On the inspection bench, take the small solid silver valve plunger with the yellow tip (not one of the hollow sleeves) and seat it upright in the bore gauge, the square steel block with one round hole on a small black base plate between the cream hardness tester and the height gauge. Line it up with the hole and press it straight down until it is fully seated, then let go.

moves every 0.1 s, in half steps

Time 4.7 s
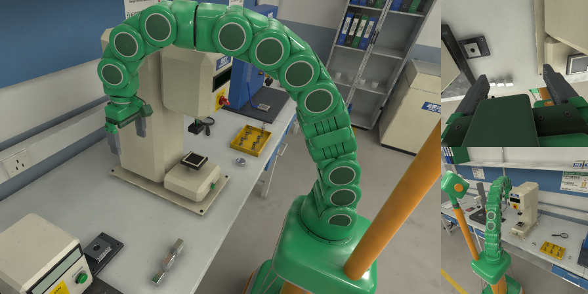C535 R444615408500600500544500590094e510531402

R500500500500500500496
R511504494
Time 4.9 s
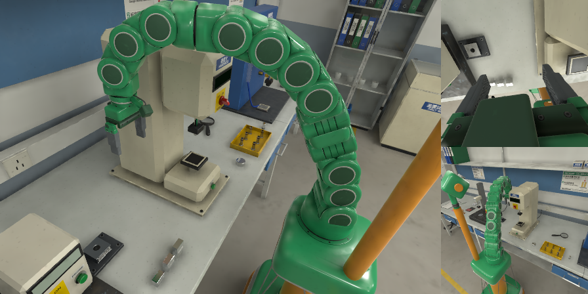C535 R445616407500600500544500590090e510531402

R530508487500500500491
R553516477
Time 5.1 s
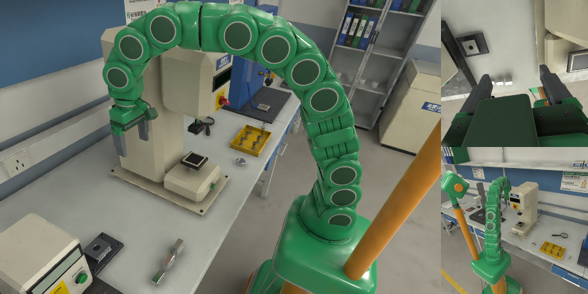C535 R447616406499600500544500590083e513530401

R576522467500500500491
R591526461
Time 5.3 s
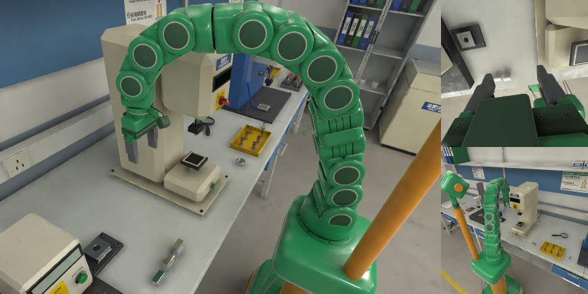C535 R458620401499600500544500590074e519527398

R595528460500500498492
R596528458
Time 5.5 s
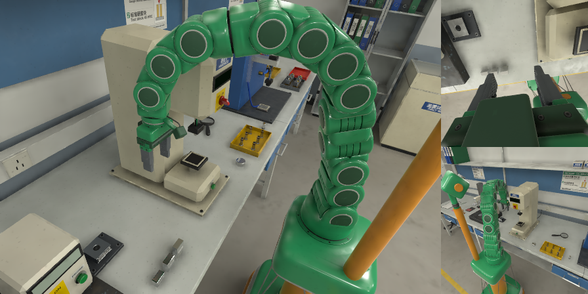C535 R468623397499600500544500590066e527525394

R596528458500500498492
R597528460
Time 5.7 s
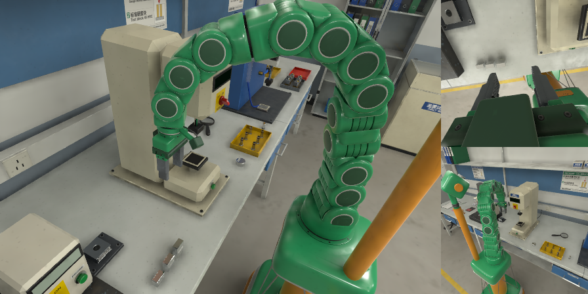C535 R479627392499600500544500590058e535524390

R599530463499500496493
R601528471
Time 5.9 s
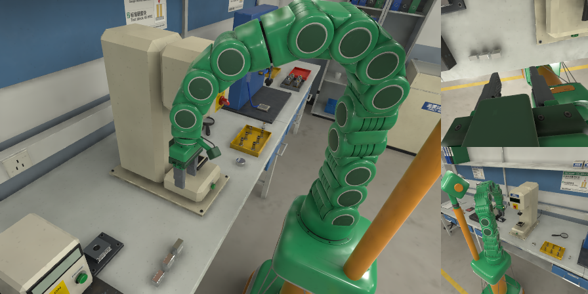C535 R487630389499600500544500590051e543523387

R605526483500500498494
R604526501
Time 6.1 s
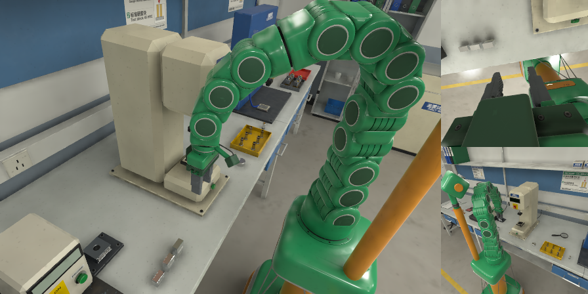C535 R501634387499600500544501590045e552523385

R603524520499500496496
R596520539
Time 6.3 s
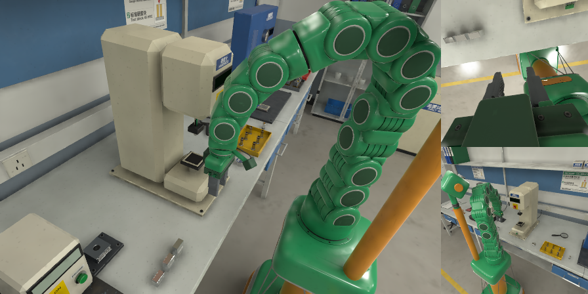C535 R512637390499600500544501590041e560523386

R587516559
R579514574
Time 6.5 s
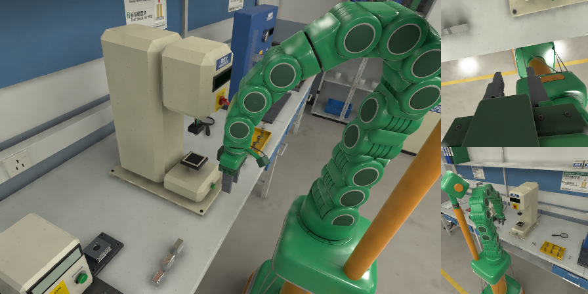C535 R522639397500600499544501590041e567523391

R567506584
R557506590
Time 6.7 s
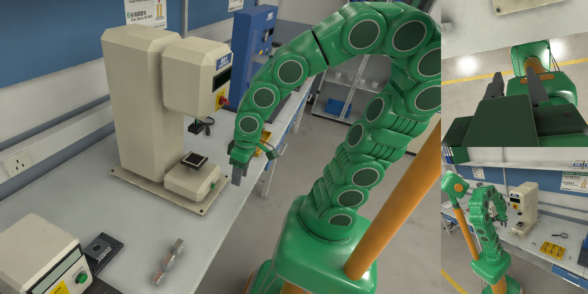C535 R527639404500600499544501590041e573523397

R547502592
R541500591
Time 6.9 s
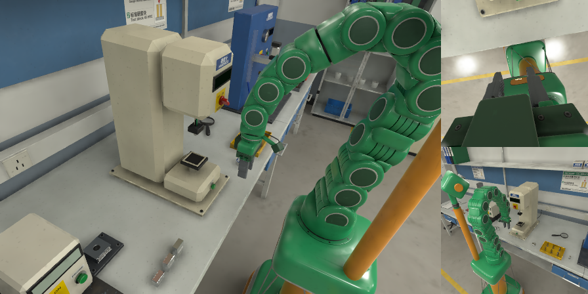C535 R534640416500600499544501590041e577523403

R539500589
R539502589
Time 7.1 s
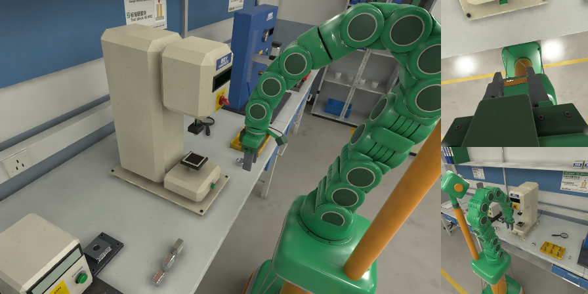C535 R539640426500600499544501590041e581523409

R537504589502500500500
R537506591
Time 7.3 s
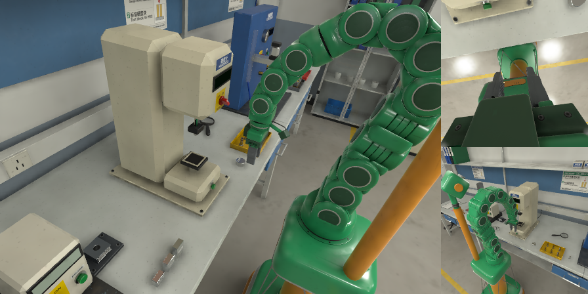C535 R543641435500600499544501590041e583523414

R538506593
R536508597502500502500
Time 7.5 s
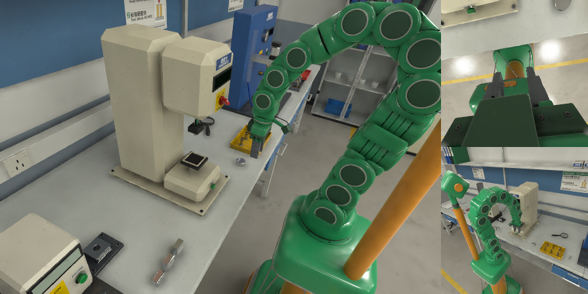C535 R547642445500600499544501590041e585524421

R535508602
R535510604
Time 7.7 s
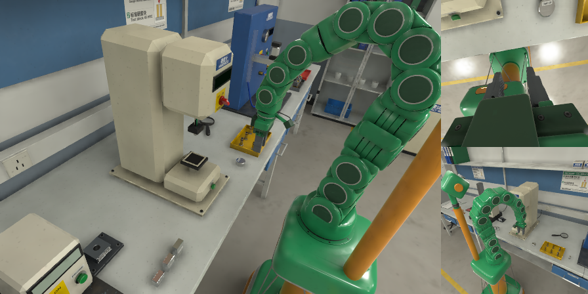C535 R551643456499600499544501590041e588525428

R534514606504502501500
R532516606
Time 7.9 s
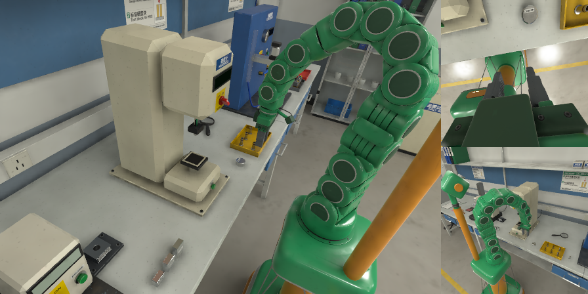C535 R554644465498600500544501590041e590526436

R532516606502500502500
R532518608503500504500
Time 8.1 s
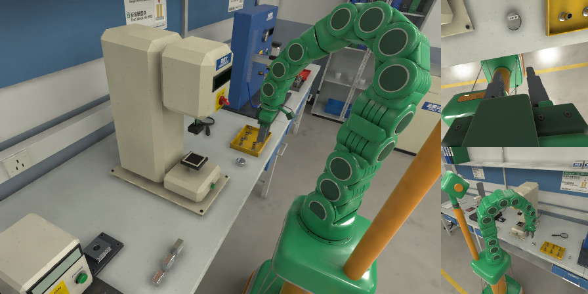C535 R558647479497600500544501590041e592528445

R528520609505500503500
R526520609505500503500
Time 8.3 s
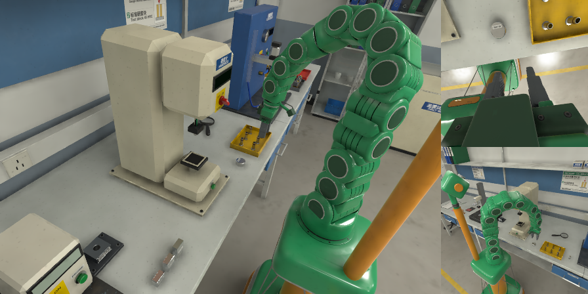C535 R561649491495600501544501590041e595531454

R524524608505500503500
R522524610507500503500
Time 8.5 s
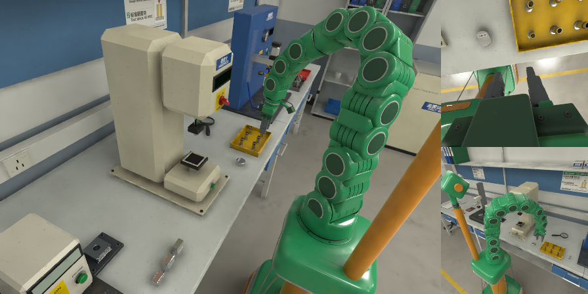C535 R563651500494600501544501590041e597534463

R522526608505500503500
R522524608505500505500
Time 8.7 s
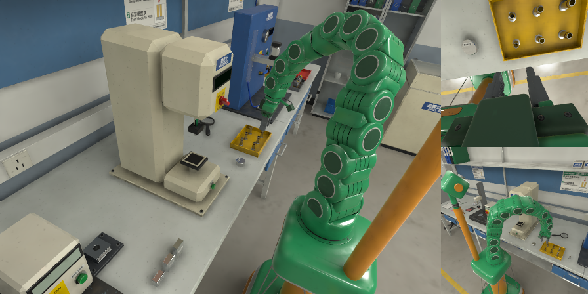C535 R566654511493600502544501590041e599538472

R524524610
R524524608505502503500
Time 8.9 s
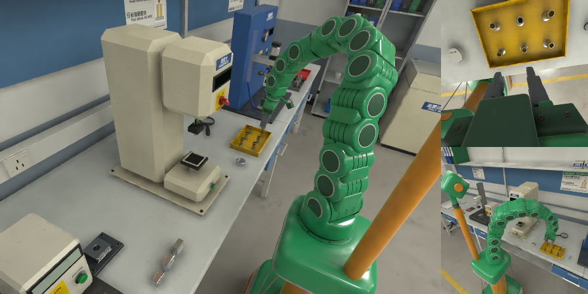C535 R569657526491600503544502590041e602543480

R522526610507502505500
R522526610
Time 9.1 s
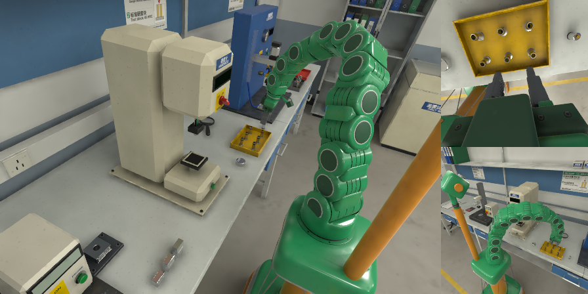C535 R571660537489599504544501590041e604548488

R522526610505500503500
R522526610505500503500
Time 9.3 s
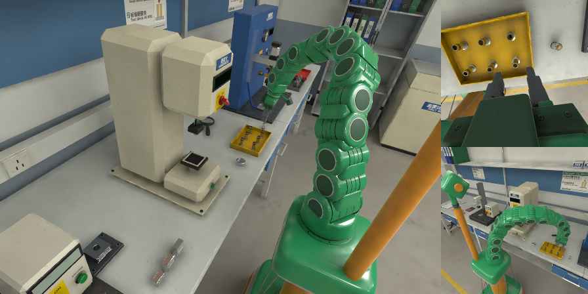C535 R573662546488599504544502590041e606553496

R521532604507502503500
R520540598507502503500
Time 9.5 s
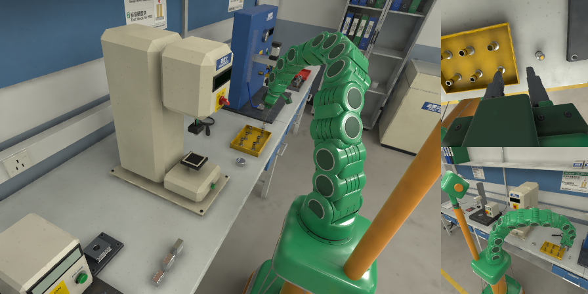C535 R576666560485599506544501590041e606559503

R520544582
R516550562504502501500
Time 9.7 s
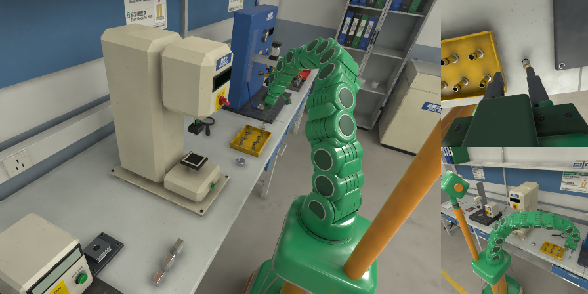C535 R577670566485599506544501590041e604566508

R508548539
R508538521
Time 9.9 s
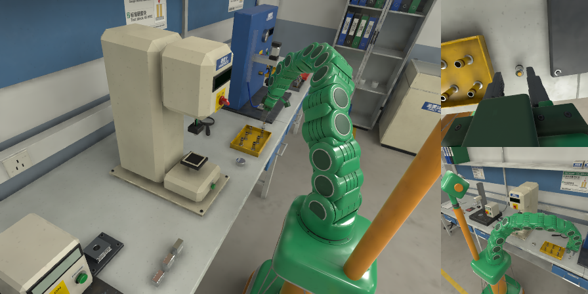C535 R578675571484598507544501590041e603571512

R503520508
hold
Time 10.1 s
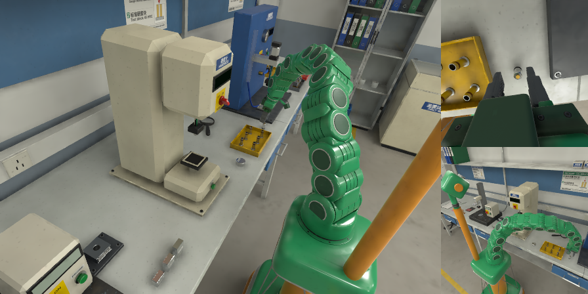C535 R578678572484598507544501590041e603573513

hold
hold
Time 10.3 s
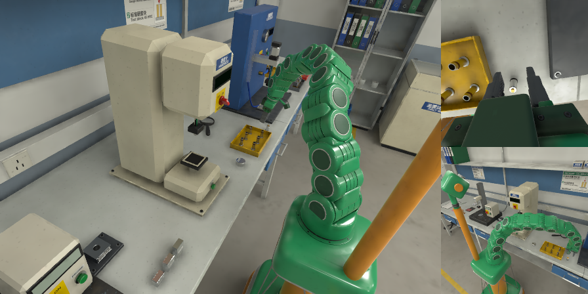C535 R578678572484598508545500590041e603573513

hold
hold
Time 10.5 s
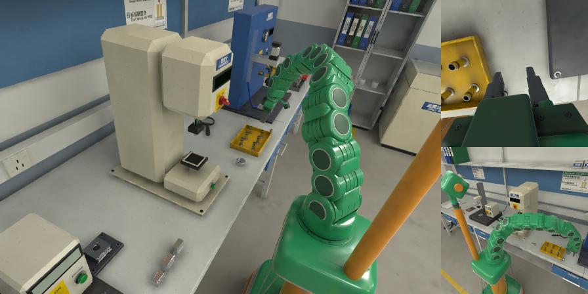C535 R578678572484598508545500590041e603573513

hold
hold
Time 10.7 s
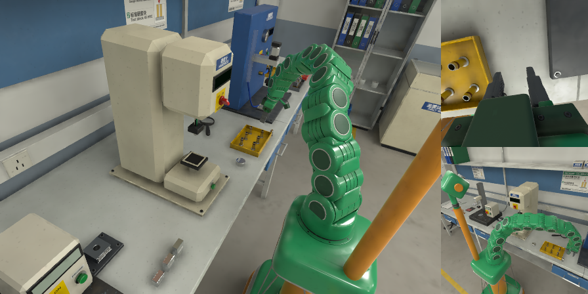C535 R578678572485598508545500589041e603573513

R502500498500508500500
R505500495500516500500
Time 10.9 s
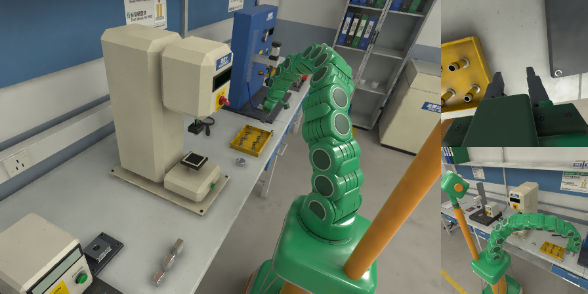C535 R579678571485599508548500588041e603573512

R507500493500526500500
R509498490500534500500
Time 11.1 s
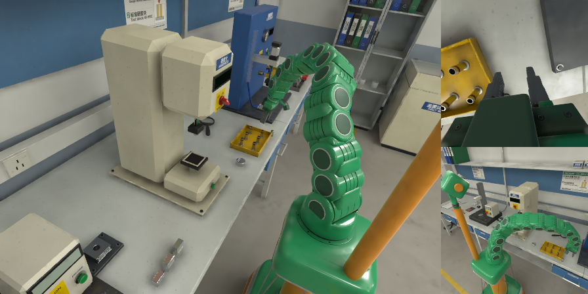C535 R579678570486599510558500582041e604572512

R510498488500536500500
R510498486500536500500
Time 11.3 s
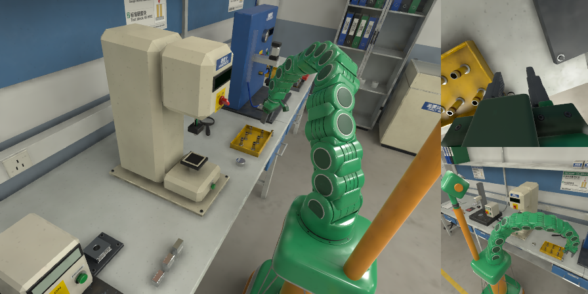C535 R580678569488599512569500573041e605570511

R508498489500536500500
R509498490500536500500
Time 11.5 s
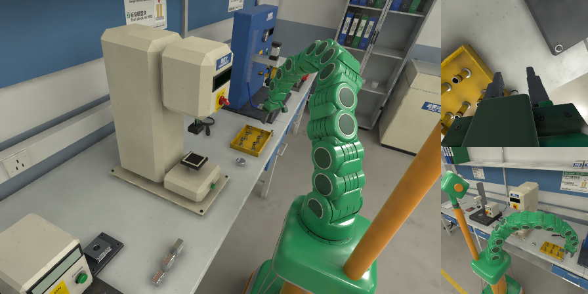C535 R581678568490598514578499562041e605568509

R510500486500536500500
R510500486500536500500
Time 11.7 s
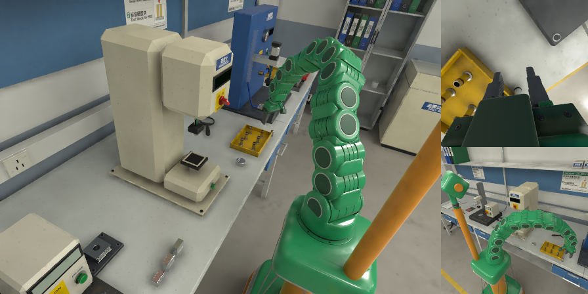C535 R582678566492598515586499551041e604567508

R510498488500538500500
R510498488498536500500
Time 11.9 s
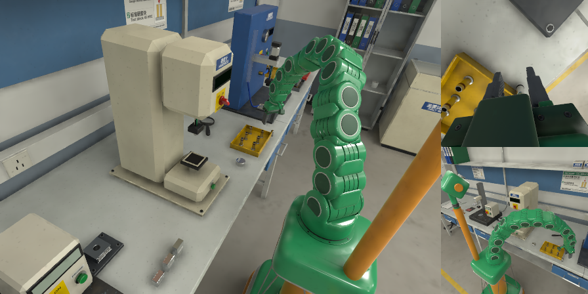C535 R583678565494598517593499538041e603565508

R510500486498536500500
R508500487500536500500
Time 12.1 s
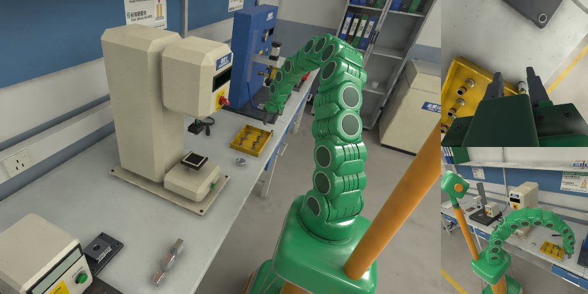C535 R584678563496599517597500525041e602564507

R508498489500536500500
R511496490500536500500
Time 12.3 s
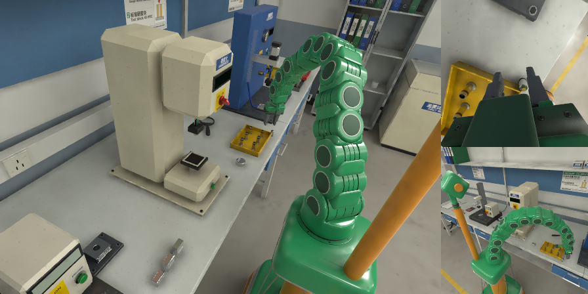C535 R585678562499598517599500511041e600562506

R510498488500536500500
R508498487500536500500
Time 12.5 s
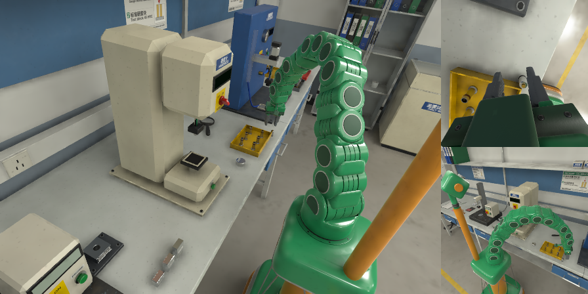C535 R586678561501598518600500497041e598561505

R508498487500536500500
R510498486500536500500
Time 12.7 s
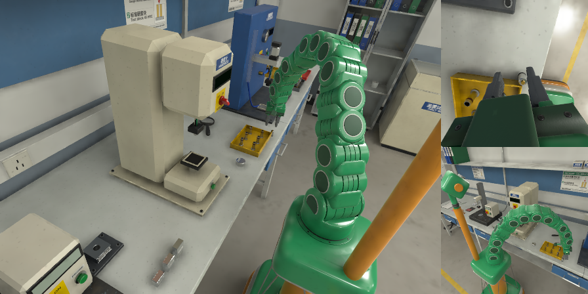C535 R587677559503598517599500483041e596560504

R510500486498536500500
R508498489498532500500
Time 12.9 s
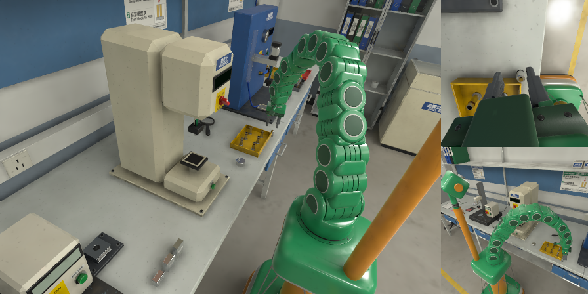C535 R588678558505599516595500470041e594560504

R505498491500522500500
R503498495500514498500
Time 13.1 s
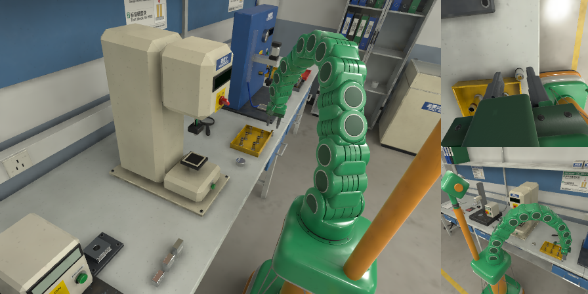C535 R589677557506599516593500464041e592559503

R504500497500508498500
hold
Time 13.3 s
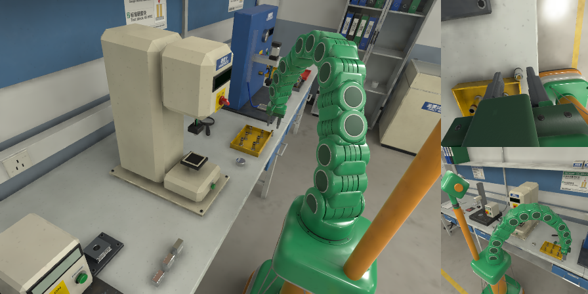C535 R589677557508598516592499461041e591559503

hold
hold
R502504498500506502500
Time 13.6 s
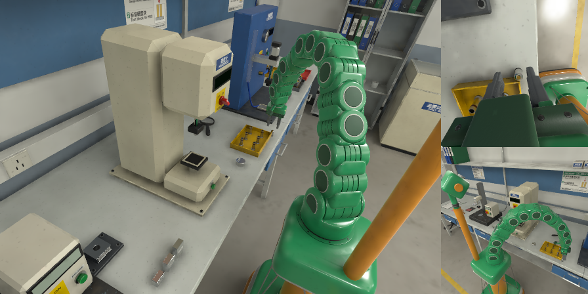C535 R589678557507598516592499460041e591559503

R503510495500512502496
R505518493500512500500
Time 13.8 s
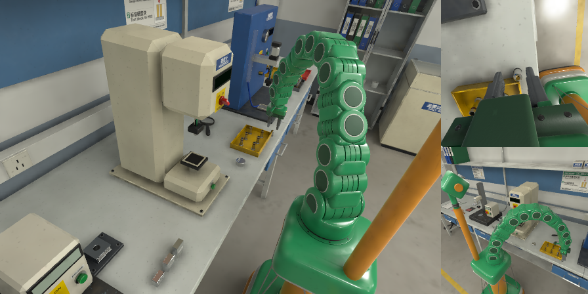C535 R590679556508599515590500455037e591560503

R503524495500508500495
R502524498
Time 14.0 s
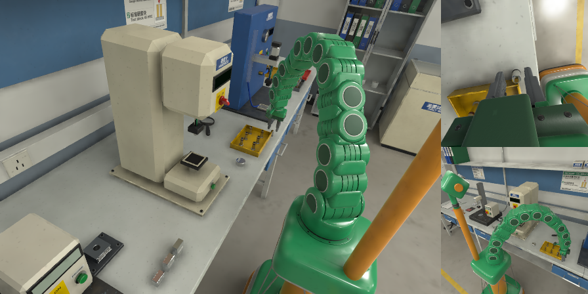C535 R590682556508599515588500453034e591562504

R500518500
R500510500
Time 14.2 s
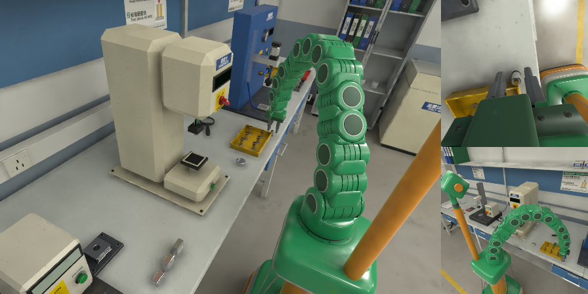C535 R590683556508599515588500453034e590563505

hold
R500500500500502500466
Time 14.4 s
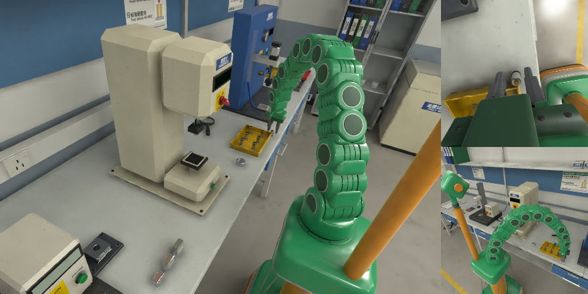C535 R590684556508599515588500453034e590563505

hold
hold
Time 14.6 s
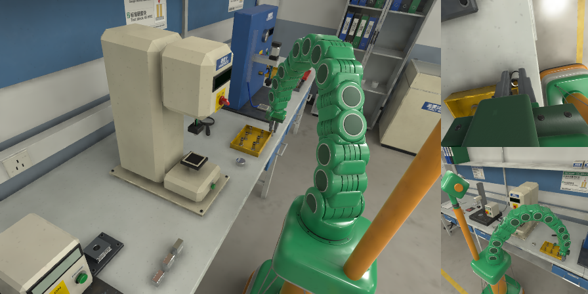C535 R590684556508599515588500453016e590563505

hold
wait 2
R500478500
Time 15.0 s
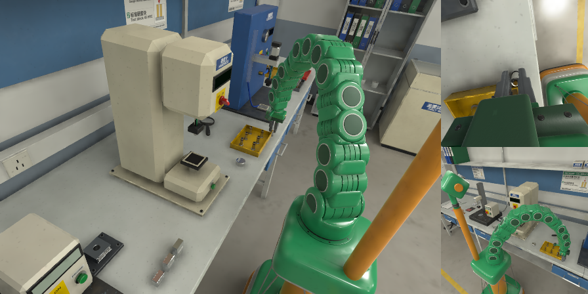C535 R590684556508599515588500453016e590563505

R502454500
R501428496500498500500e521450470
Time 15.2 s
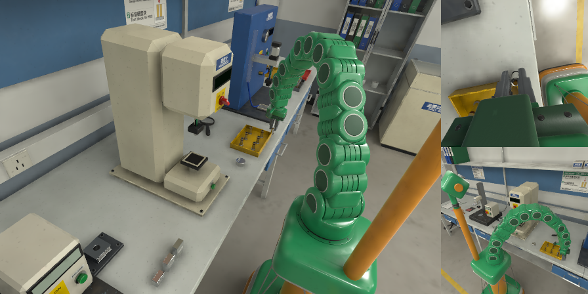C535 R590679556508598515588500453016e591560503

R498412486500492500500e523440458
R485422456498482500500e513438445
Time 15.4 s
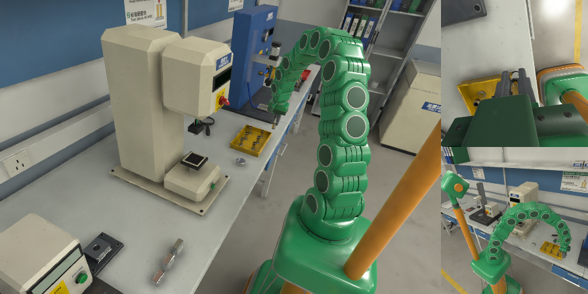C535 R590672555508598516589501454016e594553498

R474440427494474501500e509444434
R468458406492468501500e507452432
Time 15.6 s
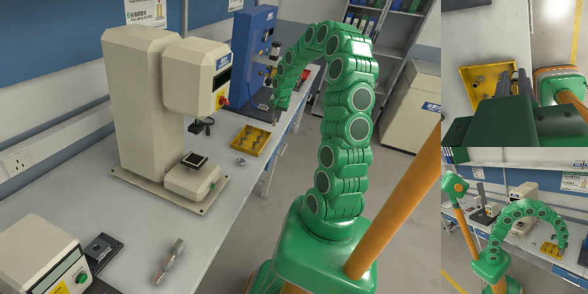C535 R587662547506599516593501464016e594547491

R465472398492466501500
R463476397492464501500
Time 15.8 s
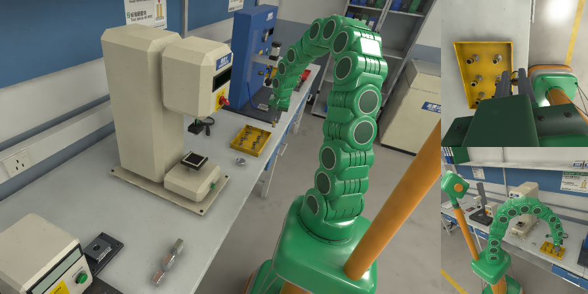C535 R584660538504599515596500473016e594542482

R464478394490464502500
R463476397490464502500
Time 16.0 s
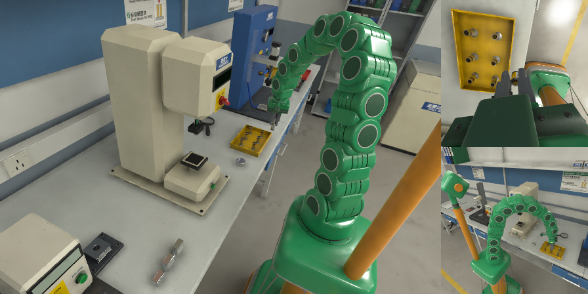C535 R579657524501599513599500489016e595539474

R462476395490464502500
R463474397492464501500
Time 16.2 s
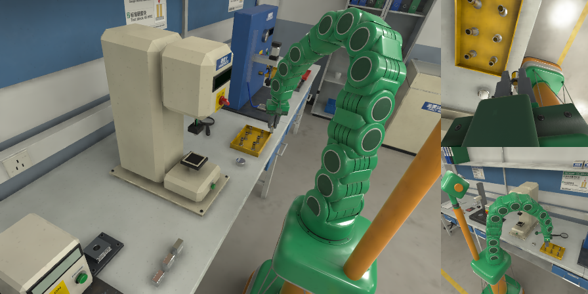C535 R575654513499599511600500503016e595535467

R465478396492464499500
R465478396492464499500
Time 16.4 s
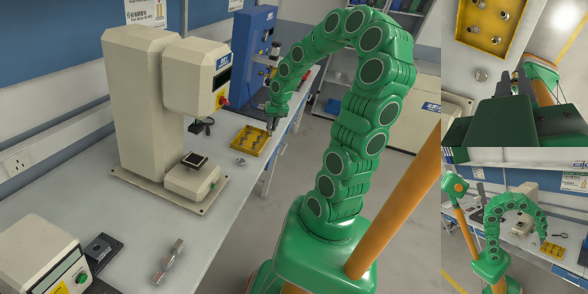C535 R571651502498600509599500516016e595533459

R465478396492466499500
R466478394491466497500
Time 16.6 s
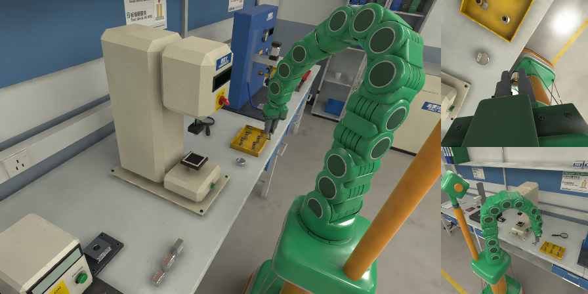C535 R568649494498600508597500526016e595530451

R464482394491466497500e507488446
R461482397494468499500
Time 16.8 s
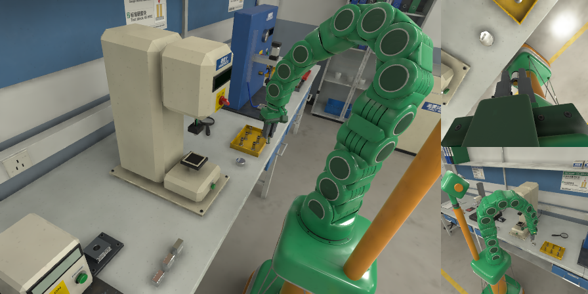C535 R563647479498600505591500541016e596528444

R461484397494470499500
R460488395494472499500
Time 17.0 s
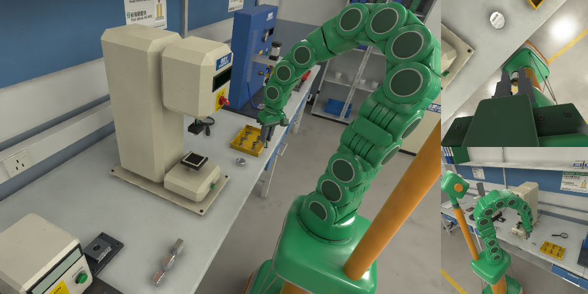C535 R558645468498600504586500551016e595527438

R461488397496474499500
R461488401495476497500
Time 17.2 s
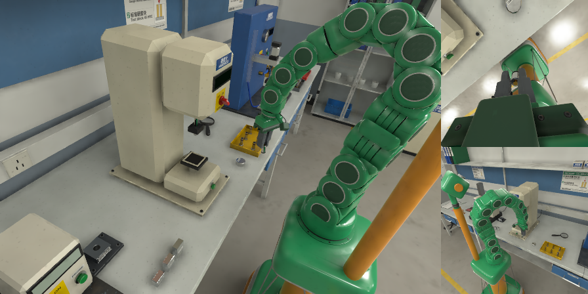C535 R553643457498600503581500559016e593526431

R459492401495478497500
R460494405496480499500
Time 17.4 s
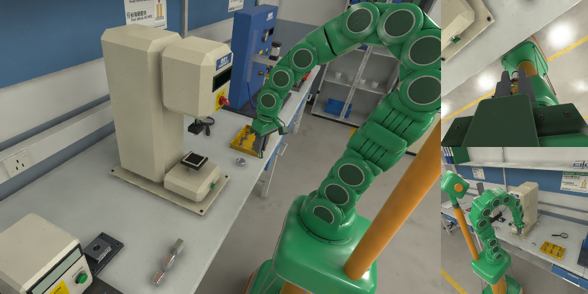C535 R549642446499600502575499566016e591525426

R463494409496480501500
R463496411496482501500
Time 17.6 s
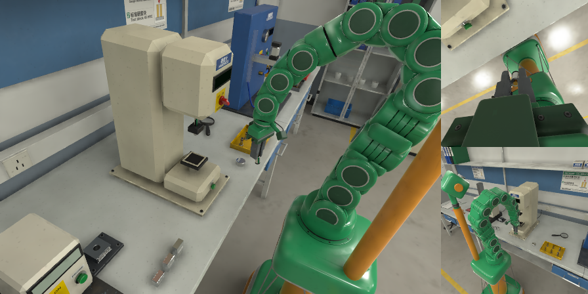C535 R544641436499600501570500571016e589524422

R462500415498484498500e472500476
R462502415498486498500
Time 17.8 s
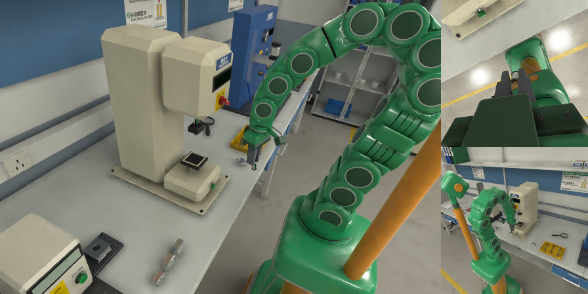C535 R540641427499600501566500575016e586524418

R462502415498486500500
R462502417498486500500
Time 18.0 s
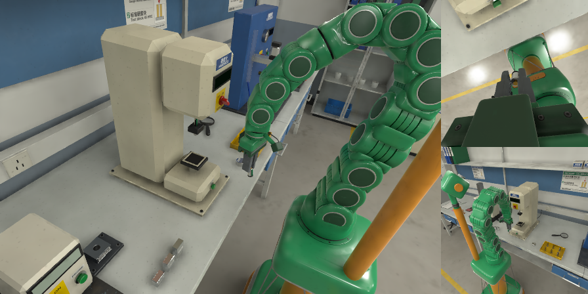C535 R535641418499600501562500578016e582524414

R458502416498486500500
R454502414498488500500
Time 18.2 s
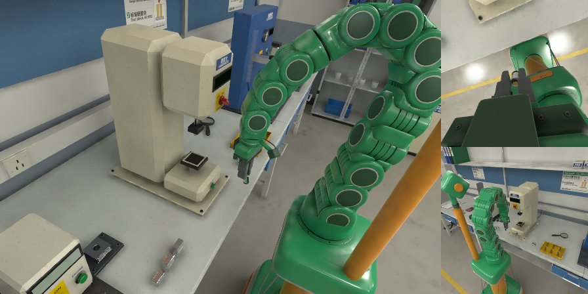C535 R531641409500600500558500582016e576524410

R445502414498488502500
R435504413499486504500
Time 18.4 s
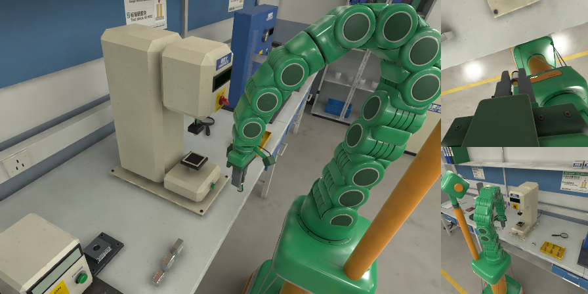C535 R527641402500600500555500583016e570524405

R426510419497488505500
R421514426497490505500
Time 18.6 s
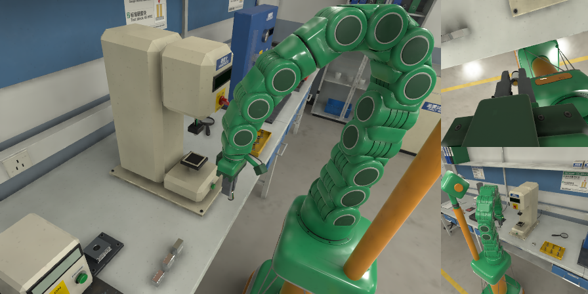C535 R519642393498600500551501586016e562525400

R412514435497490507500
R406516445495492507500
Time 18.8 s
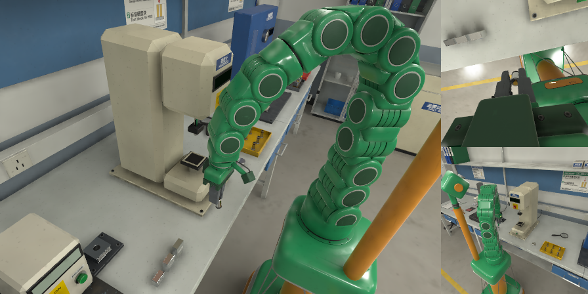C535 R507644383497600499547503588016e554526395

R401518455495496507500
R395520465495498509500
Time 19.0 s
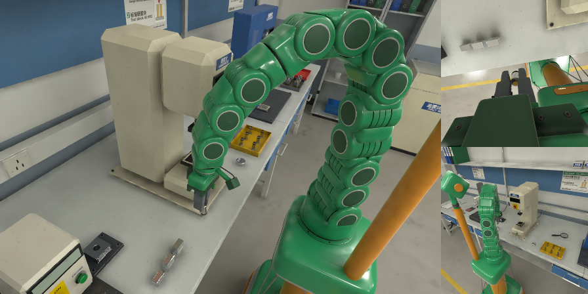C535 R496645378495600497545505589016e544529393

R394522473496498511500
R392524481496498511500
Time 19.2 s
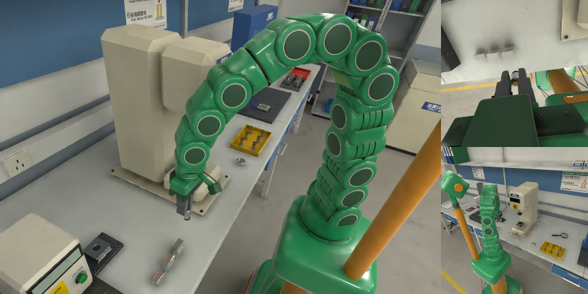C535 R487647376493600496545507589016e535532391

R392524483496500511500e424536504
R390524484494500511500e426538504
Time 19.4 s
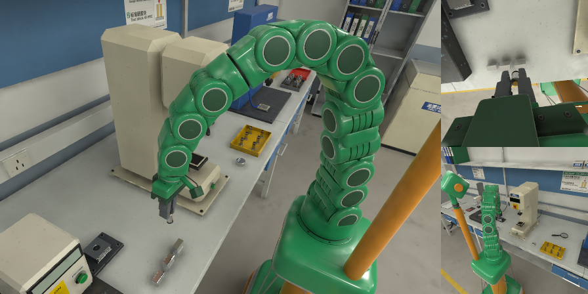C535 R472650374489599494544510589016e526536392

R390522486494500513500e428538496
R391524488496502513500e430540493
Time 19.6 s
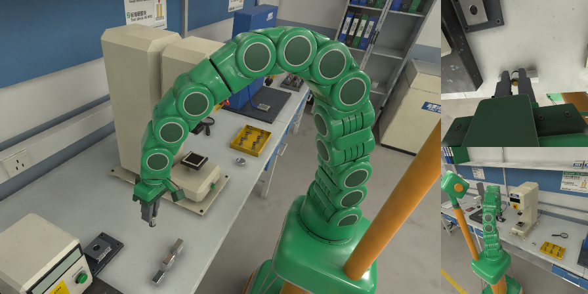C535 R460653372486599492544514589016e518540391

R390522486496502513500
R390524486496500511500
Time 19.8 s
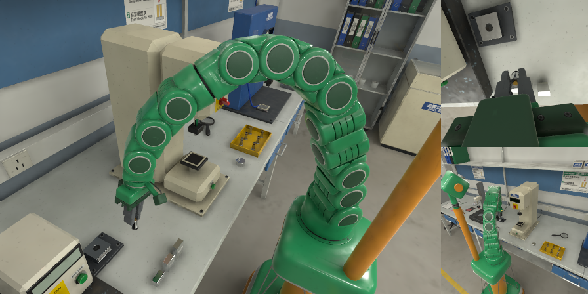C535 R452654371484598491544515589016e510545391

R392526485496500511500
R398536484496502511500
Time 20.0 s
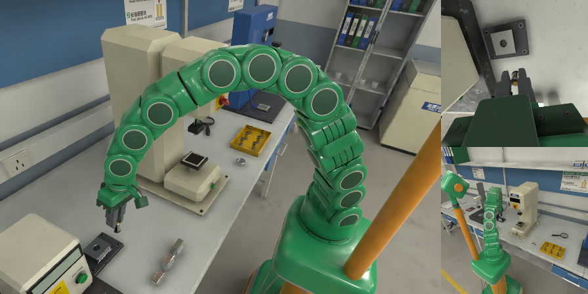C535 R439657370481598489543518588016e502550390

R417544489498502511500
R440552492497500509500
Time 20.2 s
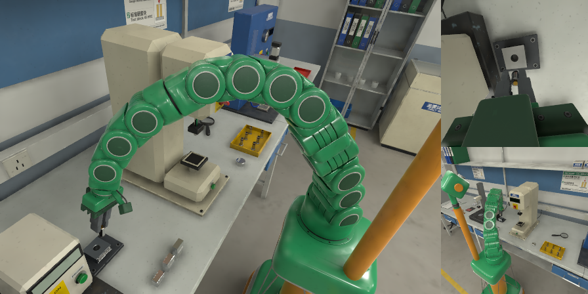C535 R427662368477597488543521588016e495557388

R465550494
R486542498
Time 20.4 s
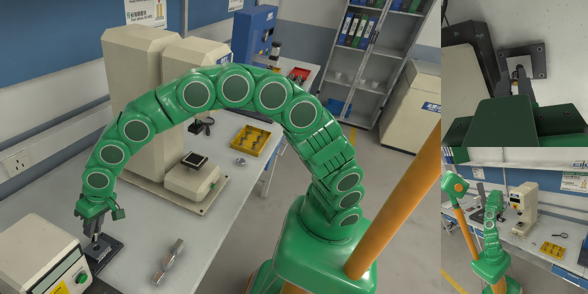C535 R423668368475596487543523587016e492562388

R496524501
R500510500500500502500
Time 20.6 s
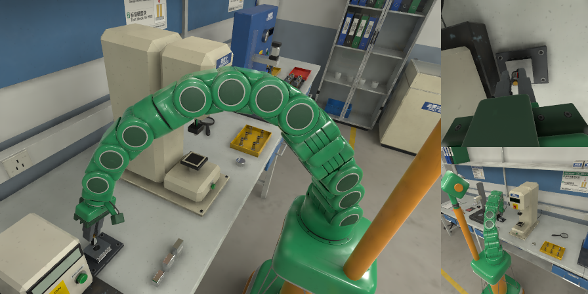C535 R422670368475596487543523587016e490564388

hold
hold
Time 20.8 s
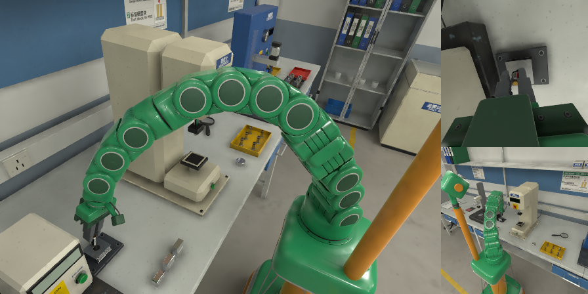C535 R422671368474596487543523587016e491564388

hold
R504508499499500496500
R506518499
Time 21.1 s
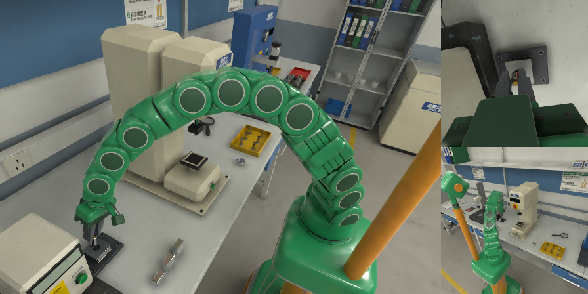C535 R422671368475596487543523587016e490564388

R504518501499500496500
R500514502500500498500
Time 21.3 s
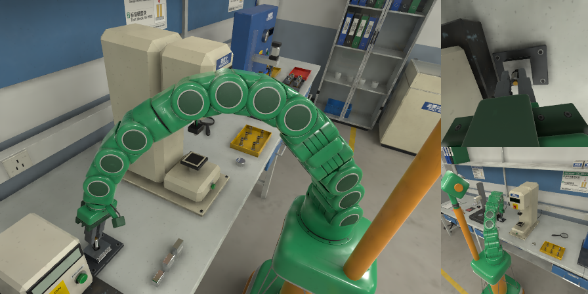C535 R423674368477596487543522587016e489565388

R500512500
R502510500
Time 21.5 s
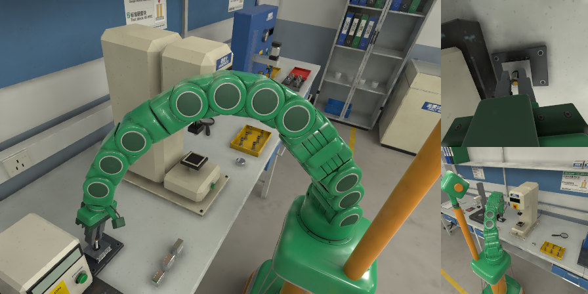C535 R423675368477596487543522587016e489566388

R503506504
R501504506
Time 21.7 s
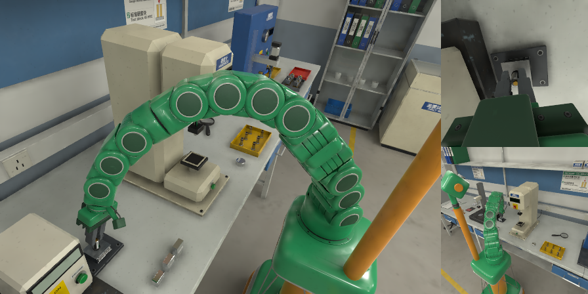C535 R423675368476596487543523587016e489566388

R501504504508500497500
R500502502513500494500
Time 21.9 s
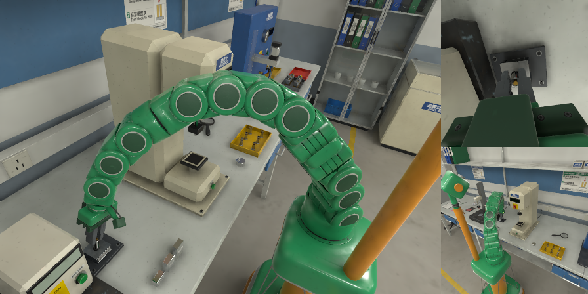C535 R423675368478597488543521588016e489567387

R500502500517500493500
R498502498519500491500
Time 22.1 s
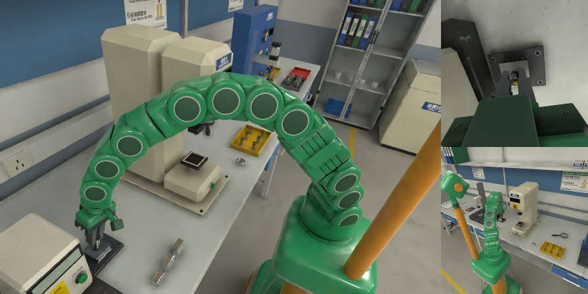C535 R423675368480598494544515589016e488567383

R497504496521500491500
R497504496519500493500
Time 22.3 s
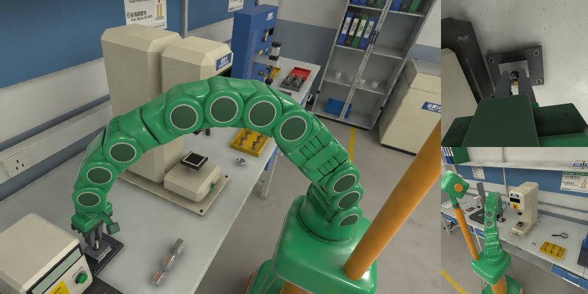C535 R423675368484599500544508589016e486568377

R497504496512500496500
R498504498
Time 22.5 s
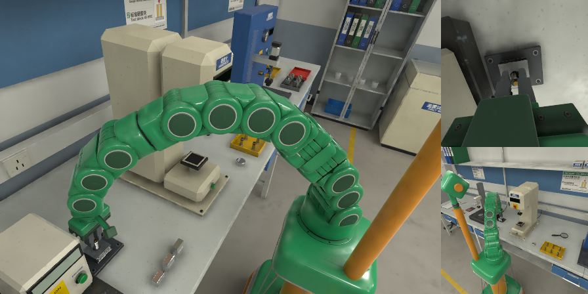C535 R422675367486599506544500590016e485568373

hold
hold
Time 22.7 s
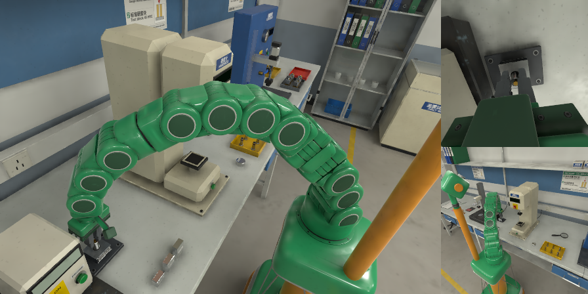C535 R422676367486599506544500590016e485569373

hold
R498504500
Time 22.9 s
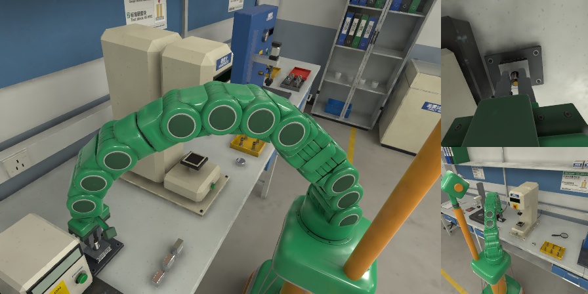C535 R422676367486599506544500590016e485569373

hold
R498506500
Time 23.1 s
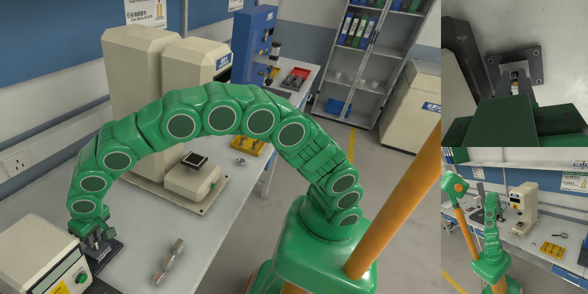C535 R422676367486599506544500590016e485569373

R500508500
R500510500
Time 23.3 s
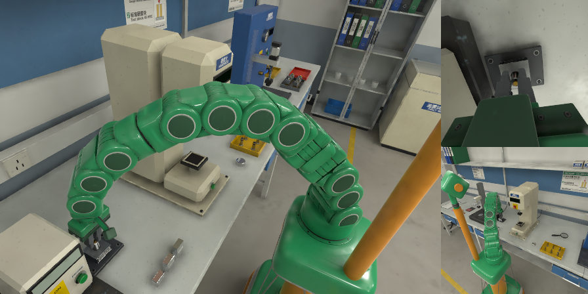C535 R422676367486599506544500590016e485569373

R500512500
R498512500
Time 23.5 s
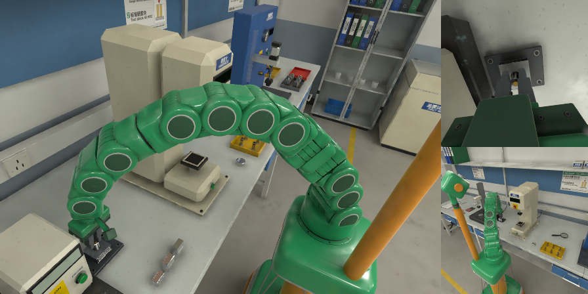C535 R422677367486599506544500590016e485569373

R498514500
R500514500
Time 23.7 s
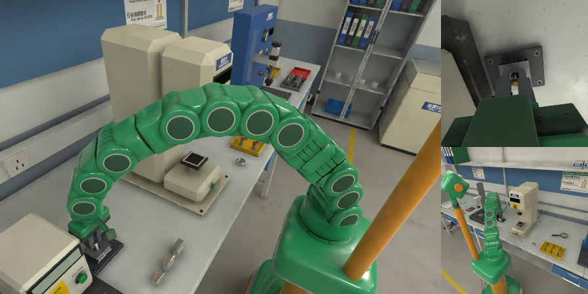C535 R422677367486599506544500590016e484570373

R500514500
R498516500
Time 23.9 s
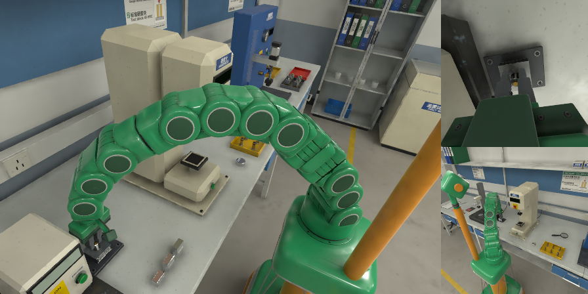C535 R422678367486599506544500590016e484570373

R498516500
R500516500
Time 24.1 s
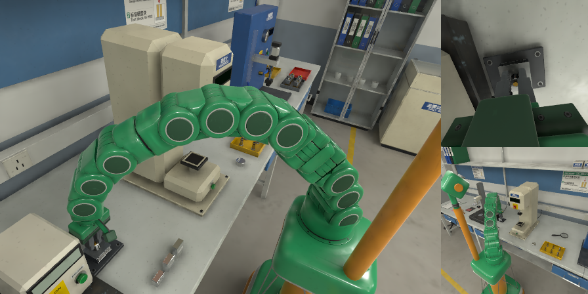C535 R422679367486599507544500590016e484571373

R502516500
R500516500
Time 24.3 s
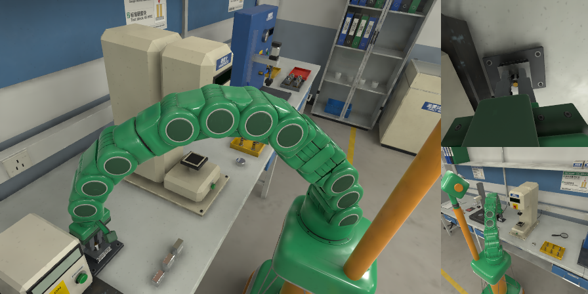C535 R422679367486599507544500590016e484571373

R500516500
hold
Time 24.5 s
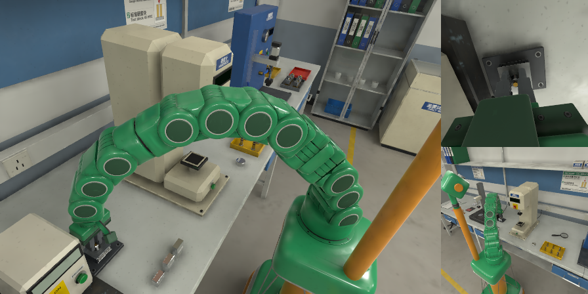C535 R422680367486599506544500590016e484571373

hold
hold
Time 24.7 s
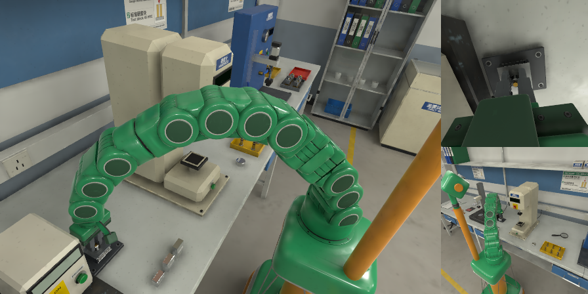C535 R422680367486599506544500590016e484572373

hold
R500504500500500500510
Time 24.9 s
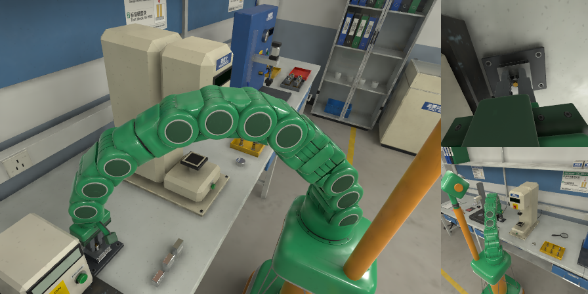C535 R422681367486599506544500590016e484572373

R500500500500500500508
R498496500
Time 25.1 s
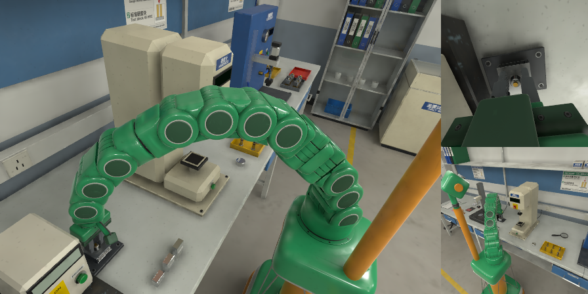C535 R422681367486599507544500590024e484572372

R498492500
hold
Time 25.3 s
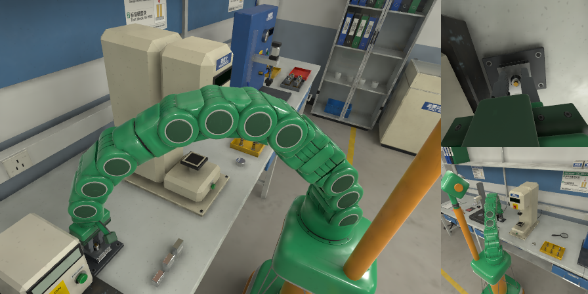C535 R422680367486599506544500590024e484571373

hold
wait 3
R502500500500502500477
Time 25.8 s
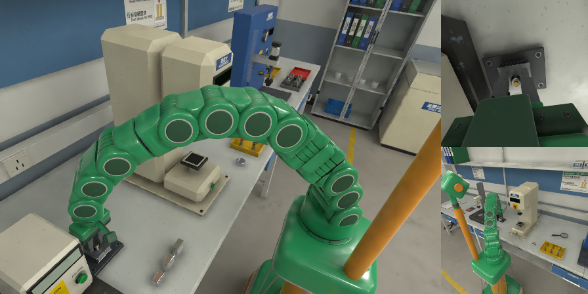C535 R422680367486599506544500590024e484571373

hold
hold
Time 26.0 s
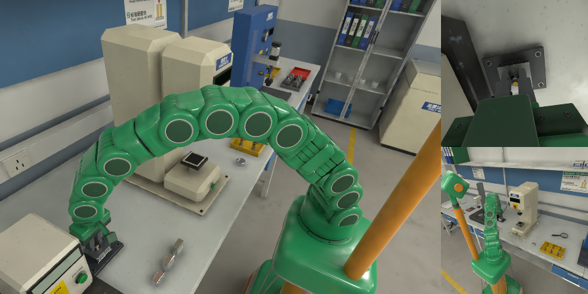C535 R422680367486599507545500589016e484571372

hold
hold
R498500500
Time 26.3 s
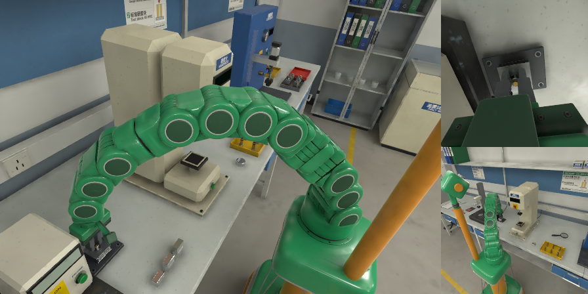C535 R422680367486599507545500589016e484571372

R498502500
R500502500
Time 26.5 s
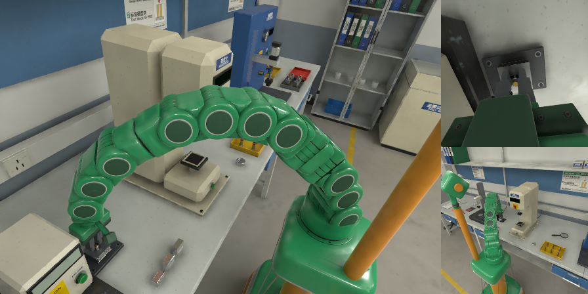C535 R422680367487599507545500589016e484572373

R500504500
hold
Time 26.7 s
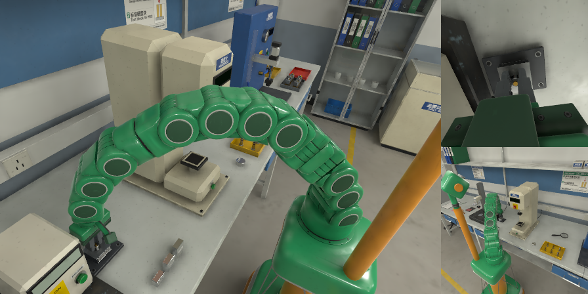C535 R422680367486599507545500589016e484571372

R498506500
hold
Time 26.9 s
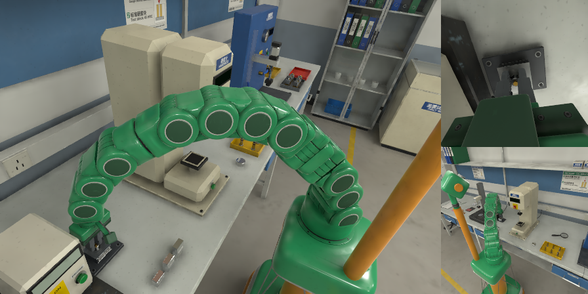C535 R422680367486599507545500589016e484572372

R500506500
hold
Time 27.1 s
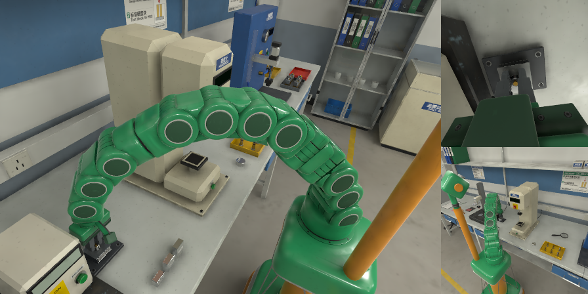C535 R422680367487599507545500589016e484572372

hold
R500504500
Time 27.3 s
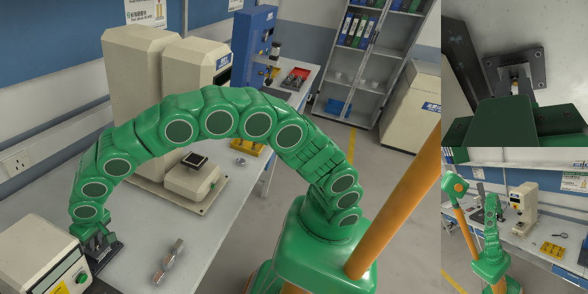C535 R422680367486599507545500589016e484572372

R500502500500500500524
hold
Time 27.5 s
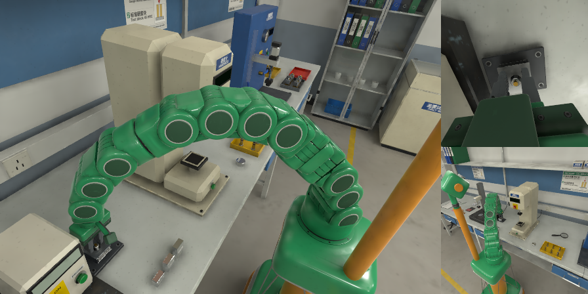C535 R422680367486599507545500589032e484572372

hold
hold
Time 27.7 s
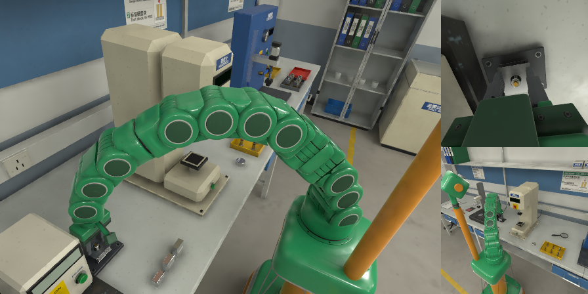C535 R422680367486599507545500589040e484572372

R500496500
R500478500
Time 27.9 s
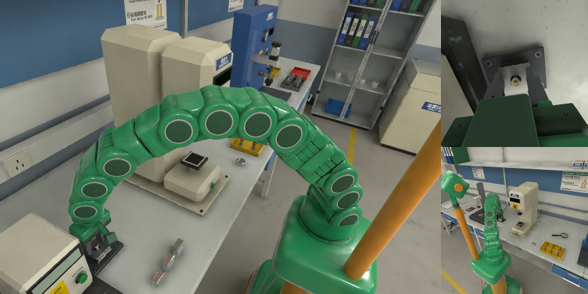C535 R422680367486599507545500589040e484572372

R502456500
R518432497
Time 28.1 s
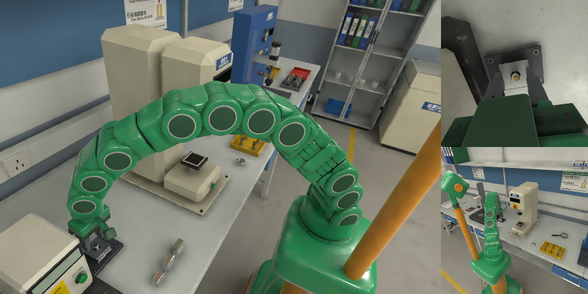C535 R423674367486599507545500589040e485569373

R534418494
R543424493
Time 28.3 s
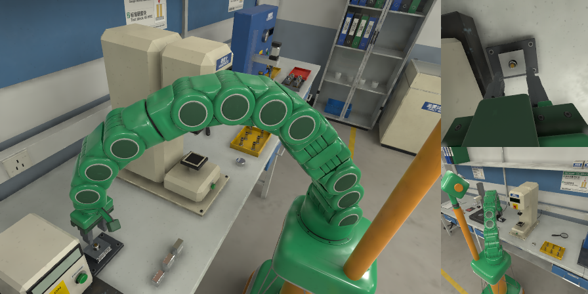C535 R426667366486599507545501589040e490561373

R547444492
R541462493
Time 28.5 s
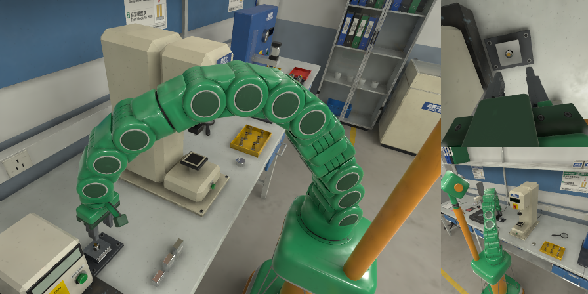C535 R432659365485599507545501589040e496555373

R528476495
R512490498
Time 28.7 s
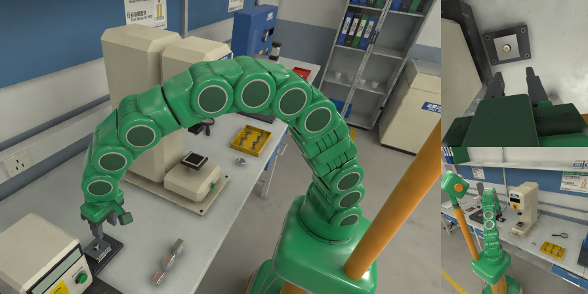C535 R435657365486599507545501589040e499552372

R504496499
hold
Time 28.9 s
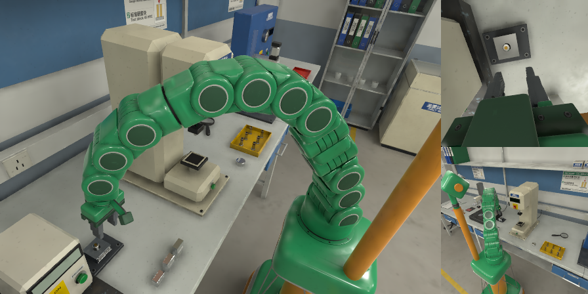C535 R435657365486599507545500589040e499552372

hold
hold
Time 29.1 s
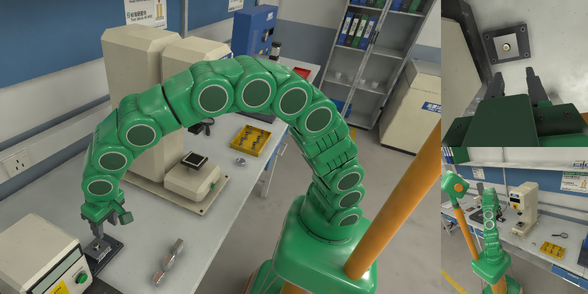C535 R435657365486599507545500589040e499552372

hold
hold
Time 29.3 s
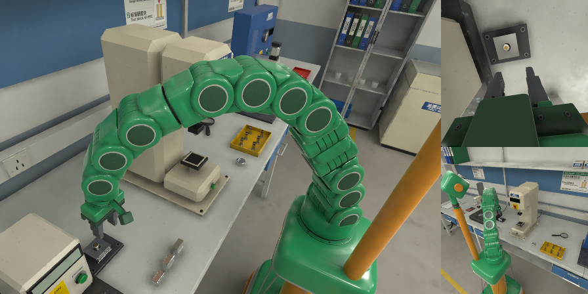C535 R435657365486599507545500589040e499552372

hold
hold
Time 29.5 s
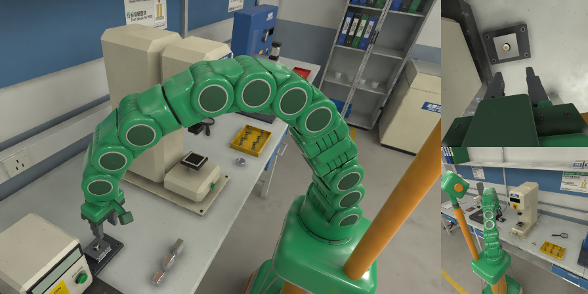C535 R435657365486599507545500589040e499552372

done
